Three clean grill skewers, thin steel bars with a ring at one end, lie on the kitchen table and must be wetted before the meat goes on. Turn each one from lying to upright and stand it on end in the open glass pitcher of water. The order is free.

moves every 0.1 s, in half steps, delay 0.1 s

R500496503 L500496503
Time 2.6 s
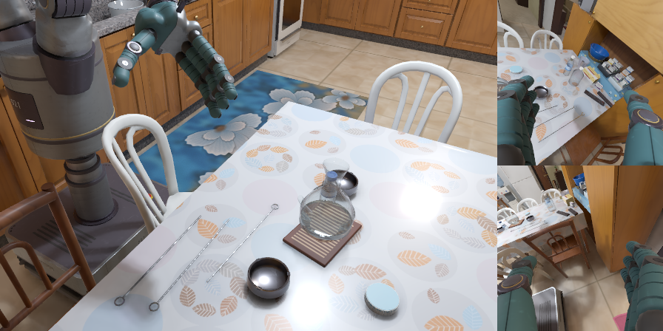C537 R218642442569546445430524433202t500381732i537616735m500616735r463616735e188518557 L463597446521542412417459461202t500620732i537383734m500383734r463383734e398463550

Li500497499r500497499
Li500483493r500483493
Li500472487r500472487
Li500463478r500463478
hold
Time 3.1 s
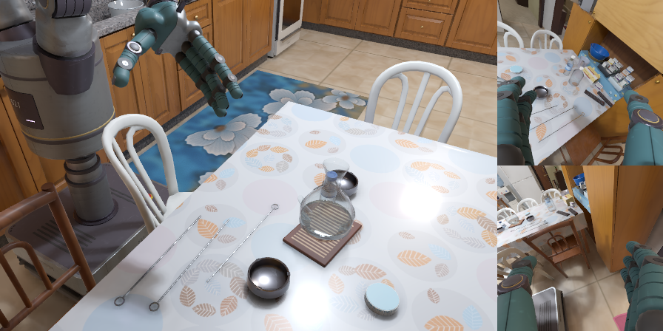C537 R218642442569546445430524433202t500381732i537616735m500616735r463616735e188518557 L463597446521542412417459461202t500620732i537362725m500383734r463362725e398463550

Li500480485r500480485
hold
hold
L500498503t500499500m500501500
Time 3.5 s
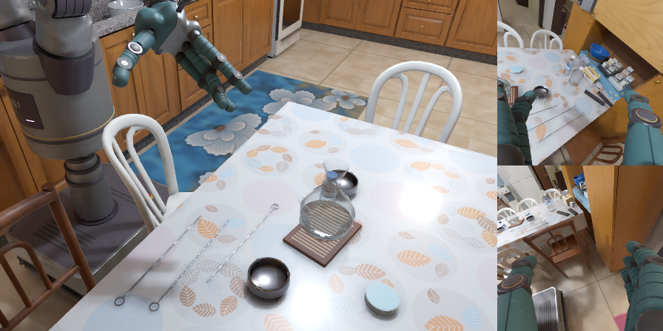C537 R218642442569546445430524433202t500381732i537616735m500616735r463616735e188518557 L463597446521542412417459461202t500620732i537336707m500383734r463336707e398463550

L507506498503502497500t500494500m500506500
L515518492508502494500t500488500m500512500
L527538478516504487500t500489500m500512500
L536552468523506483500t500490500m500511500
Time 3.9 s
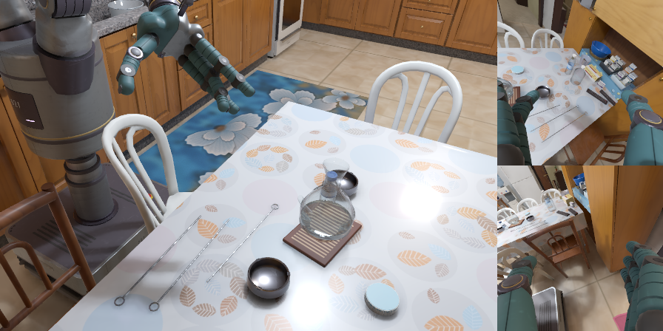C537 R218642442569546445430524433202t500381732i537616735m500616735r463616735e188518557 L465600444521545413416464461190t500611732i537336707m500393735r463336707e399464548

L540562463528508480500t500493500m500511500
L540564463530508478500t500494500m500511500
L534564461531508479500t500494500m500511500
L530562460530510481500t500493499m500511500
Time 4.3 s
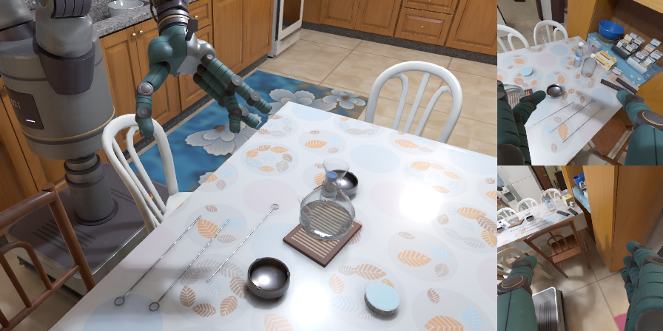C537 R218642442569547445430524433202t500381732i537616735m500616735r463616735e188518557 L473615436523558422409485462167t500602733i537336707m500407735r463336707e407468539

L523560459530512481500t500492499m500511500
L520560459530512481500t500492499m500511500
L514558456530512481500t500492500m500512500
L508558457530514484500t500491500m500512500
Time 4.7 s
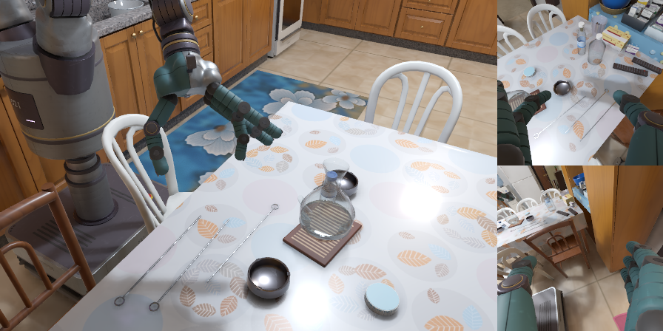C537 R218642442569547444430524433202t500381732i537616735m500616735r463616735e188518557 L478630426524571434405505471145t500593732i537336707m500420735r463336707e413474528

L500558457532516485500t500491500m500512500
L494558458530516486500t500490500m500512500
L486556458529516488500t500490500m500512500
L482552463528518490500t500490500m500512500
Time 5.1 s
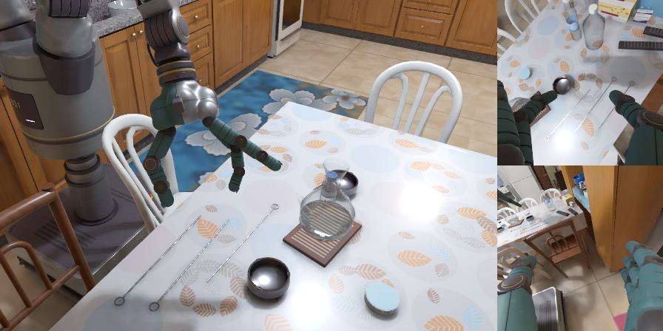C537 R218642442569547444430524433202t500381732i537616735m500616735r463616735e188518557 L478645416524582448403520486120t500583732i537336707m500435735r463336707e418481516

L478550465526518494500t500490500m500512500
L473552466525518495500t500490500m500512498e558554476
L459560465528522498500t500490500m500512490e556564463
L448564463528524501500t500489500m500512485
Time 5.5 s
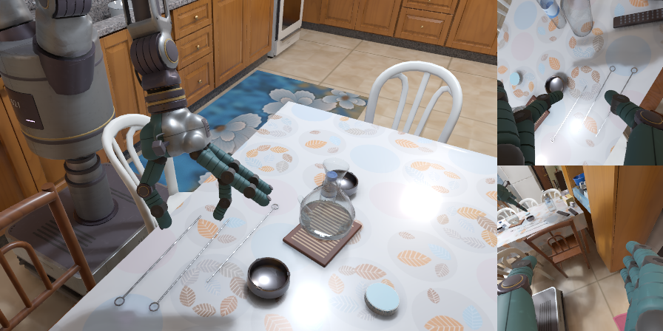C537 R218641442569546444430524433202t500381732i537616735m500616735r463616735e188518557 L471658409521590462403525504094t500572732i537336707m500450733r463336707e427490510

R500498500 L442562469526524504500t500488500m500511479
L436564476524524505500t500488500m500511485
L432564481526524507500t500488500m500510492
L425562483525524508500t500488493m500510498
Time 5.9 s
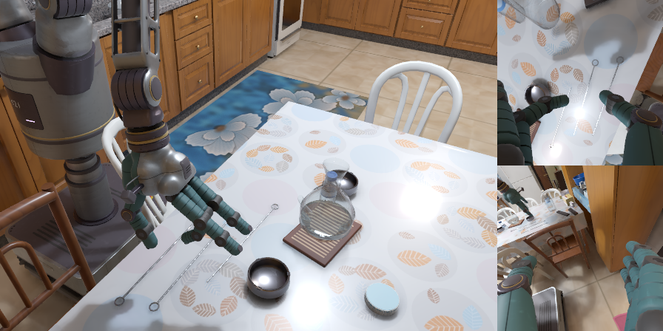C537 R218642441569547445430524433202t500381732i537616735m500616735r463616735e188518557 L459673403514597479405519526065t500559732i537336707m500466712r463336707e437506500

L421562487522522511500t500488486m500506499
L422562493521522513500t500489482m500505500
L435550496518518510500t500489482m500504500
R500496503 L450532499512512508500t500490488
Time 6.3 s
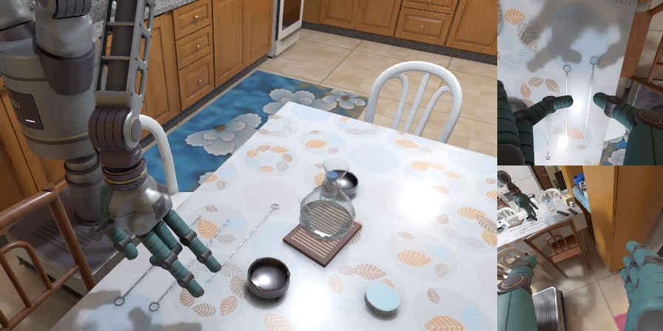C537 R218642442569547445430524433202t500381732i537616735m500616735r463616735e188518558 L442687401503600496410504544040t500542717i537336707m500474711r463336707e441523489

L472514502506506505500t500492494
L490502505t500494499
Lt500495501
Lt500495501
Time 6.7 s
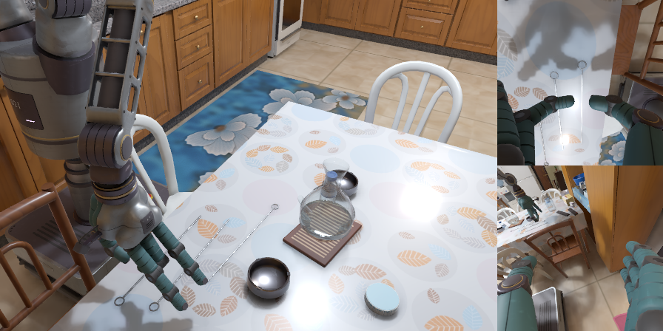C537 R218642442569546445430524433202t500381732i537616735m500616735r463616735e188517558 L437691401500600501412500548028t500533707i537336707m500476711r463336707e441530484

Lt500498500m500501500
Lt500497499i500502501m500504498r500502501
Lt500497500i500500499m500499500r500500499
L500492503t500498499i500500499m500502499r500500499
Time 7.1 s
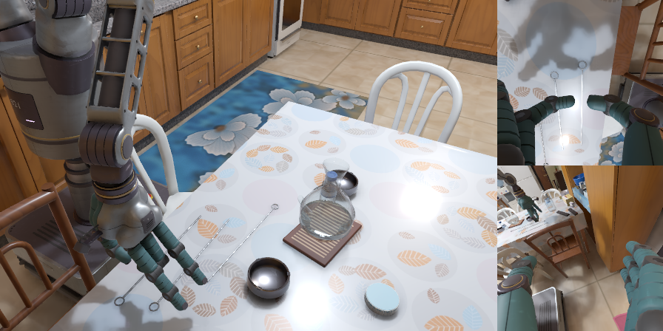C537 R218642442569546445430524433202t500381732i537616735m500616735r463616735e188518558 L437691401500600500412500548023t500529708i537339710m500478710r463339710e441529485

L502492504t500498500i500494494m500498501r500494494
Li500493494r500493494
Li500493494r500493494
Li500494494r500494494
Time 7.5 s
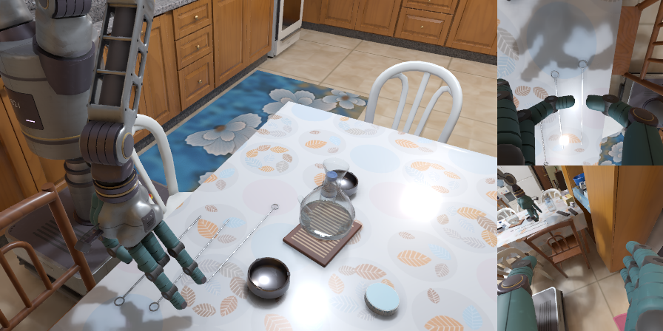C537 R218642442569546445430524433202t500381732i537616735m500616735r463616735e188518557 L438690401500600500412500548022t500527708i537340711m500477710r463340711e442529485

L499500502t500498500i500497497m500502500r500497497
L496530505i500499499m500502499r500499499
L495562506t500495498i500505504m500508497r500505504e498544475
L495572506t500501500i500501500m500501500r500501500e498550472
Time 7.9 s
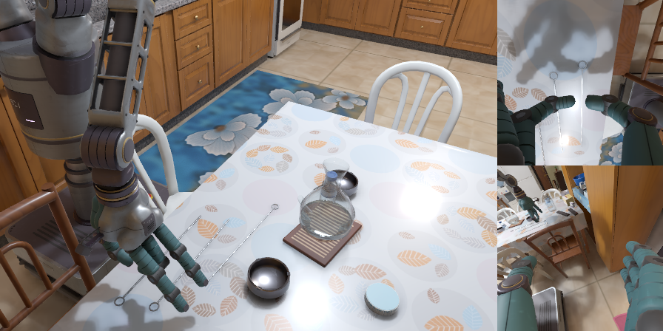C537 R218642442569546445430524433202t500381732i537616735m500616735r463616735e188518557 L437695401500600501412500548019t500525708i537336707m500478710r463336707e442531484

L495556506t500496499i500504503m500506498r500504503e498540477
L496534505t500500501i500496497m500498502r500496497e497526485
L497520503t500499500i500498499m500502500r500498499
L497514503t500500501i500497498m500497502r500497498
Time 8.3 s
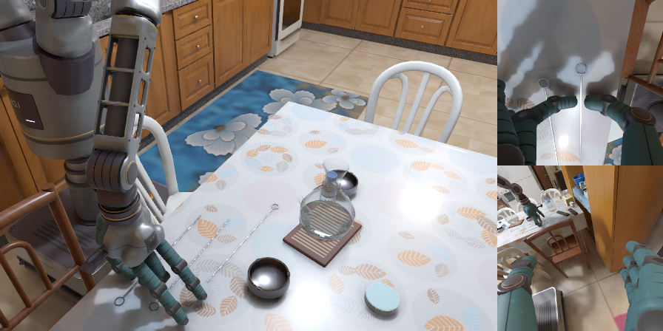C537 R218642441569547445430524433202t500381732i537616735m500616735r463616735e188517557 L436707402500600501412499548013t500523707i537337708m500482709r463337708e442539480

L500512503
hold
hold
L500506503m500497502
hold
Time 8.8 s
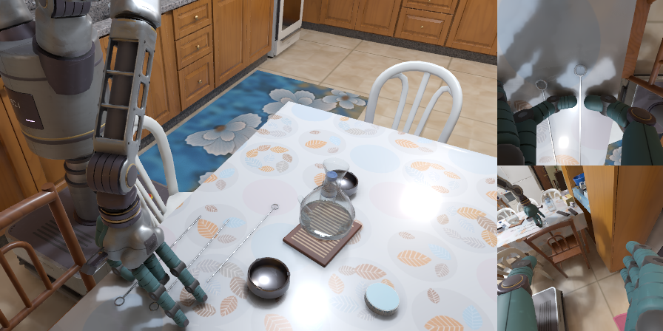C537 R218642442569546445430524433202t500381732i537616735m500616735r463616735e188518557 L436708402500600500412500548013t500523707i537335706m500482709r463336706e442541479

Lt500499502m500500502
L502504501t500496501m500503501
L503502503
Lt500496501m500504501
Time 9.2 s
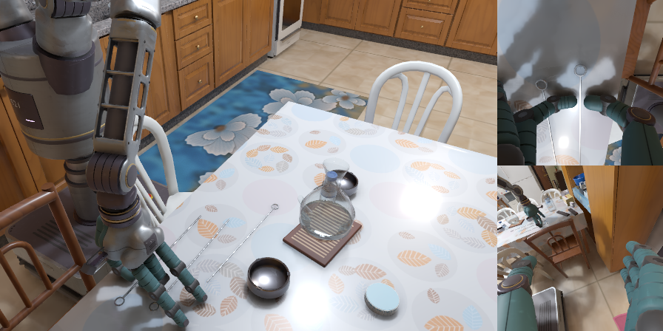C537 R218642442569546445430524433202t500381732i537616735m500616735r463616735e188518557 L436708402500600500412500548011t500522707i537336706m500482710r463336706e442541479

Lt500497501m500504501
L499502504t500497501
Lt500497501m500504501
Lt500497501m500504501
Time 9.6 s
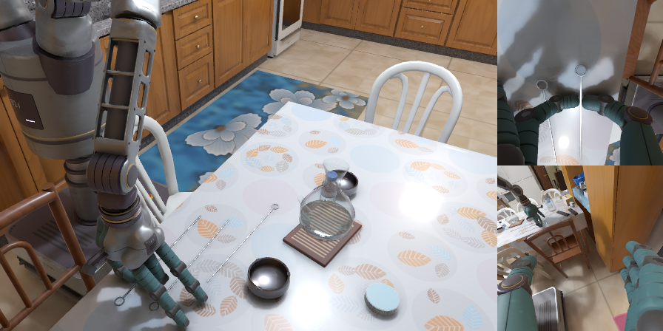C537 R218642442569546445430524433202t500381732i537616735m500616735r463616735e188518557 L436708402500600500412500548002t500517707i537336706m500487710r463336706e442541479

Lt500497501
Lt500497501
L500502506500502500500t500499500m500502499
Lt500494496i500504504m500511494r500504504
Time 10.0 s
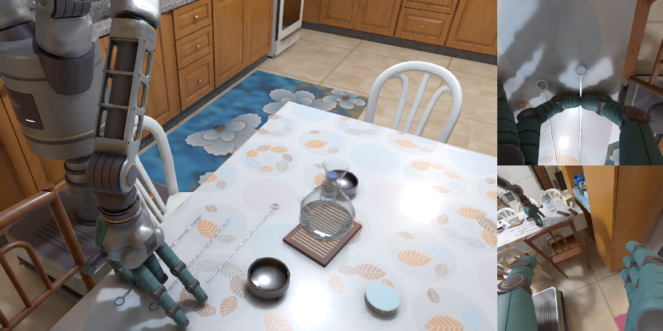C537 R218642442569546445430524433202t500381732i537616735m500616735r463616735e188518557 L436708402500600500412500548000t500514708i537336706m500490710r463336706e442540479

L502502504500500500500t500489493i500509508m500519488r500509508
L502494504t500487492i500513510m500522486r500513510
L499486504i500514511r500513510
L496474505r500511508
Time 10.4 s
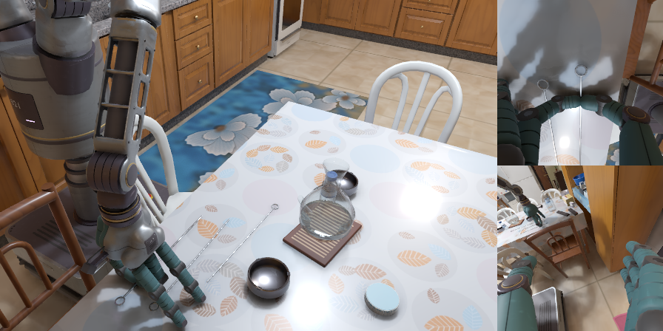C537 R218642441569546445430524433202t500381732i537616735m500616735r463616735e188518557 L437708402501600500412501548000t500514707i537344714m500490710r463344714e442540480

L496464505i500510507m500522486r500510507
L500452503i500510507r500511507
L503444503i500509505r500511507
L500458503i500508505r500511506
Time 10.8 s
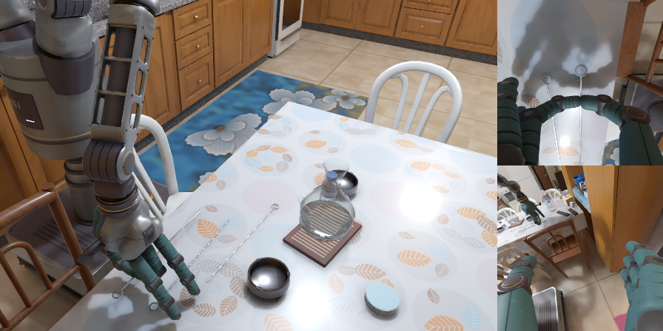C537 R218642442569546445430524433202t500381732i537616735m500616735r463616735e188518557 L436700402500600500412501548000t500514708i537357724m500490710r463358724e442535482

Lt500486491r500509505
Li500506503r500507504
Li500504502r500507503
hold
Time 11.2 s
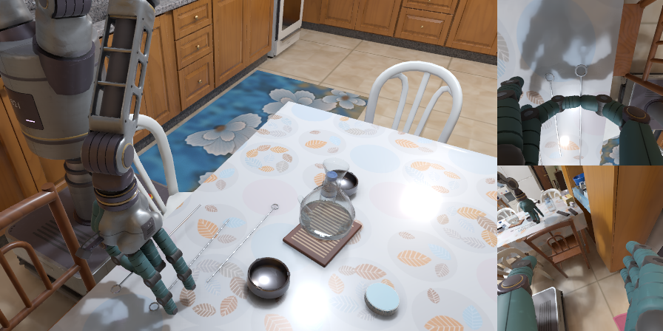C537 R218642441569546445430524433202t500381732i537616735m500616735r463616735e188518557 L436697402500600500412500548000t500514708i537366728m500490710r463369730e442532483

Li500504502
Lr500503501
L497494503
hold
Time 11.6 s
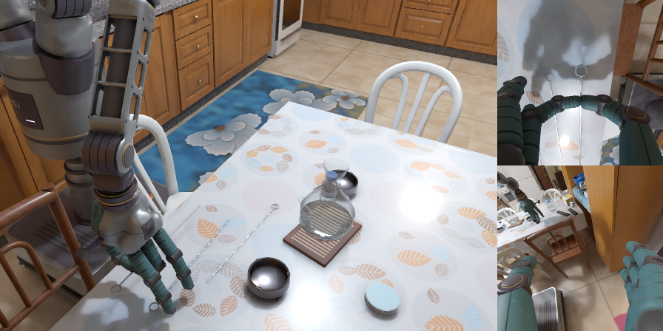C537 R218642442569546445430524433202t500381732i537616735m500616735r463616735e188518557 L436697402500600500412500548000t500514708i537370730m500490710r463374732e442532483

Li500502501
hold
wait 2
Le513518503
Le526528512
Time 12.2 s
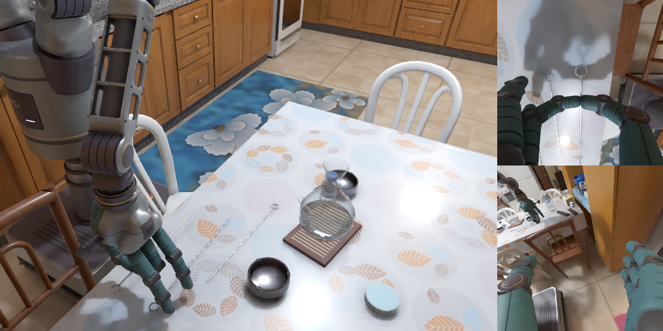C537 R218642441569546445430524433202t500381732i537616735m500616735r463616735e188518557 L436697402500600500412500548000t500514708i537372731m500490710r463375732e442532483

Le532534515
Le531534513
L499496502e531538513
Le529538515
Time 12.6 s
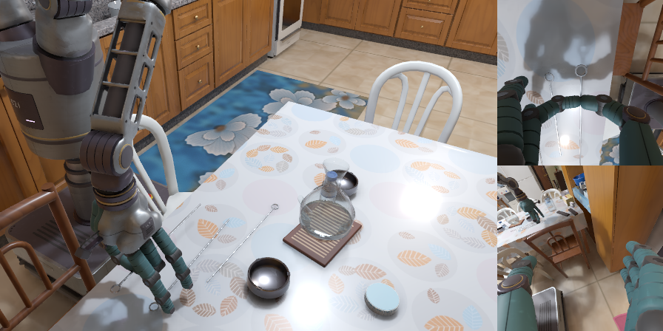C537 R218641442569546445430524433202t500381732i537616735m500616735r463616735e188518557 L436697402500600500412500548000t500514708i537372731m500490710r463375732e448537487

Le529540515
Le528542514
L499496502e528544516
Le528548516
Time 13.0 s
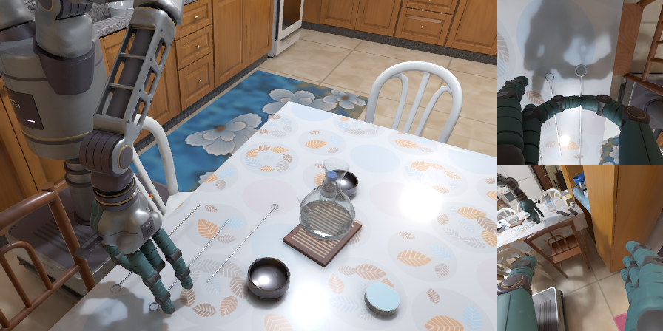C537 R218642442569546445430524433202t500381732i537616735m500616735r463616735e188518557 L436697402500600500412500548000t500514708i537372731m500490710r463375732e454544491

Le527550515
L499496502e525550517
Le524554515
L499498502e521556513
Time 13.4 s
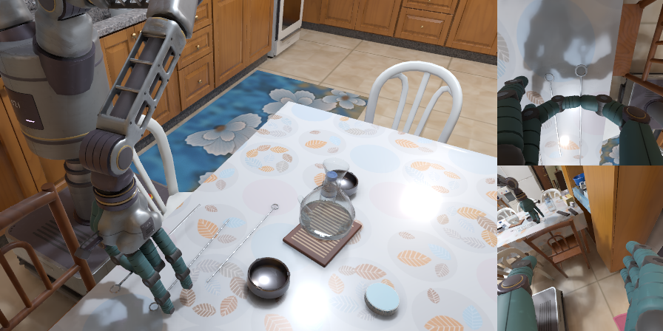C537 R218642442569546445430524433202t500381732i537616735m500616735r463616735e188518557 L436697402500600500412500548000t500514708i537372731m500490710r463375732e460553496

Le519556514
Le516558512
Le517562514
Le514566512
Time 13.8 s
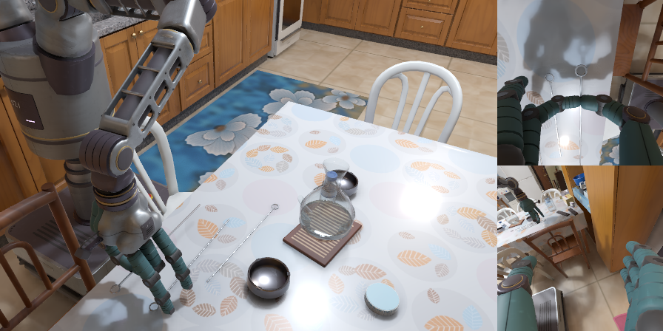C537 R218642442569546445430524433202t500381732i537616735m500616735r463616735e188518557 L436697402500600500412500548000t500514708i537372731m500490710r463375732e465564500

L499496502e511562512
Le509562511
Le505564510
L499498502e502566507
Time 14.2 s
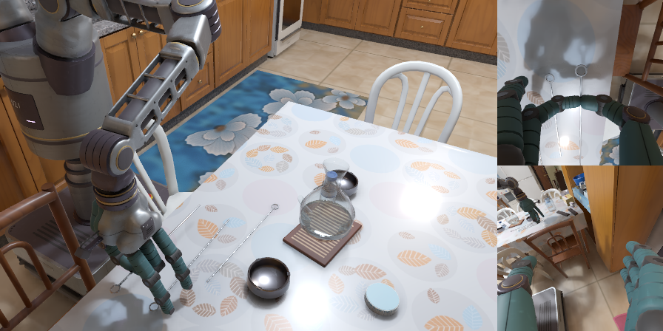C537 R218642442569546445430524433202t500381732i537616735m500616735r463616735e188518558 L436697402500600500412500548000t500514708i537372731m500490710r463375732e468576504

Le499566507
Le496570505
L497496500e493566505
L497496503e492562503
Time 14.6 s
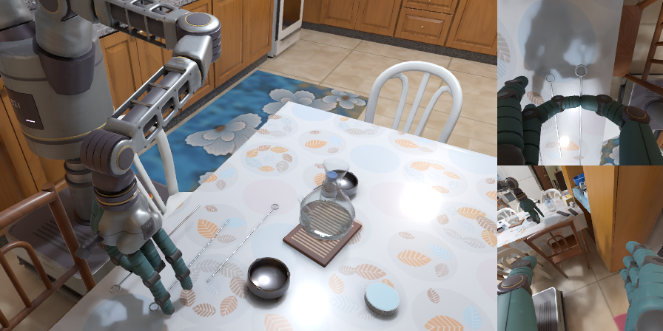C537 R218642441569546445430524433202t500381732i537616735m500616735r463616735e188518557 L436696402499600500412499548000t500514708i537372731m500490710r463375732e469590507

L502478504e497516500
L506456508
L519424511500500497500
L531408519500498500500e514452515
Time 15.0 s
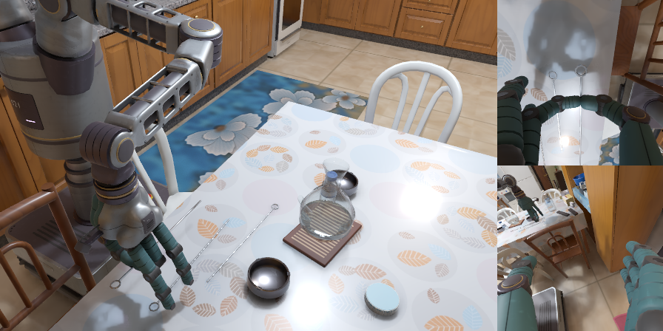C537 R218642441569546445430524433202t500381732i537616735m500616735r463616735e188518557 L437691403500600500412500548000t500514708i537372731m500490710r463375732e470594509

L544402525499496502500e519452530
L555406529499494502500e520456535
L559410533495494506500
L562412532488494508500
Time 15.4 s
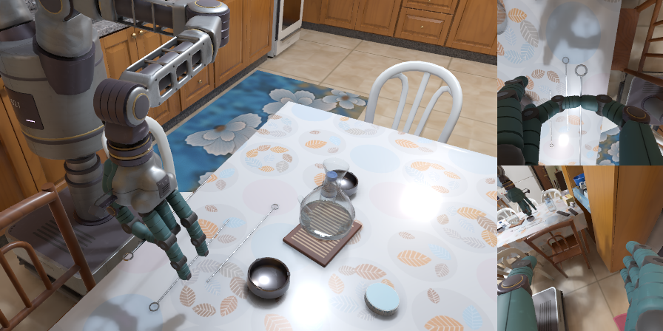C537 R218642442569546445430524433202t500381732i537616735m500616735r463616735e188518557 L447671407500600497411501545000t500514708i537372731m500490710r463375732e474583516

R500498503 L566418536480494511500e531488593
L568418538475494513500e529516610
L574422540473494516500e524528613
L574426540473496516500e516530609
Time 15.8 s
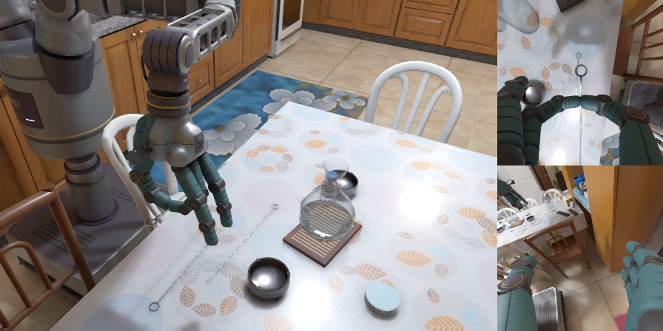C537 R218642442569546445430524433202t500381732i537616735m500616735r463616735e188518557 L461653414492598481409501541000t500514708i537372731m500490710r463375732e481580537

L574422537471496515500e510520601
L574426537475494513500e504522593
R497498503 L576428537477494512500
L575428536478494510500
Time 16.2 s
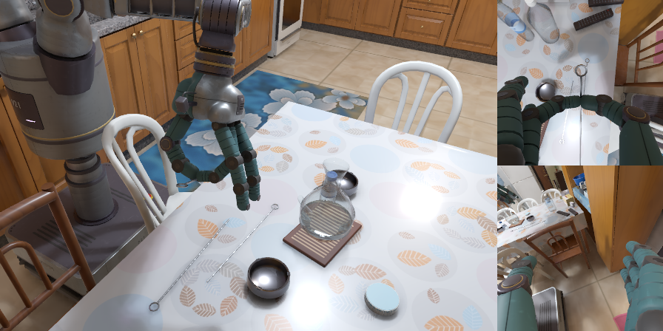C537 R218642442569546445430524433202t500381732i537616735m500616735r463616735e188518557 L477637421484591461407500538000t500514708i537372731m500490710r463375732e484585560

L578430535481494510500
L578430533482496508500e496516539
L579430534483496507500e496524523
L578430533485494505500e497522513
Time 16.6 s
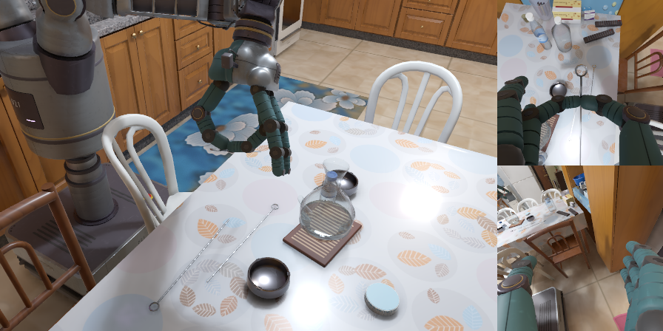C537 R218642442569546445430524433202t500381732i537616735m500616735r463616735e188518557 L494623428479583448406499535000t500514708i537372731m500490710r463375732e483588573

L580432532488494505500e499508504
L579430531489494504500e500498500
L580432530489494504500e501492496
L581432528489494504500
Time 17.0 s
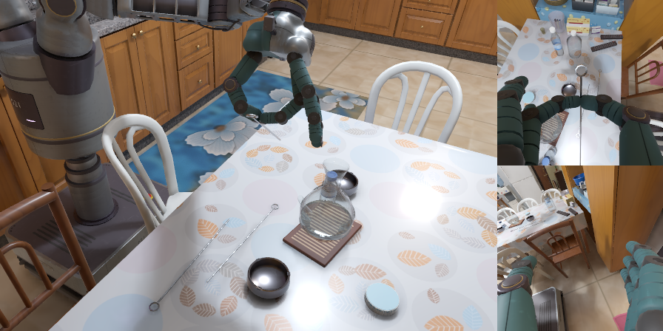C537 R218642442569546445430524433202t500381732i537616735m500616735r463616735e188518557 L511608435478576439405498532000t500514708i537372731m500490710r463375732e482591575

L583430527487494502500
L581430525486492501500
L581432525483492504500
R500496503 L584432522480492504500
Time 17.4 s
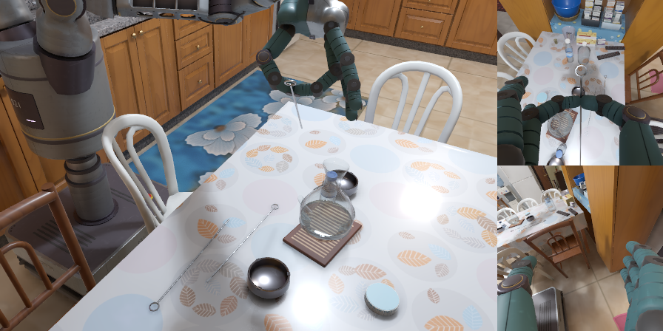C537 R218642442569546445430524433202t500381732i537616735m500616735r463616735e188518557 L529594440478569431404498529000t500514708i537372731m500490710r463375732e483586574

L585434518475490505500
L580438514471490506500
L570446508467490508500e501506498
L561454500464490508500e498516509
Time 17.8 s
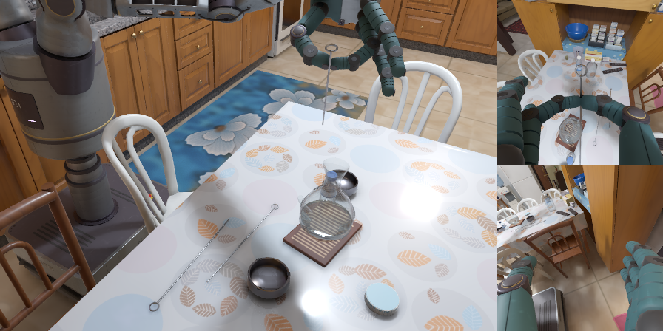C537 R218642442569546445430524433202t500381732i537616735m500616735r463616735e188518557 L546580443477553419403497526000t500514708i537372731m500490710r463375732e483582570

L549464495462490510500e499530507
L540470490461492508500e498540506
L532478478464492508500e497542500
L526482467467492508500e497544492
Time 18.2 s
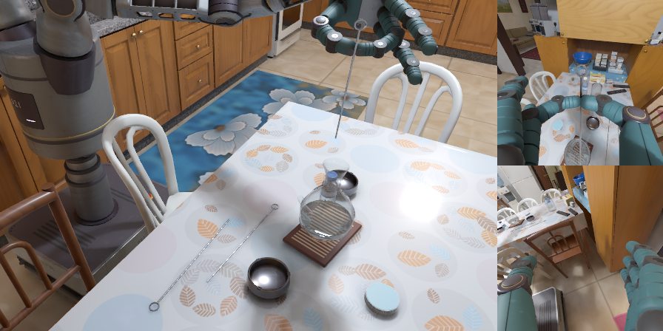C537 R218642442569546445430524433202t500381732i537616735m500616735r463616735e188518557 L556573441478529407403497522000t500514708i537372731m500490710r463375732e483586570

L513486464475494505500e497538485
L505494467486496504500e496526483
L499494480
hold
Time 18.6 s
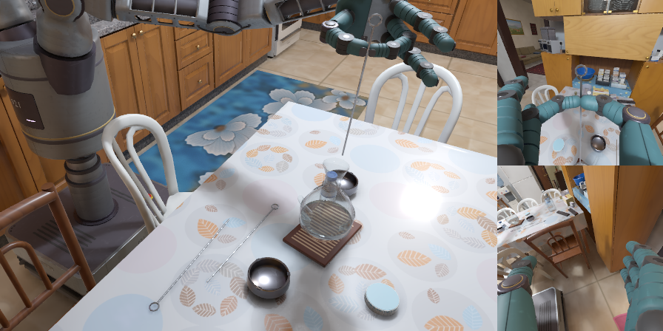C537 R218642441569546445430524433202t500381732i537616735m500616735r463616735e188518557 L559570434480514403402497520000t500514708i537372731m500490710r463375732e483591567

hold
L499496504
L500496503498498499500
hold
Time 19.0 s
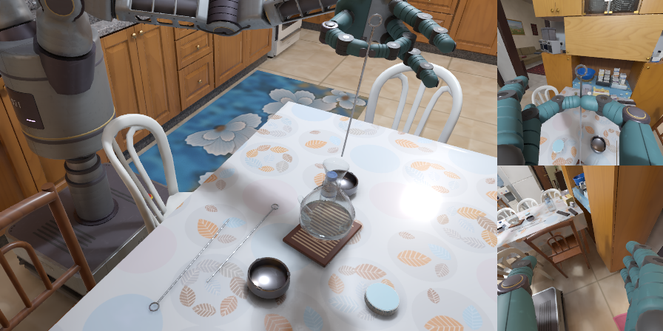C537 R218642442569546444430524433202t500381732i537616735m500616735r463616735e188518557 L559570433480514403402497520000t500514708i537372731m500490710r463375732e483592567

L499504504
L496518507
L495538512
L495556515
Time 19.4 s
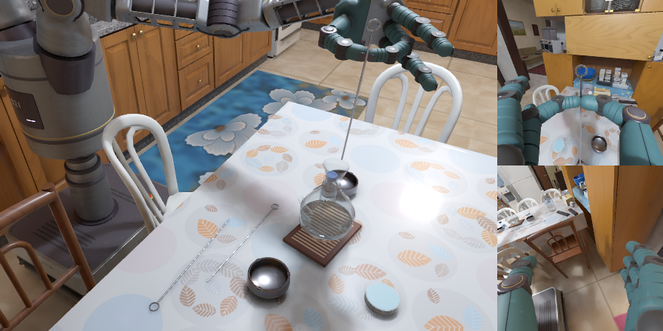C537 R218642442569546445430524433202t500381732i537616735m500616735r463616735e188518557 L559574434481514403402498519000t500514708i537372731m500490710r463375732e483594568

L497572516
L497582516
L498592517
L500600518
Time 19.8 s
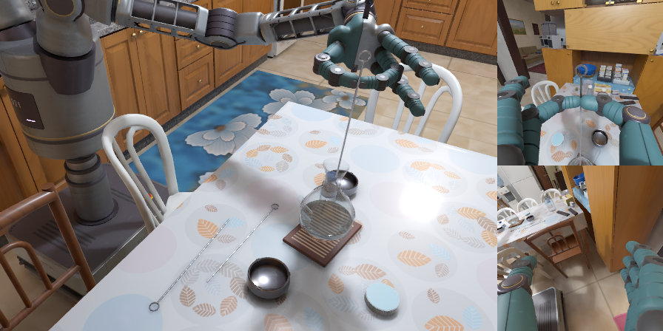C537 R218642442569546445430524433202t500381732i537616735m500616735r463616735e188518557 L559591436482514403402498518000t500514708i537372731m500490710r463375732e480605571

L500604518
L498606517502502501500
L498606517
L500606518
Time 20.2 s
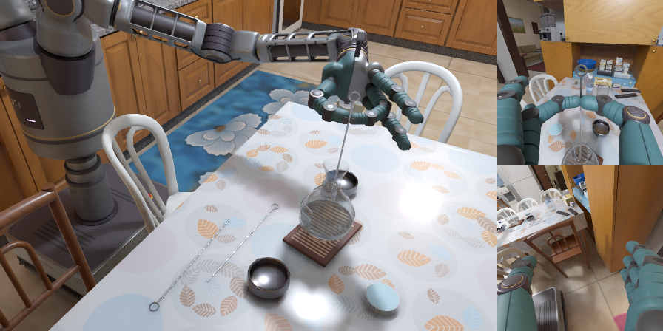C537 R218642442569546445430524433202t500381732i537616735m500616735r463616735e188518557 L559614439481513403402497519000t500514708i537372731m500490710r463375732e477617572

L498596517
L498576514
L499550510
L499528507
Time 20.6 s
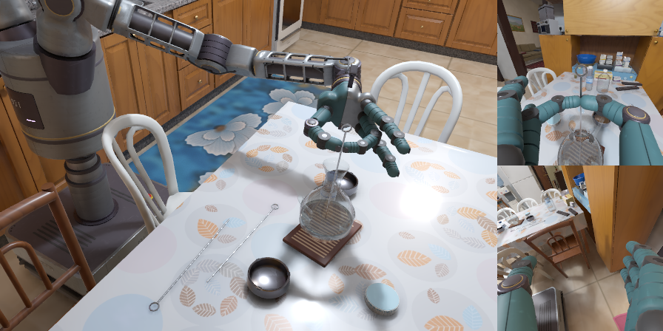C537 R218642442569546445430524433202t500381732i537616735m500616735r463616735e188518557 L558634442481513403402497519000t500514708i537372731m500490710r463375732e473625571

L499512504
hold
hold
hold
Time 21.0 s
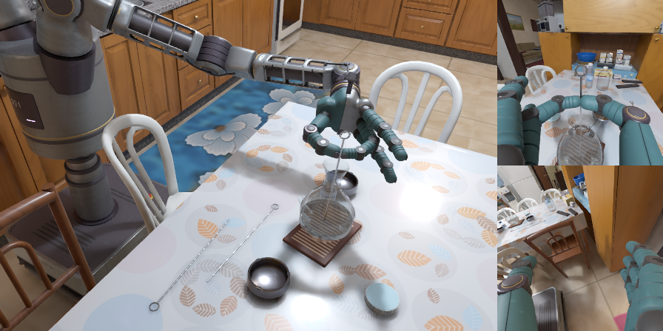C537 R218642442569546445430524433202t500381732i537616735m500616735r463616735e188518557 L558637443481513403402497519000t500514708i537372731m500490710r463375732e473627570

L499494504t500492496m500513493
L500496506t500499500m500502500
L499496507t500501500m500499500
L499496510t500504500i500488493m500495500r500487494
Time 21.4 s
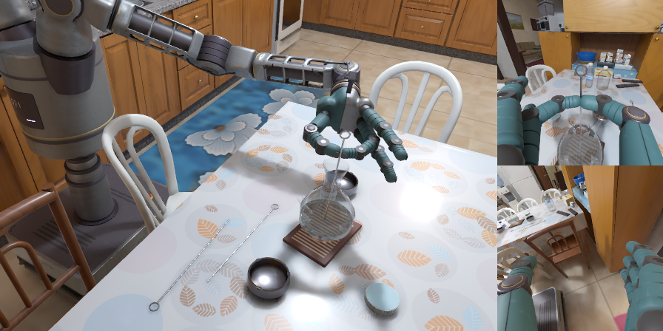C537 R218642442569546445430524433202t500381732i537616735m500616735r463616735e188518557 L559637443481514403402497519000t500515708i537372731m500490711r463375732e473626571

L500492521503500500500t500510500i500479487m500490500r500478488
L497490534508500499500t500511500i500478487m500488500r500478487
L482488532520496496500i500479485r500479486
L467486519529490494500i500484488r500482487e483518562
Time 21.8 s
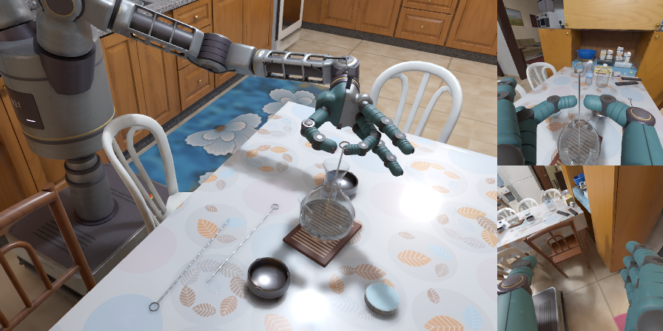C537 R218642441569546445430524433202t500381732i537616735m500616735r463616735e188518557 L558637448482519404402496518016t500524708i537350718m500480710r463354720e473626574

R497498503 L459486507532484493500i500493494m500498500r500486489e472546539
L460490500529478494500i500495496r500492493e467562514
L460492492527474497500i500494494r500496496e468558504
R502496501 L456492486524470500500i500494494e472548499
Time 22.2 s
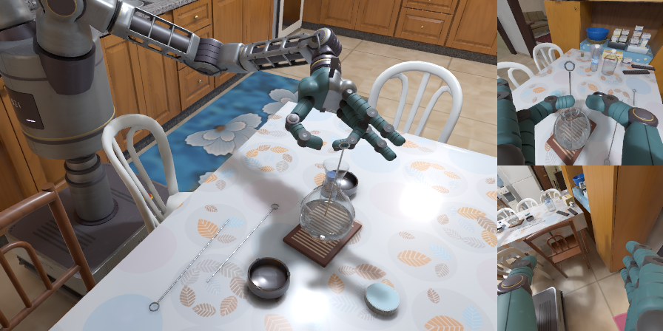C537 R218642442569546444430524433202t500381732i537616735m500616735r463616735e188518557 L551636448497542409400498502022t500527708i537342712m500477711r463338708e467634585

L453492481520468501500i500494494e477538496
L450494478519468503500e485526493
L446498474519468503500i500494494r500499500e495512488
L444498470517466504500i500494494e507494485
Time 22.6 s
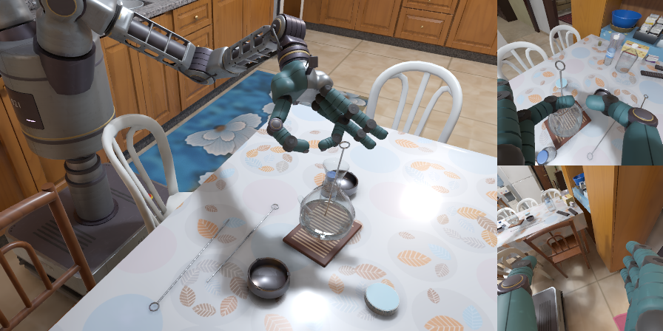C537 R218642442569546445430524433202t500381732i537616735m500616735r463616735e188518557 L542635445520556419403498475022t500527708i537342712m500476711r463336707e462643586

R500496503 L441498465516464506500e518480479
L436500463515464507500i500493494e531460477
L435502462515464507500i500493494e534454461
L435502459513464509500e531464434
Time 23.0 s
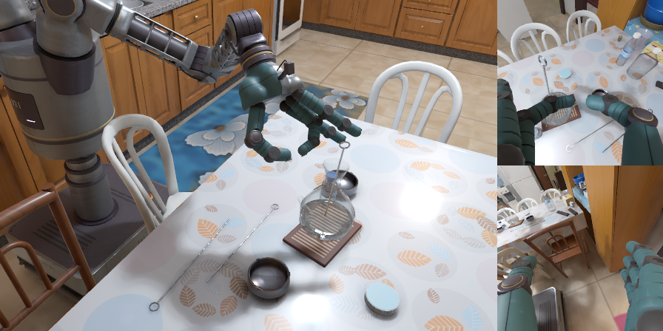C537 R218642442569546444430524433202t500381732i537616735m500616735r463616735e188518557 L530636438539565435415499447022t500527708i537340711m500476711r463335706e464640583

L433504455511464509500e523478409
L431506454511462509500e522474398
L429506454509460508500e527452396
L429506454509460508500e522450386
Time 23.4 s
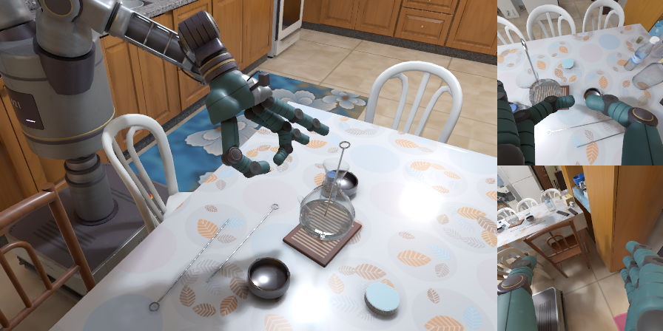C537 R218642441569546445430524433202t500381732i537616735m500616735r463616735e188518557 L516638429552572453435498424022t500527708i537336707m500476711r463336706e469634566

L429508454508460509500e513452379
L428512451506460508500e510440376
L430512453506460508500e505428378
L431514454506460511500e497426378
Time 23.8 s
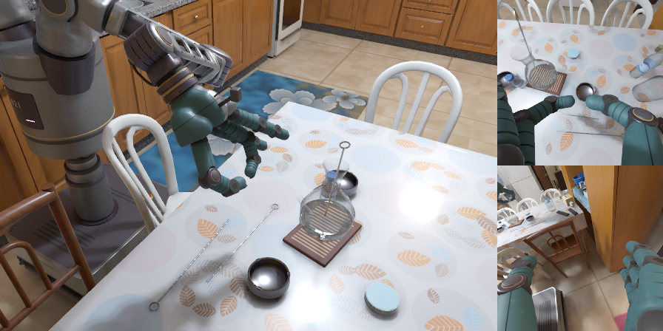C537 R218642442569547444430524433202t500381732i537616735m500616735r463616735e188518557 L501641419560576474462498408022t500527708i537336707m500476711r463336707e473624542

L434512456505462512500e484436381
L438514459504464511500e485422395
L439516460502464513500e488404407
L441516462501462514500e481404412
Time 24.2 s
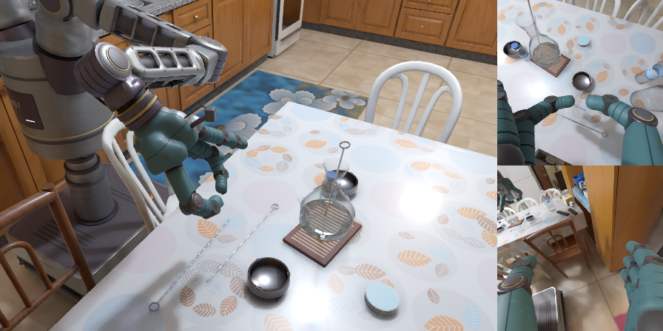C537 R218642441569547445430524433202t500381732i537616735m500616735r463616735e188518557 L488645410560580494492499400022t500527708i537336707m500476711r463336707e471609518

L442516463498462517500e470428416
L445520463497464519500e463454423
L448524465494466522500e464470435
L450528470493466523500e468472446
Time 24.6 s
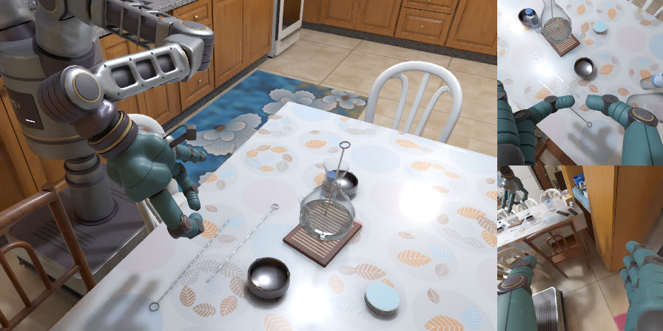C537 R218642442569547444430524433202t500381732i537616735m500616735r463616735e188518558 L475650401551585511522500403022t500527708i537336707m500476711r463336707e464592499

L453526472492466522500e471476457
L457528473489466522500e478480468
L460532476487466521500e486478480
L465534480486466522500e494478489
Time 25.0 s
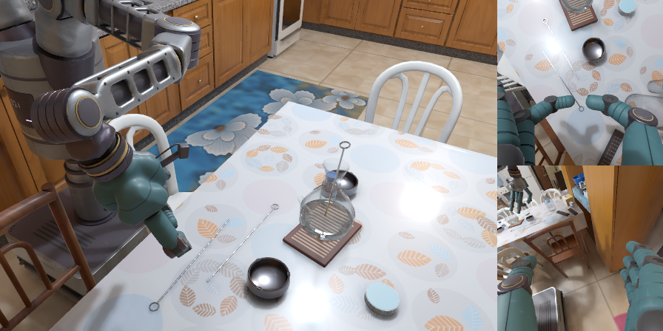C537 R218642442569547444430524433202t500381732i537616735m500616735r463616735e188517558 L465657395534592519549500413022t500527708i537336707m500476711r463336707e457587488

L468536482483468522500e503488503
L472536486480468523500e514488515
L474542488479468521500e520500525
L475550489477468520500
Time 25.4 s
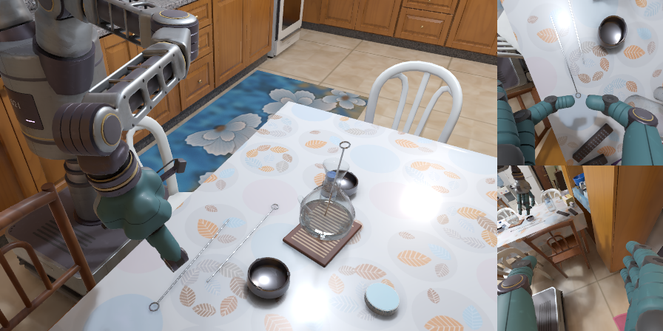C537 R218642442569546445430524433202t500381732i537616735m500616735r463616735e188518558 L458666390516597516571500429022t500527708i537336707m500476711r463336707e457582487

L474562491479468519500
L475584492477470517500
L481590494481476513500e515574537
L489576501488488508500e506562524
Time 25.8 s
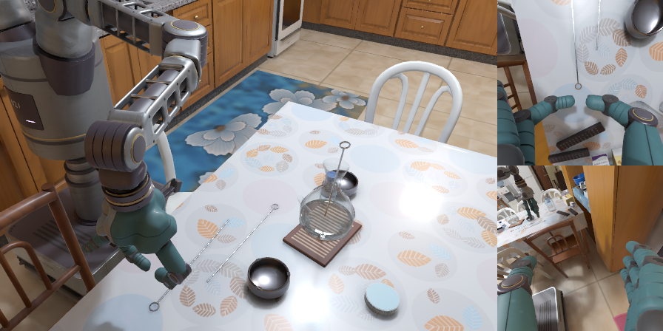C537 R218642442569546445430524433202t500381732i537616735m500616735r463616735e188518558 L452682387503600504586499449022t500527708i537336707m500476711r463336707e461590494

L493548502493496505500e499540510
R497498503 L497518503
hold
hold
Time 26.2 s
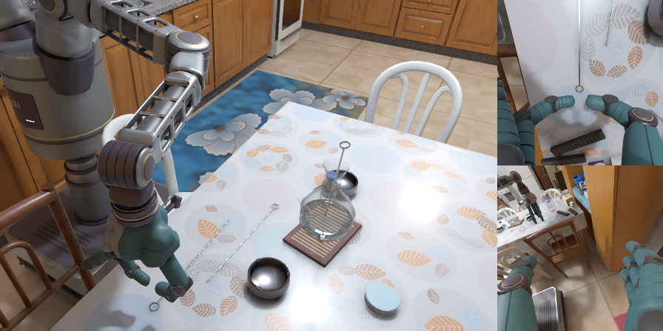C537 R218642441569546445430524433202t500381732i537616735m500616735r463616735e188518557 L451691387500600501588500452022t500527708i537336707m500476711r463336707e462599497

hold
L499498502
hold
L499498502
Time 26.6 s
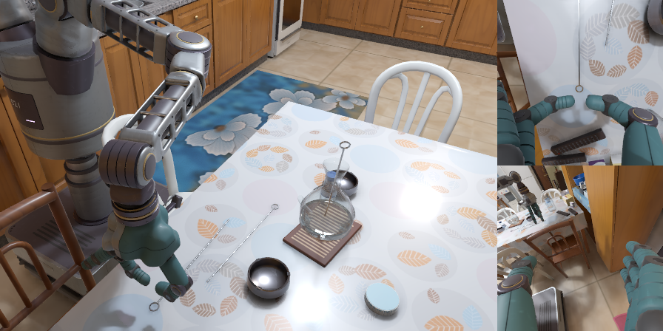C537 R218642442569546445430524433202t500381732i537616735m500616735r463616735e188518557 L451691387500600500588500452022t500527708i537336707m500476711r463336707e462599498

R500496503 L499498502
hold
hold
hold
L510526525m500501500
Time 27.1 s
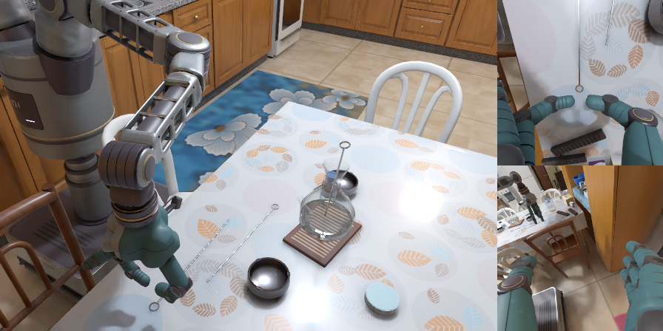C537 R218642442569546445430524433202t500381732i537616735m500616735r463616735e188518557 L451692387500600500588500452022t500527708i537336707m500476711r463336707e462599497

L522554548t500497499i500502502m500505498r500502502
L530564560t500497500i500501500m500502500r500501500
R500496503 L525550556t500497498i500501501m500504498r500501501e519534548
L514534536t500493497i500504503m500509496r500505504
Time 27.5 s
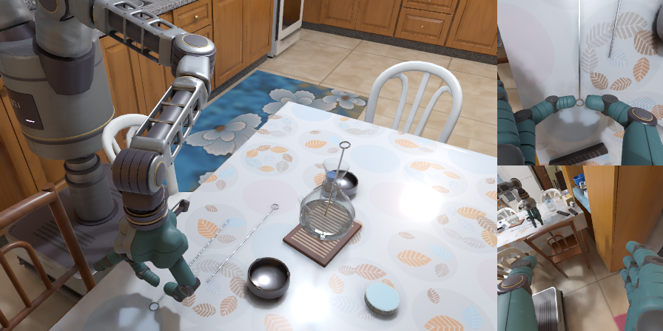C537 R218642442569546445430524433202t500381732i537616735m500616735r463616735e188518558 L455701394501600500588500452018t500525708i537337708m500479710r463337708e465603504

R499498502 L505522515t500500499i500499499m500501500r500496496
L500514503t500497499i500504503m500504499r500500499
L499510502t500502502i500496497m500495503r500495496
R499496504 L499504502t500501502
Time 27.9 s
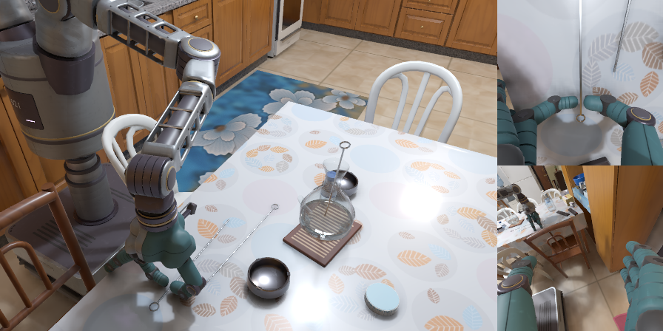C537 R218642441569546445430524433202t500381732i537616735m500616735r463616735e188518557 L457708399500600500588500452011t500522706i537339709m500483708r463339709e467607509

hold
Lm500497502
L500498503
Lt500498501m500501501
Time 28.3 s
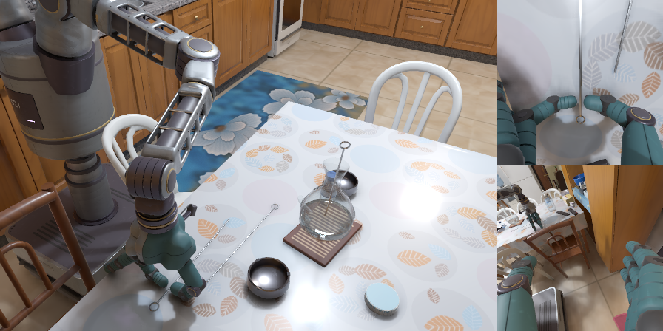C537 R218642442569546445430524433202t500381732i537616735m500616735r463616735e188518557 L457709399500600500588500452013t500522707i537335706m500481710r463337708e467607509

R500496503 Lt500495501m500504501
L500500503
Lt500496500m500504500
Lt500496500m500504500
L497502503m500504501
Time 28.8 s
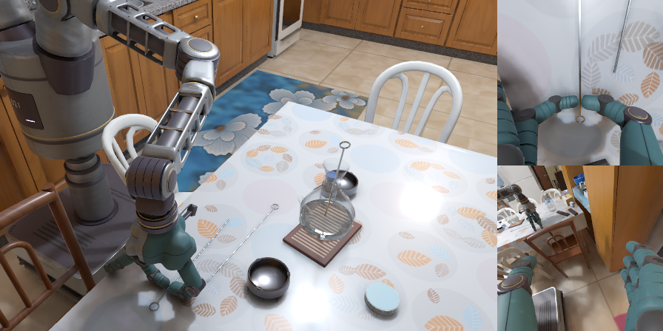C537 R218642442569546445430524433202t500381732i537616735m500616735r463616735e188518558 L457709399500600500588500452004t500517707i537335706m500485710r463337708e467607509

Lt500497501m500504501
Lt500497501m500504501
Lt500497501
Lt500496498i500503502m500507497r500501501
Lt500491494i500507506m500516491r500505505
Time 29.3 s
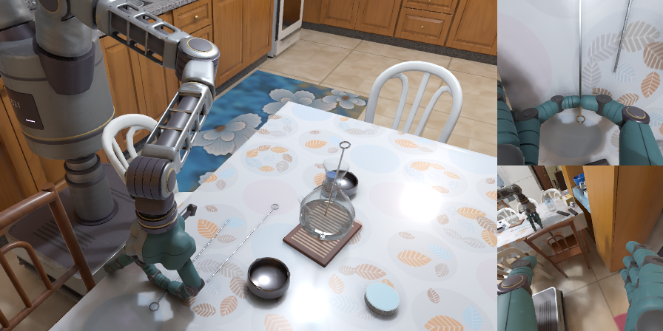C537 R218642442569546445430524433202t500381732i537616735m500616735r463616735e188518557 L457708399500600500588500452000t500514708i537335706m500489710r463337708e467607509

Lt500487491i500510508m500522486r500511509
L500500503i500510508r500512509
L500494503i500510508m500522486r500510508
L500484503i500510508r500510508
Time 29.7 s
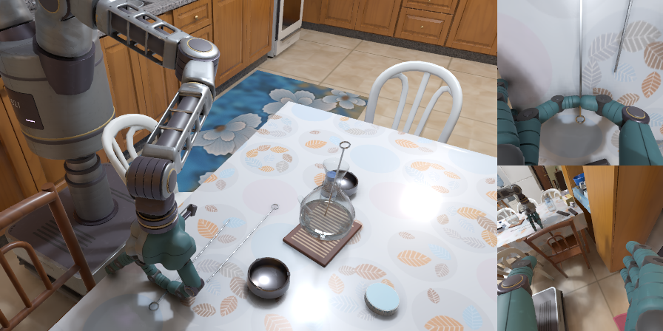C537 R218642442569546445430524433202t500381732i537616735m500616735r463616735e188518557 L456708399499600500588501452000t500514708i537343712m500490710r463343713e466607508

L502472501i500510507r500510507
L500462503i500511507r500510507
L499450504i500511507r500509506e504482498
L500444503i500511507r500510506e503482497
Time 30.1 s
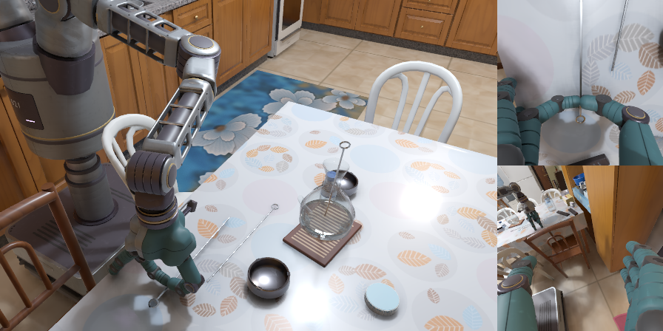C537 R218642442569546445430524433202t500381732i537616735m500616735r463616735e188518557 L457704399500600500588500452000t500514708i537355721m500490710r463355722e467605509

L499460502i500511506
L499484502i500509505r500506503
L499498502i500506503r500506503
Li500506503r500506503
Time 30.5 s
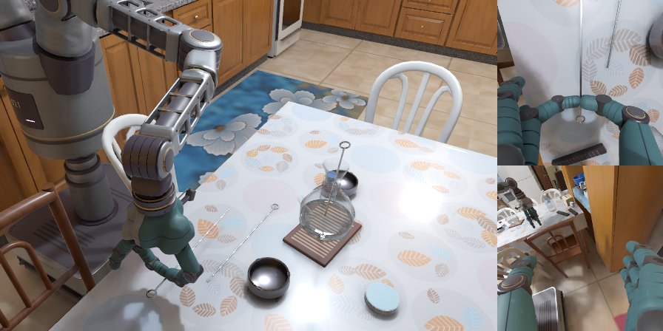C537 R218642442569546445430524433202t500381732i537616735m500616735r463616735e188518558 L457697399500600500588500452000t500514708i537368729m500490710r463364727e468602509

hold
Lr500504502
L499494504i500503501r500504501
hold
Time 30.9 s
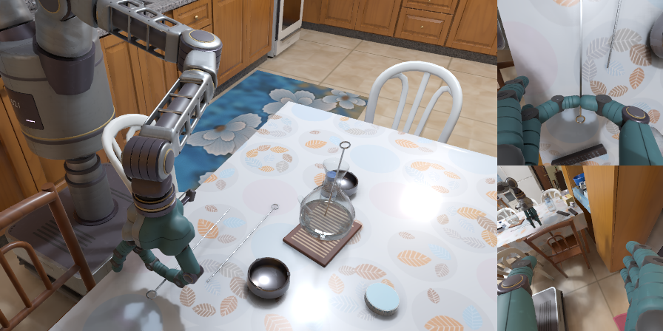C537 R218642442569546445430524433202t500381732i537616735m500616735r463616735e188518558 L457697399500600500588500452000t500514708i537373732m500490710r463371731e468602509

L500494503r500503501
L500494503
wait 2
L503472505499498502500
L508446509495498503500
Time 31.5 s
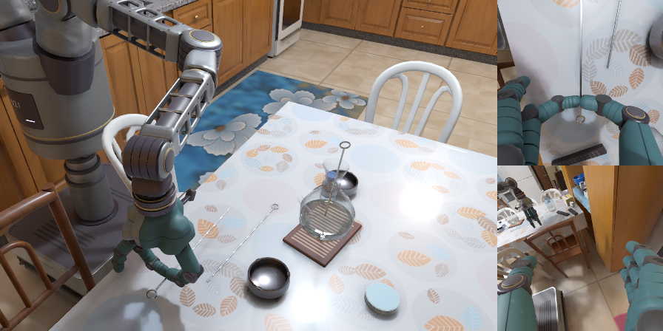C537 R218642442569546445430524433202t500381732i537616735m500616735r463616735e188518558 L457697399500600500588500452000t500514708i537376732m500490710r463375732e468602509

L521418518486496507500
L535406527478494513500e539486587
R500496503 L546404535471494518500e541502612
L551412539469492521500e534512620
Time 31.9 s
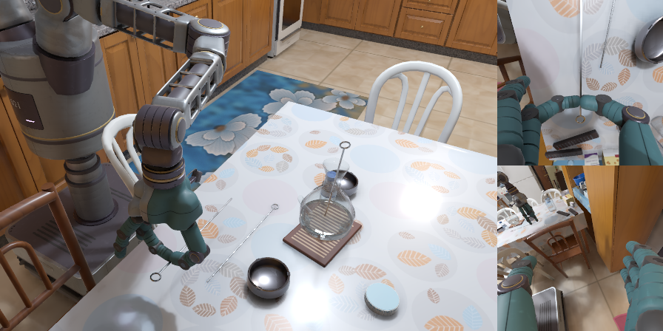C537 R218642441569546445430525433202t500381732i537616735m500616735r463616735e188518557 L461682401496599490589499455000t500514708i537376732m500490710r463375732e475597521

L555414540469492521500e525518617
R499498502 L560414541470494519500
L564418542473494516500
L567418542474492515500
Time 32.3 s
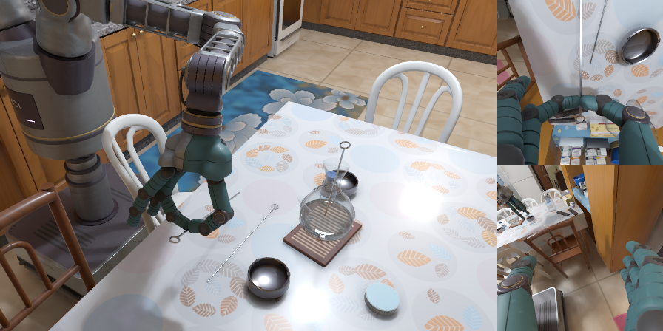C537 R218642442569546445430524433202t500381732i537616735m500616735r463616735e188518557 L472663409485593468591501459000t500514708i537376732m500490710r463375732e481599547

L567418545477492514500e501514575
L570420545480494511500e499512562
L571422543482494508500e499502550
L571424543485494508500e499498544
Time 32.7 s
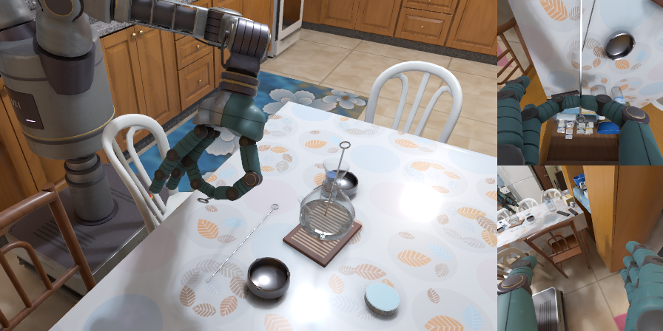C537 R218642442569546445430524433202t500381732i537616735m500616735r463616735e188518557 L486646417479585451593502464000t500514708i537376732m500490710r463375732e482601564

L571422543485494508500
L574424543486494507500
L574424543488494505500
L574424543489494504500
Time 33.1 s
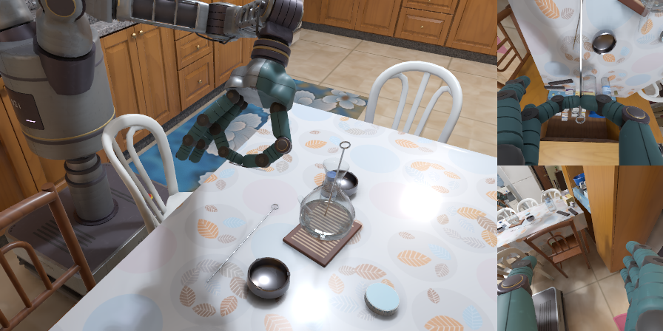C537 R218642442569546445430524433202t500381732i537616735m500616735r463616735e188518557 L502630426476577441595504468000t500514708i537376732m500490710r463375732e481599573

L574426540489494504500e502486507
L575426541489494504500e502490501
L575428539489494504500e503486497
L578428538489494504500e503478497
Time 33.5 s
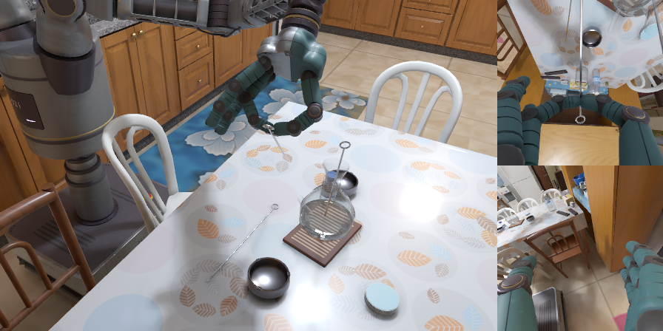C537 R218642442569546445430524433202t500381732i537616735m500616735r463616735e188518557 L518614434476571434595505471000t500514708i537376732m500490710r463375732e482595576

L576428537489492504500e504472495
L578428536486492504500e503472497
L578428536483492504500e502476494
L581430535479490506500e504484490
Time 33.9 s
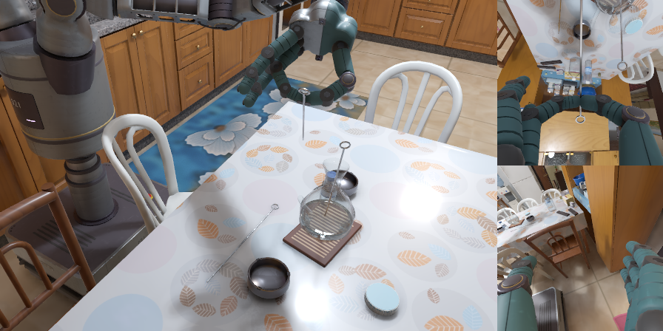C537 R218642441569546445430524433202t500381732i537616735m500616735r463616735e188518557 L534599442475564427596507473000t500514708i537376732m500490710r463375732e483589575

L580430530475490507500e502478494
L578434526471490509500e503474497
L574440519468490509500e500478500
L566448512465488510500e502494501
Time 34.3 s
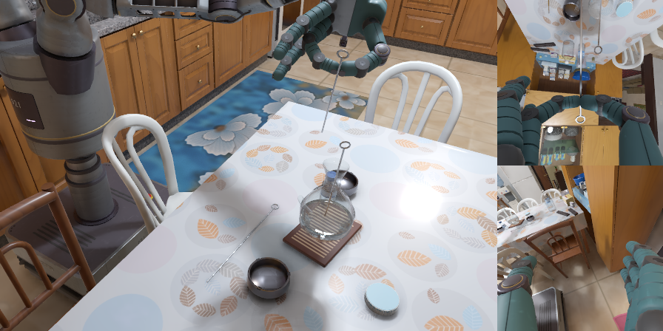C537 R218642442569546445430524433202t500381732i537616735m500616735r463616735e188518557 L551584448475548416597509476000t500514708i537376732m500490710r463375732e483583572

L556456503464488511500e500512500
L546464495464490511500e498530490
L538470480462490510500e499540486
L529474467467492508500e497538476
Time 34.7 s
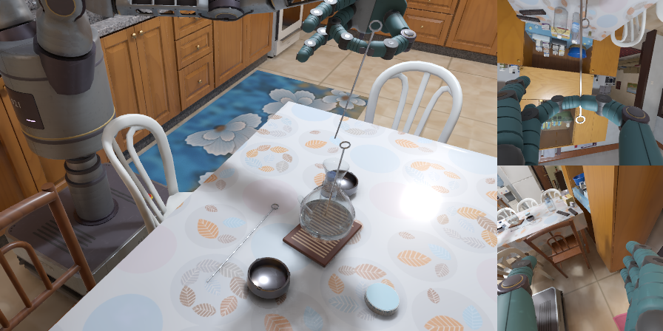C537 R218642442569546445430524433202t500381732i537616735m500616735r463616735e188518557 L564574448477523406597512479000t500514708i537376732m500490710r463375732e484582569

L514482462476494506500e498528477
L503492466489496504500e497520482
L500496482
L498498496
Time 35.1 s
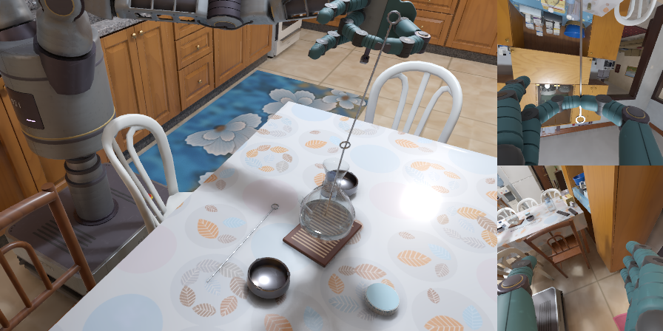C537 R218642441569546445430524433202t500381732i537616735m500616735r463616735e188518557 L568570441479506402597513480000t500514708i537376732m500490710r463375732e484586563

L499496504498498499500
hold
hold
L496512502
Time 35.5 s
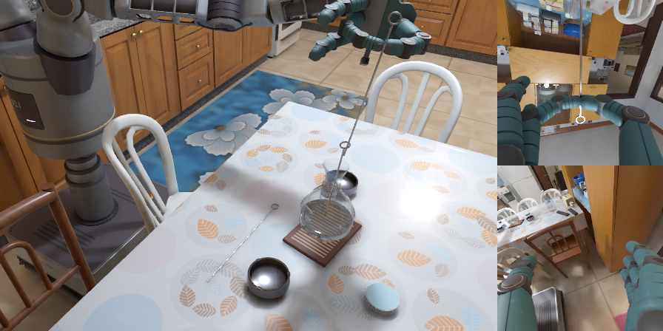C537 R218642442569546445430524433202t500381732i537616735m500616735r463616735e188518557 L568570440480506402597513481000t500514708i537376732m500490710r463375732e483587564

L493532505
L492554506
L489568509499500502500
L489580509
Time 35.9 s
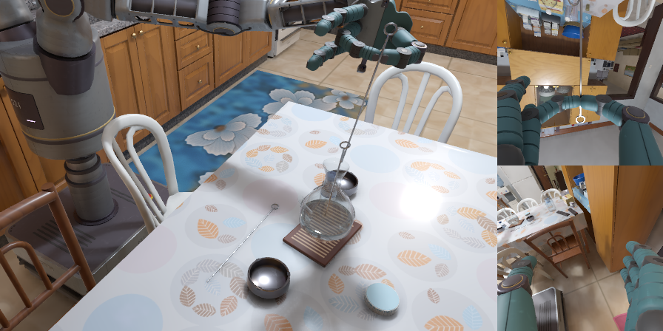C537 R218642441569546445430524433202t500381732i537616735m500616735r463616735e188518557 L567577440481506402597512481000t500514708i537376732m500490710r463375732e483593566

L488588511
L487596512
L487604512
L487608512
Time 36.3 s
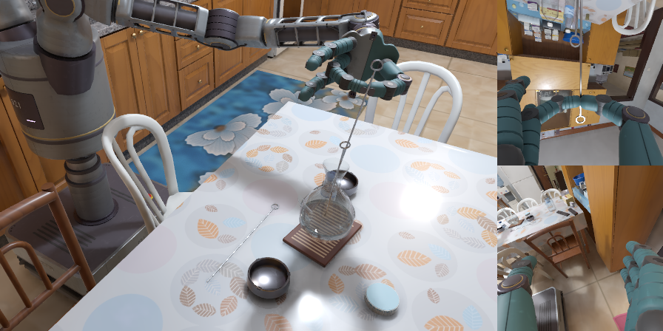C537 R218642442569546445430524433202t500381732i537616735m500616735r463616735e188518557 L565597442481505402597513482000t500514708i537376732m500490710r463375732e480606570

L487608512
L485606511
L485602511
L488584508
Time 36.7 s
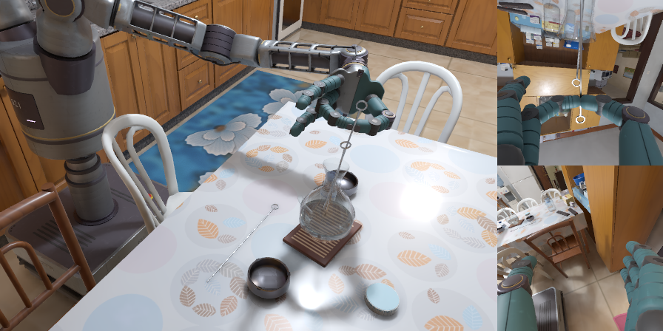C537 R218642442569546445430524433202t500381732i537616735m500616735r463616735e188518557 L562621444481505402597513482000t500514708i537376732m500490710r463375732e476619572

L491562508
L493536505
L498518506
L499504504
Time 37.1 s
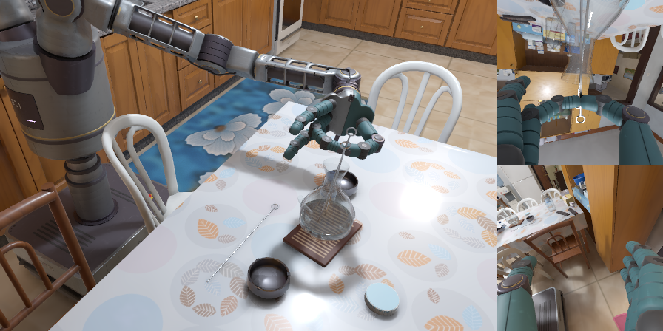C537 R218642441569546445430524433202t500381732i537616735m500616735r463616735e188518557 L560636445481504402597513481000t500514708i537376732m500490710r463375732e474625570

hold
hold
hold
Lt500493496m500511494
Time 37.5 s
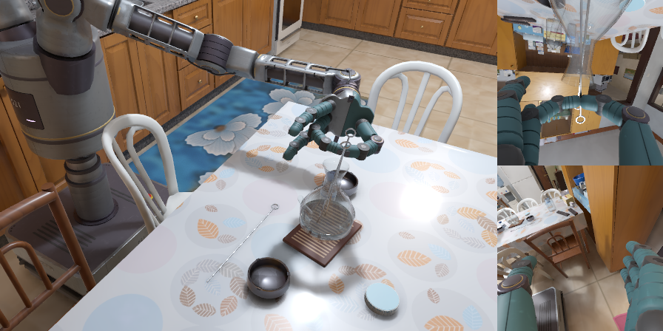C537 R218642442569546445430524433202t500381732i537616735m500616735r463616735e188518557 L560636445480505402597513481000t500514708i537376732m500490710r463375732e474625570

L499502507t500501500m500501500
L501502508m500499500
L501498511t500502500m500498500
L500492518501500498500t500506500i500482491m500493500r500482491
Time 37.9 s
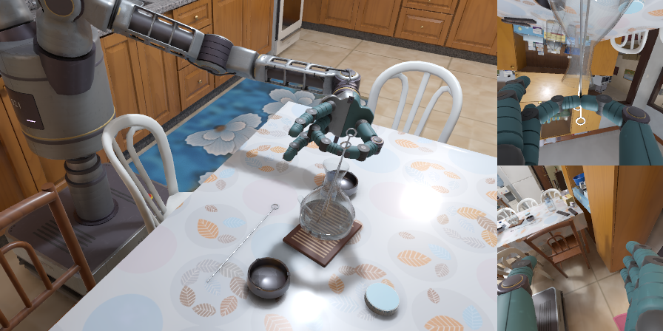C537 R218642441569546445430524433202t500381732i537616735m500616735r463616735e188518557 L560638445481505402597513481000t500515708i537376732m500489711r463375732e474625570

L501488530505500497500t500512501i500475486m500488500r500478488
L499478544517500496500t500510500i500475485m500489500r500478487
L495472549528502492500i500480486r500480486e506466551
L489468543535502490500i500484488r500483487e505474534
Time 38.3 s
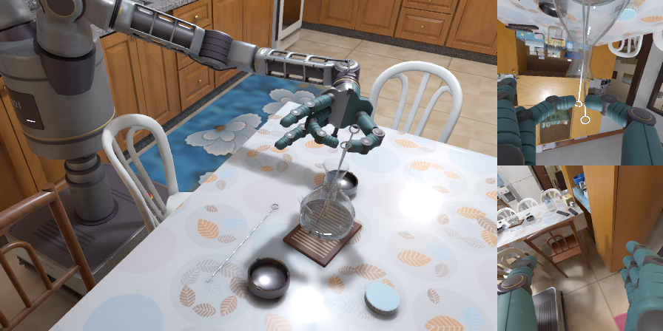C537 R218642441569546445430524433202t500381732i537616735m500616735r463616735e188518557 L560635452481514403598512483019t500525708i537351718m500478711r463352720e474624577

L484468528539502489500i500489491r500488490e505482510
L481470518539502489500t500501500r500494494e508480497
L477470514539504489500i500497497r500497497e511472491
R500496503 L468472512538504490500r500498498e513470488
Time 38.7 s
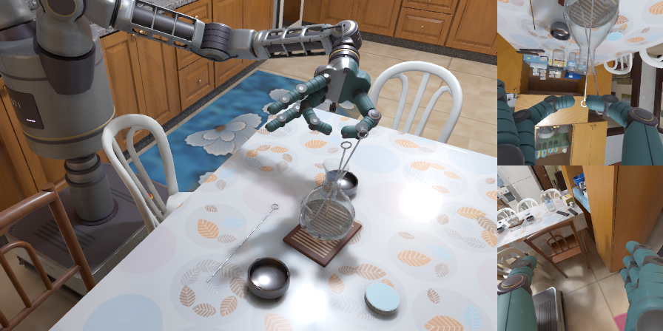C537 R218642441569546445430524433202t500381732i537616735m500616735r463616735e188518557 L557631458483541410598509485021t500526708i537337708m500476711r463338708e474620583

L459472507538506490500e515464486
L452478503536512489500e519454482
L446486501532522491500
L442500497525530493500e522440471
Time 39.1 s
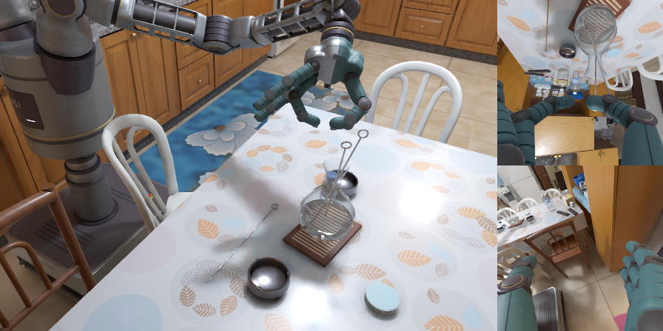C537 R218642442569546445430524433202t500381732i537616735m500616735r463616735e188518557 L548627459483564425598505482022t500526708i537336707m500476711r463336707e477613582

L440512496522534493500e518444473
R500498503 L439528497519536493500e514458472
L439540497521534491500
L444552497522532490500
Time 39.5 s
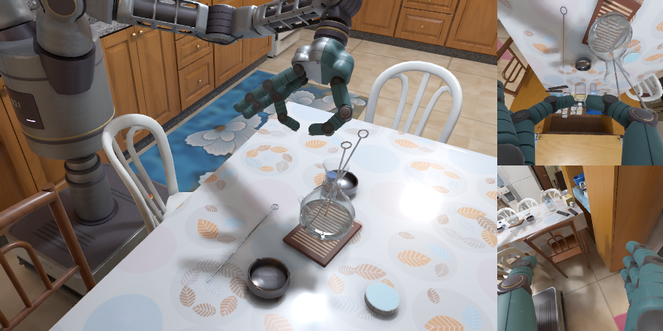C537 R218642442569546445430524433202t500381732i537616735m500616735r463616735e188518557 L535632459472576442591503460022t500526708i537336707m500476711r463336707e480603578

L452556498523530486500
L459562499524526484500
L464562498526524483500
L469562499525522480500e502498470
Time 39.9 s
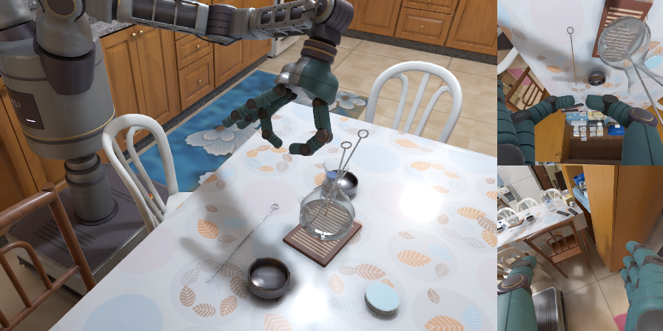C537 R218642442569546445430524433202t500381732i537616735m500616735r463616735e188518557 L525647458471588462581502442022t500526708i537336707m500476711r463336707e481601573

L472564502524520478500e502502473
L473566501524520478500e500504476
L476566500524520476500e501502474
L479572500522520474500e500506476
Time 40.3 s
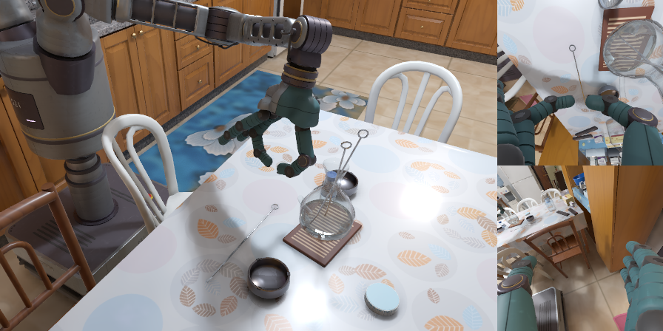C537 R218642442569546445430524433202t500381732i537616735m500616735r463616735e188518557 L520662458482597482571500430022t500526708i537336707m500476711r463336707e481601568

L483582501521518476500e498510477
L485594503517516480500e496524478
R500496503 L487596502513512485500e492534485
L493578502505506491500e492534491
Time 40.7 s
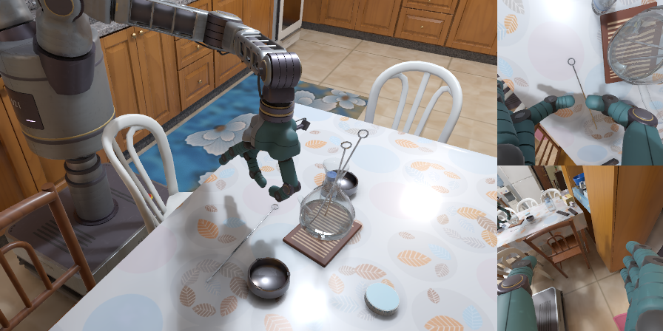C537 R218642442569546445430524433202t500381732i537616735m500616735r463616735e188518557 L517682459497600498561501421022t500526708i537336707m500476711r463336707e481604564

L497550503501502496500e493526499
L499520504
hold
hold
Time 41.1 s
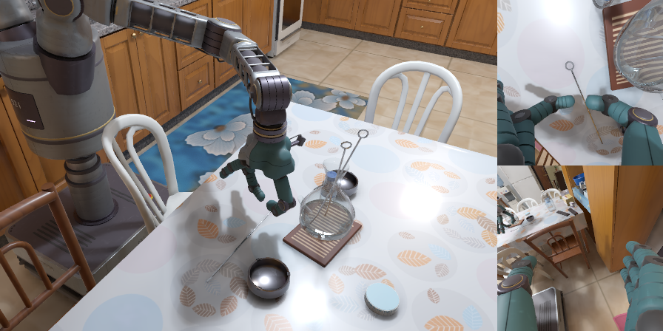C537 R218642442569546445430524433202t500381732i537616735m500616735r463616735e188518557 L516692459500600500560500420022t500526708i537336707m500476711r463336707e480609563

hold
L494528498499490502500t500498500m500502500
L488560492500480500500t500498499i500502501m500503498r500501502
L484568491500474500500t500498500i500499500m500502500r500499500e486546485
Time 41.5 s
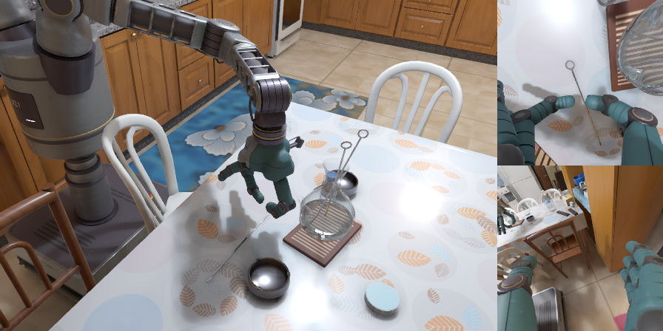C537 R218642442569546445430524433202t500381732i537616735m500616735r463616735e188518557 L515696459500600500564500423020t500526708i537336707m500477710r463336707e479610563

L485550490498476499500t500498499i500501501m500503499r500502502
L490532496498486499500t500499500i500498499m500500501r500500499
L496520502t500498499i500502502m500503499r500501501
L500514503t500500501i500499500m500499501r500494495
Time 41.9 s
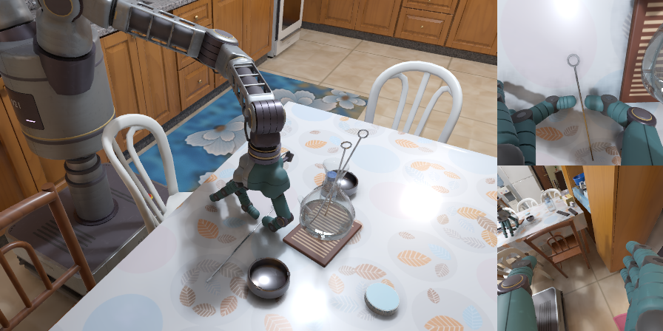C537 R218642441569546445430524433202t500381732i537616735m500616735r463616735e188518557 L513707457500600500574500432016t500524707i537336706m500479710r463341711e477618561

L500510503r500494494
L499504502r500496496
Li500497497r500496497
Li500497497r500497497
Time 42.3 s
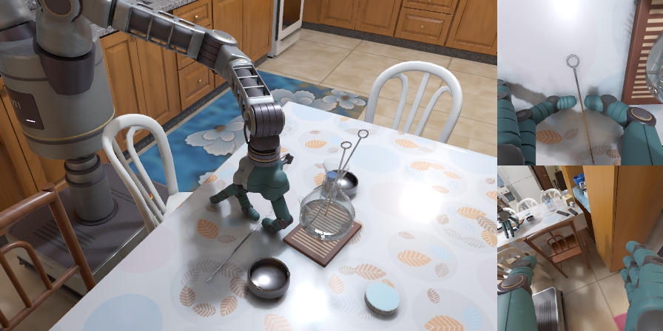C537 R218642442569546445430524433202t500381732i537616735m500616735r463616735e188518557 L513709457500600500574500432015t500523707i537339710m500480710r463339710e477619561

Lt500501501i500496496m500498501r500497497
Lt500498501m500501501
L499504502t500496501m500504501
Li500496497
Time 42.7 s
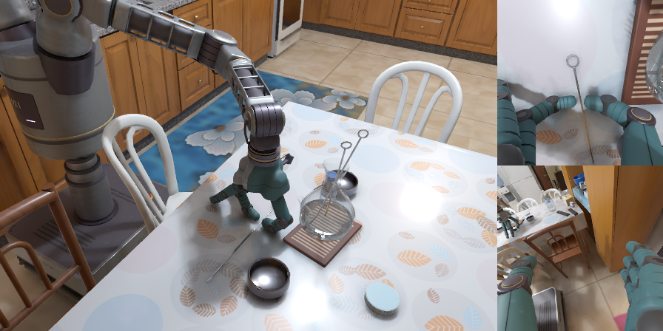C537 R218642442569546445430524433202t500381732i537616735m500616735r463616735e188518557 L513709457500600500574500432014t500523707i537339710m500480710r463339710e476619561

Lt500496501m500504501
Lt500497501m500504501
Lt500497501m500504501
Lt500497501m500504501
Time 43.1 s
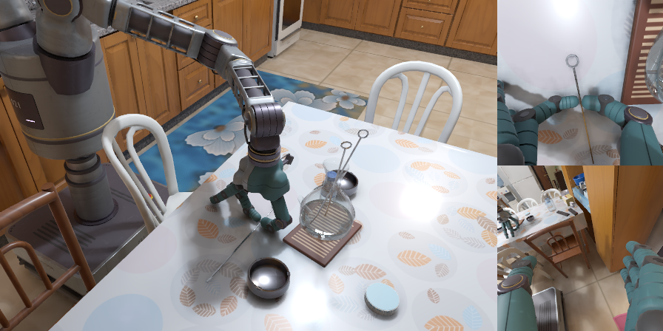C537 R218642442569546445430524433202t500381732i537616735m500616735r463616735e188518557 L513709456500600500573500432004t500518707i537336707m500486710r463339710e477619561

Lt500497501m500504501
Lt500497501m500504501
Lt500501500m500500501
Lt500496497i500505504m500508495r500499499
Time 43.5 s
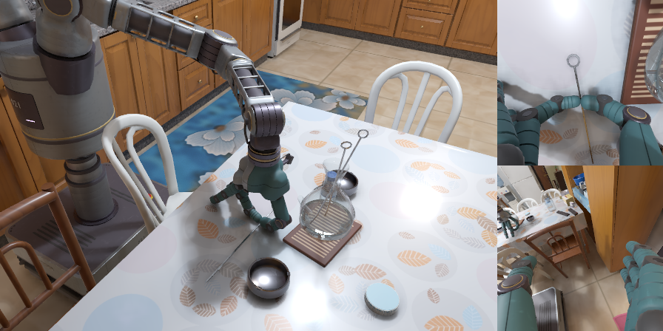C537 R218642442569546445430524433202t500381732i537616735m500616735r463616735e188518557 L513708456500600500573500432000t500516708i537336706m500489711r463339710e477619561

Lt500491494i500510508m500515490r500504503
Lt500487492i500510508m500521487r500509507
Li500510508m500519488r500512510
Li500510508m500520488r500512510
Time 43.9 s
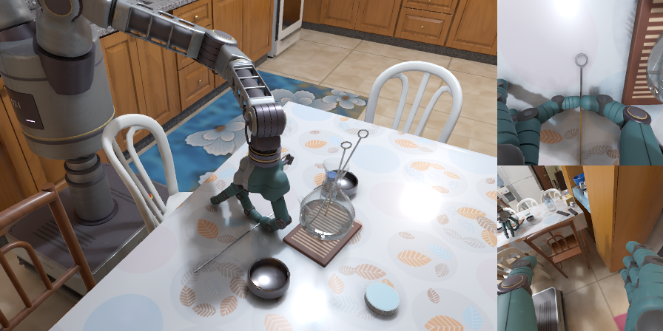C537 R218642442569546445430524433202t500381732i537616735m500616735r463616735e188518557 L513709457499600501573501432000t500515707i537343712m500491709r463343713e477619561

L500496500t500487493i500510507r500512509
L503486500i500510507
L503474500t500486492i500511507m500521487r500510507
L502466501i500511507e501496511
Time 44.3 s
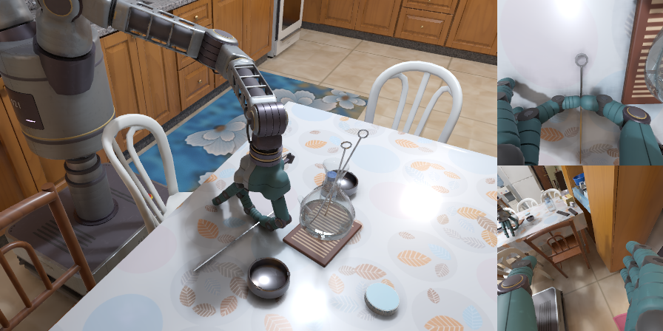C537 R218642441569546445430524433202t500381732i537616735m500616735r463616735e188518557 L513707457498600502573502432000t500515707i537353720m500491710r463353721e477618560

L499452502i500511506
L497446503i500511506m500522486
L499460504i500511506
Li500510505
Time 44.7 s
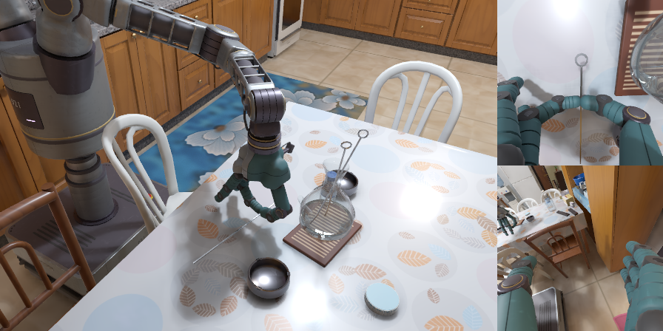C537 R218642442569546445430524433202t500381732i537616735m500616735r463616735e188518557 L513698457500600500573500432000t500515708i537366727m500491710r463363727e478614562

Li500508504
L500498500
hold
hold
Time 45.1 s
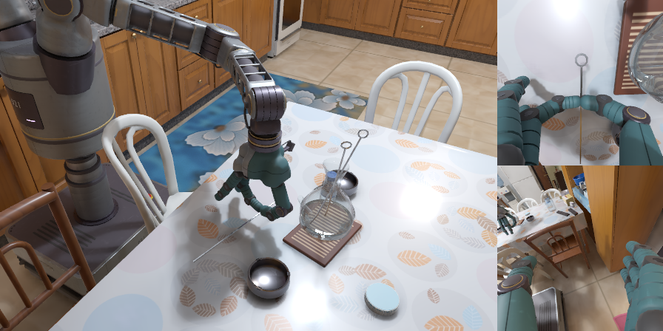C537 R218642441569546445430524433202t500381732i537616735m500616735r463616735e188518557 L513697457500600500573500432000t500515708i537375732m500491710r463363727e478614562

L500472503
L500444503501500498500
L502412501505504494500e513456482
L501394498511508491500e515442468
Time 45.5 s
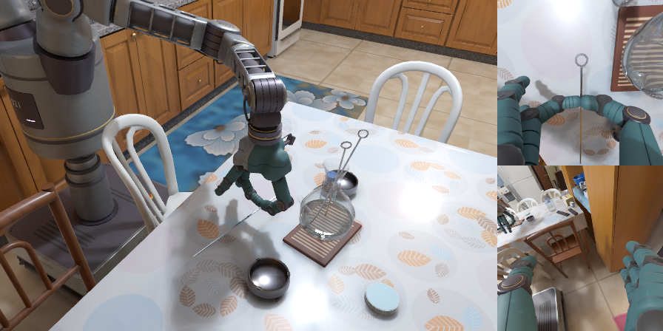C537 R218642442569546445430524433202t500381732i537616735m500616735r463616735e188518557 L514690457501600501573500432000t500515708i537375732m500491710r463363727e479610562

L505386494516512487500e514430456
L509386492520516483500
L509392492521520479500
L509396492524520476500e504418440
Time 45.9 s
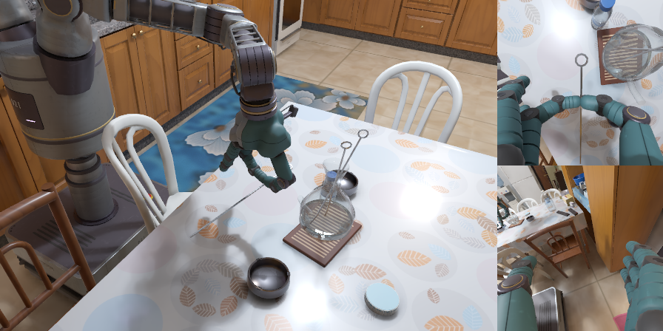C537 R218642441569546445430524433202t500381732i537616735m500616735r463616735e188518557 L516667456513599511566500425000t500515708i537375732m500491710r463363727e482596556

L514400493522520474500e500422445
L518400492519522474500e498424453
L522396493519524475500e494424461
L525394490517524475500e493428465
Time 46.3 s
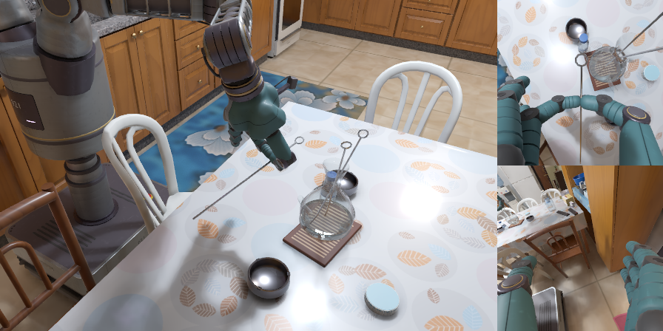C537 R218642441569546445430524433202t500381732i537616735m500616735r463616735e188518557 L520646454534592522552501415000t500515708i537375732m500491710r463363727e483579546

L526394488514524475500e491426477
L532392488512526476500e491424487
L536398489510528479500e491436498
L542394486507528480500e492440506
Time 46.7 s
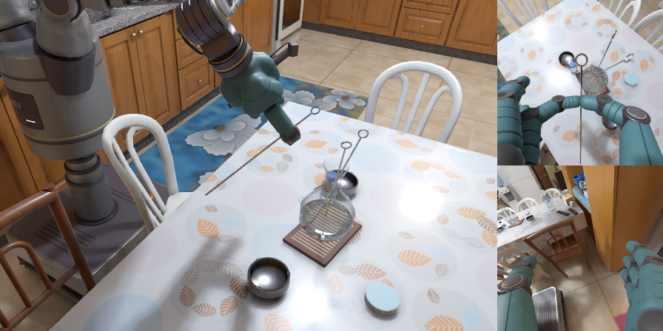C537 R218642442569546445430524433202t500381732i537616735m500616735r463616735e188518557 L527624451553581523535503406000t500515708i537375732m500491710r463363727e481562542

L545400488506528481500
L546402487504530480500
L549406487503530479500
L547412485501532477500t500486492m500523485r500495497e494460540
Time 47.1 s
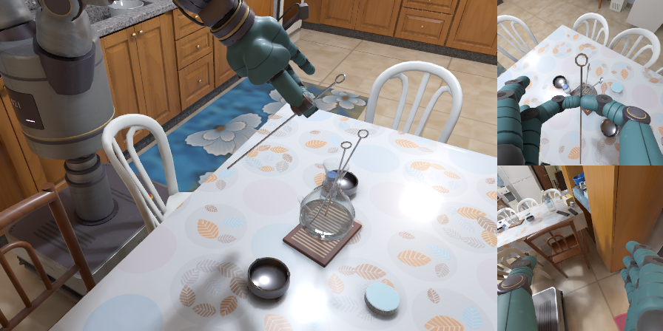C537 R218642442569546445430524433202t500381732i537616735m500616735r463616735e188518557 L537602447568572513514505401000t500515708i537375732m500491710r463363727e479549546

L547424488500530476500e496470544
L543438490499530473500e498480548
L540448490498528469500e500488552
L535456490496526468500e511528552
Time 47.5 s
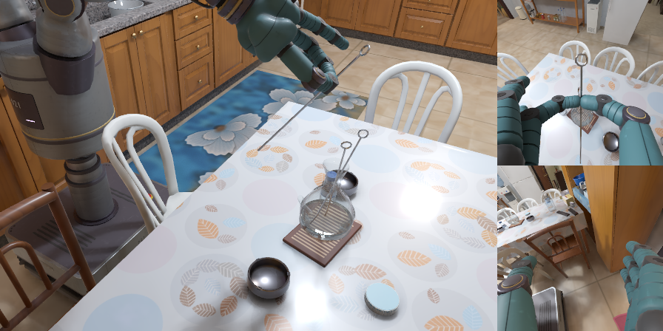C537 R218642442569546445430524433202t500381732i537616735m500616735r463616735e188518557 L548587443581559498492506400000t500515708i537375732m500491710r463359725e478541555

L529466494495524469500e525586548
L526476494494522471500e530630542
L527480497492520469500e525650538
L524482497491518468500e517656533
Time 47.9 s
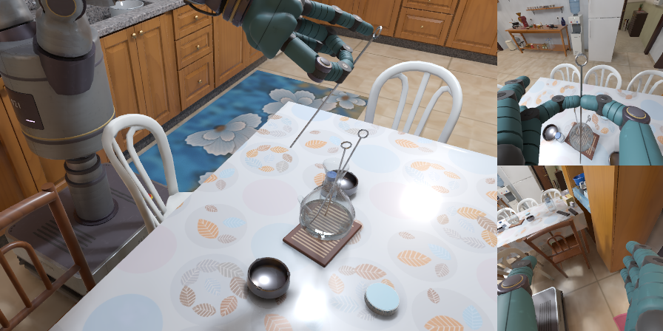C537 R218642442569546445430524433202t500381732i537616735m500616735r463616735e188518557 L555579440590541482477508403000t500515708i537375732m500491710r463358725e482554565

Re498502499 L524484497488518465500e507656532
L527488497488516465500e495656530
L525492498489514470500e489630525
L523494498491510477500e490584515
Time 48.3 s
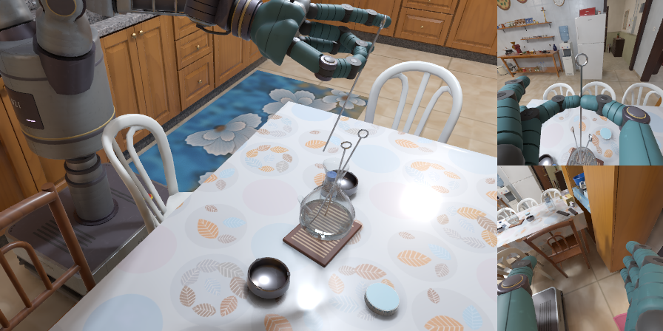C537 R218642442569546445430524433202t500381732i537616735m500616735r463616735e188518557 L561576438593519468466509406000t500515708i537375732m500491710r463358725e483585572

L516498500493504486500e493548508
hold
hold
hold
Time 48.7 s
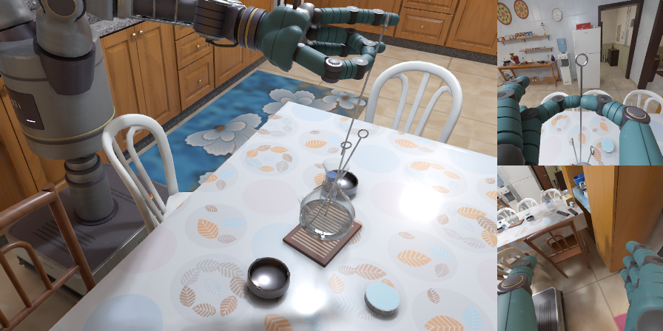C537 R218642441569546445430524433202t500381732i537616735m500616735r463616735e188518557 L563575437593511465464509407000t500515708i537375732m500491710r463358725e482595574

hold
hold
L500512503
L497530503
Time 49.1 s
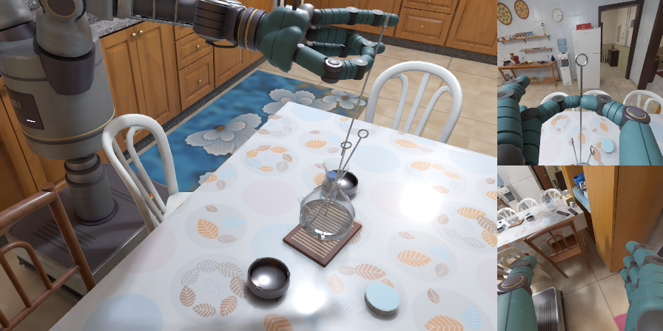C537 R218642441569546445430524433202t500381732i537616735m500616735r463616735e188518557 L564576437593511465464509407000t500515708i537375732m500491710r463358725e482596575

L498552506e492542503
L498568509e486562507
L497582513e481576510
L493590515e475584513
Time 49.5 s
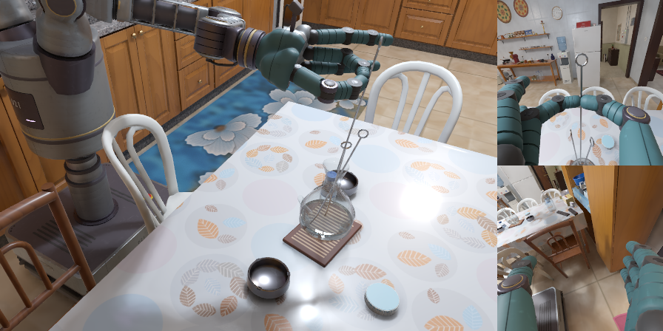C537 R218642442569546445430524433202t500381732i537616735m500616735r463616735e188518557 L563589438593511465464509407000t500515708i537375732m500491710r463358725e480604576

L491596516e470590514
L493602515t500486492m500524483e464594514
L493606515e458598512
L493606515e453598512
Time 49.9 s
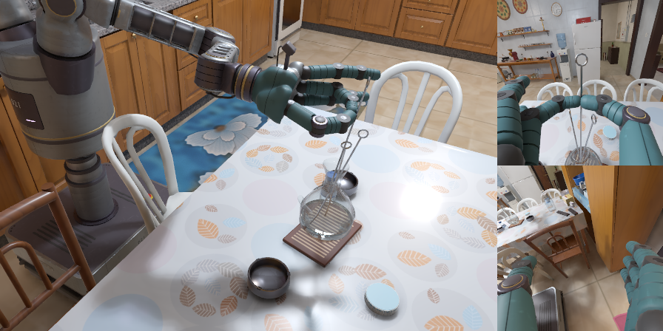C537 R218642442569546445430524433202t500381732i537616735m500616735r463616735e188518557 L562611441593511465464509407000t500515708i537375732m500491710r463358725e474622579

L491606516t500484490m500523484e448594511
L493600518m500520488e447588509
L494580513t500485490e452570506
L494558510t500487491i500499500m500518490r500499499e465550504
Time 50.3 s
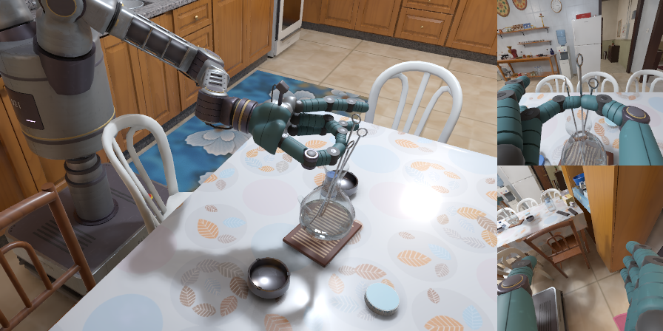C537 R218642442569546445430524433202t500381732i537616735m500616735r463616735e188518557 L560634443593511465464509407000t500515709i537375732m500493708r463358725e463642582

L496536507t500489493i500497499m500514492r500498498e477530502
L499522507t500491494i500493497m500511494r500496497e487518500
L500504506t500492495i500491495m500510495r500491494
Lt500491495i500490495m500511495r500489492
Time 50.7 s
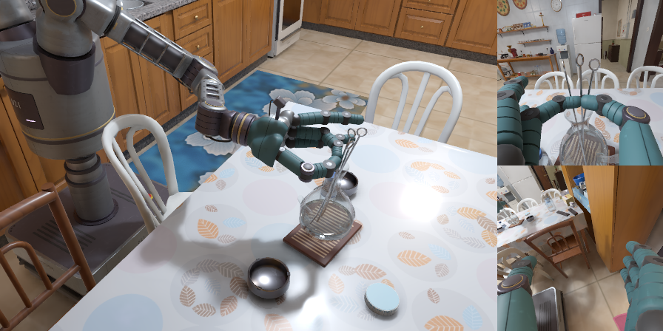C537 R218642441569546445430524433202t500381732i537616735m500616735r463616735e188518557 L560642444593510465464509407000t500515709i537371730m500492709r463361726e458650582

Lt500491494i500493496m500512494
L499496502t500490494r500495496
Lm500513493
Lt500489493m500514492
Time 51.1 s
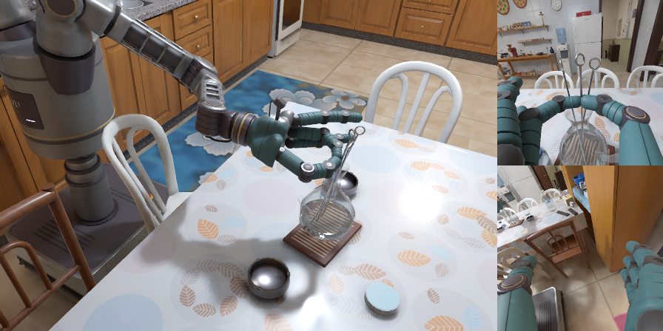C537 R218642442569546445430524433202t500381732i537616735m500616735r463616735e188518557 L559642444593511465464509407000t500515709i537363726m500492709r463357724e457650582

Lt500494496i500487492m500506497r500493495
L499494504t500499499i500482488m500498501r500493495
L496494505t500505499i500481487m500492501r500484487
Lt500510499i500486489m500488501r500487490
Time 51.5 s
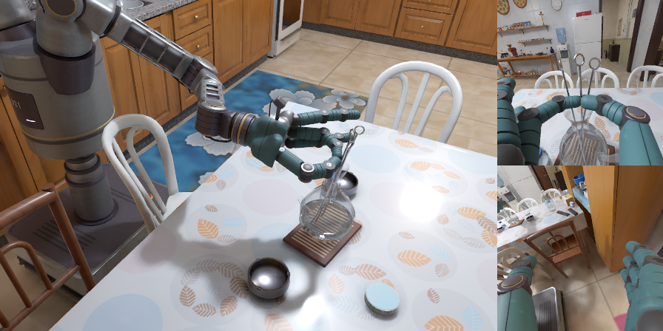C537 R218642441569546445430524433202t500381732i537616735m500616735r463616735e188518557 L559642444593511465464509407000t500515709i537349717m500490710r463354722e458650582

L492496506t500515501i500491492m500484500e489514501
L484496510t500518500i500494495m500482500e480524501
L464492517500500503500t500518503m500482502r500494494e470536504
L443484523501500508500t500512501r500494494e468538504
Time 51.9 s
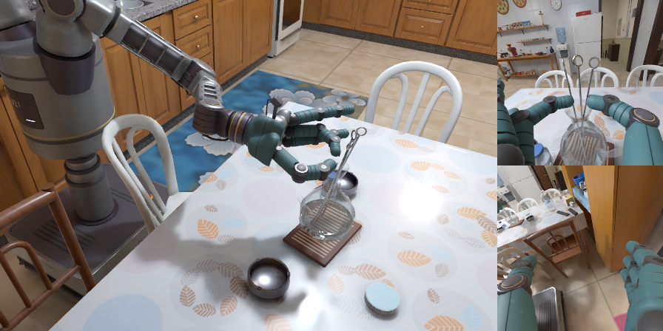C537 R218642441569546445430524433202t500381732i537616735m500616735r463616735e188518557 L557642446593511465464509407031t500531709i537336707m500472710r463345714e456652583

L437478527503498515500r500494494e483522498
L447476525506498526500r500493494e506494490
L458474521508498533500e536462483
L462470517508498536500e560430483
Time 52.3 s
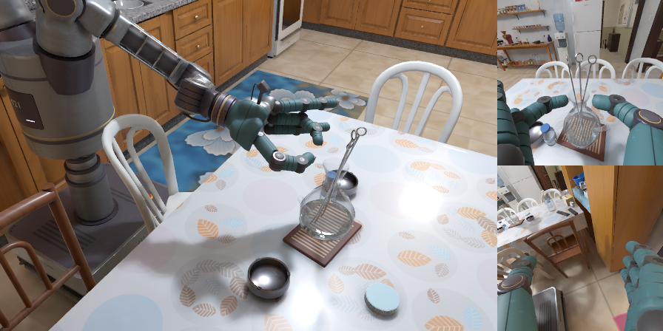C537 R218642442569546445430524433202t500381732i537616735m500616735r463616735e188518557 L544639450590526465462506408049t500540709i537336707m500463712r463345714e452656584

L462468517510496538500r500494494e566420475
L462462517511496536500r500494494
L463458515511498536500
L467458514511498533500r500492493
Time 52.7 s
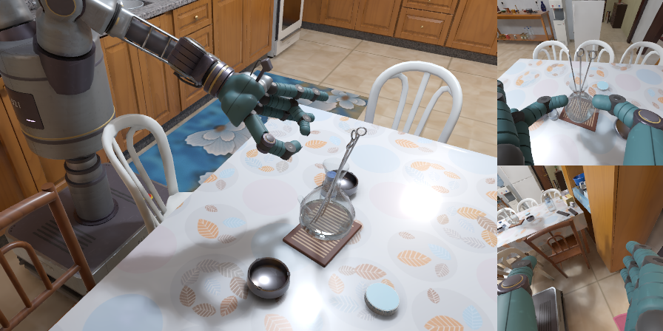C537 R218642442569546445430524433202t500381732i537616735m500616735r463616735e188518557 L536633454581549468463502407050t500541710i537336707m500463712r463344714e463643581

L473460513510496528500
L478466510507496519500r500496496
L485476508r500494494e520462486
L493486505
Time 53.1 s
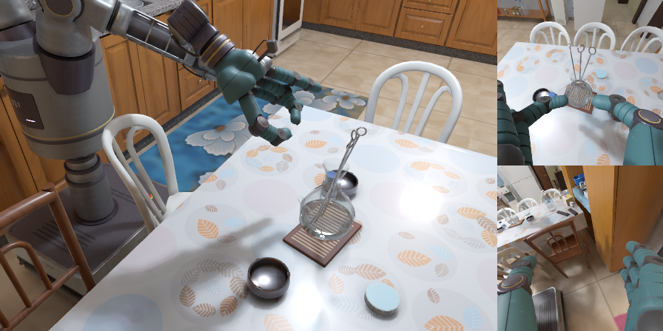C537 R218642441569546445430524433202t500381732i537616735m500616735r463616735e188518557 L530627456572564472464499407050t500541710i537336707m500463712r463342712e470633573

L497492503502500501500r500494494
Lr500494494
Lr500494494
Lr500493494
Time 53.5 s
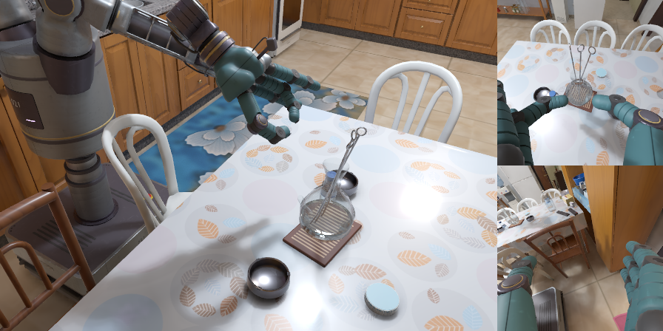C537 R218642442569546445430524433202t500381732i537616735m500616735r463616735e188518557 L529626456571564472464500407050t500541710i537336707m500463712r463342712e471630573

hold
hold
hold
hold
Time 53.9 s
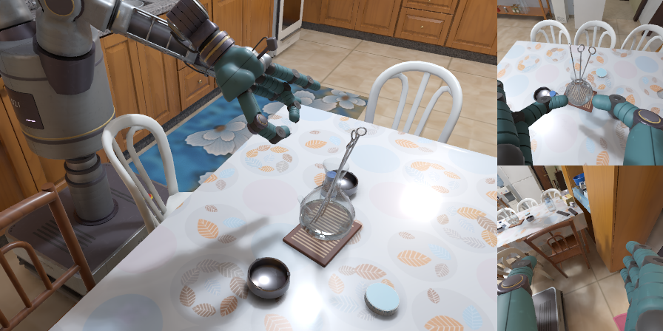C537 R218642442569546445430524433202t500381732i537616735m500616735r463616735e188518557 L529626456571564472464500407050t500541710i537336707m500463712r463336707e471630573

hold
hold
hold
hold
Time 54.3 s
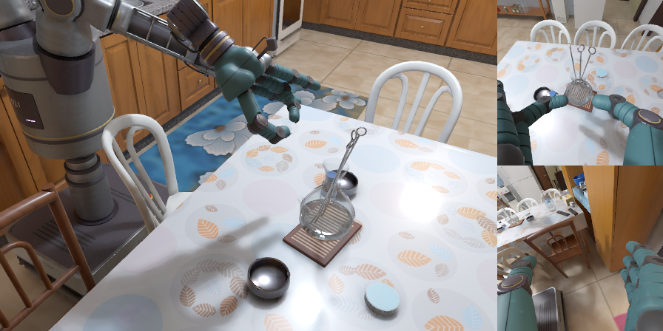C537 R218642442569546445430524433202t500381732i537616735m500616735r463616735e188518557 L529626456571564472464500407050t500541710i537336707m500463712r463336707e471630573

hold
hold
hold
hold
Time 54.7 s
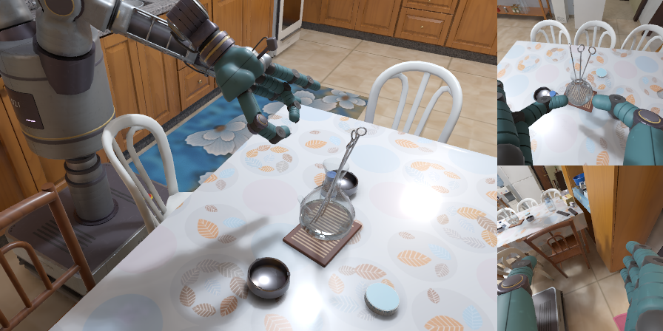C537 R218642442569546445430524433202t500381732i537616735m500616735r463616735e188518557 L529626456571564472464500407050t500541710i537336707m500463712r463336707e471630573

done
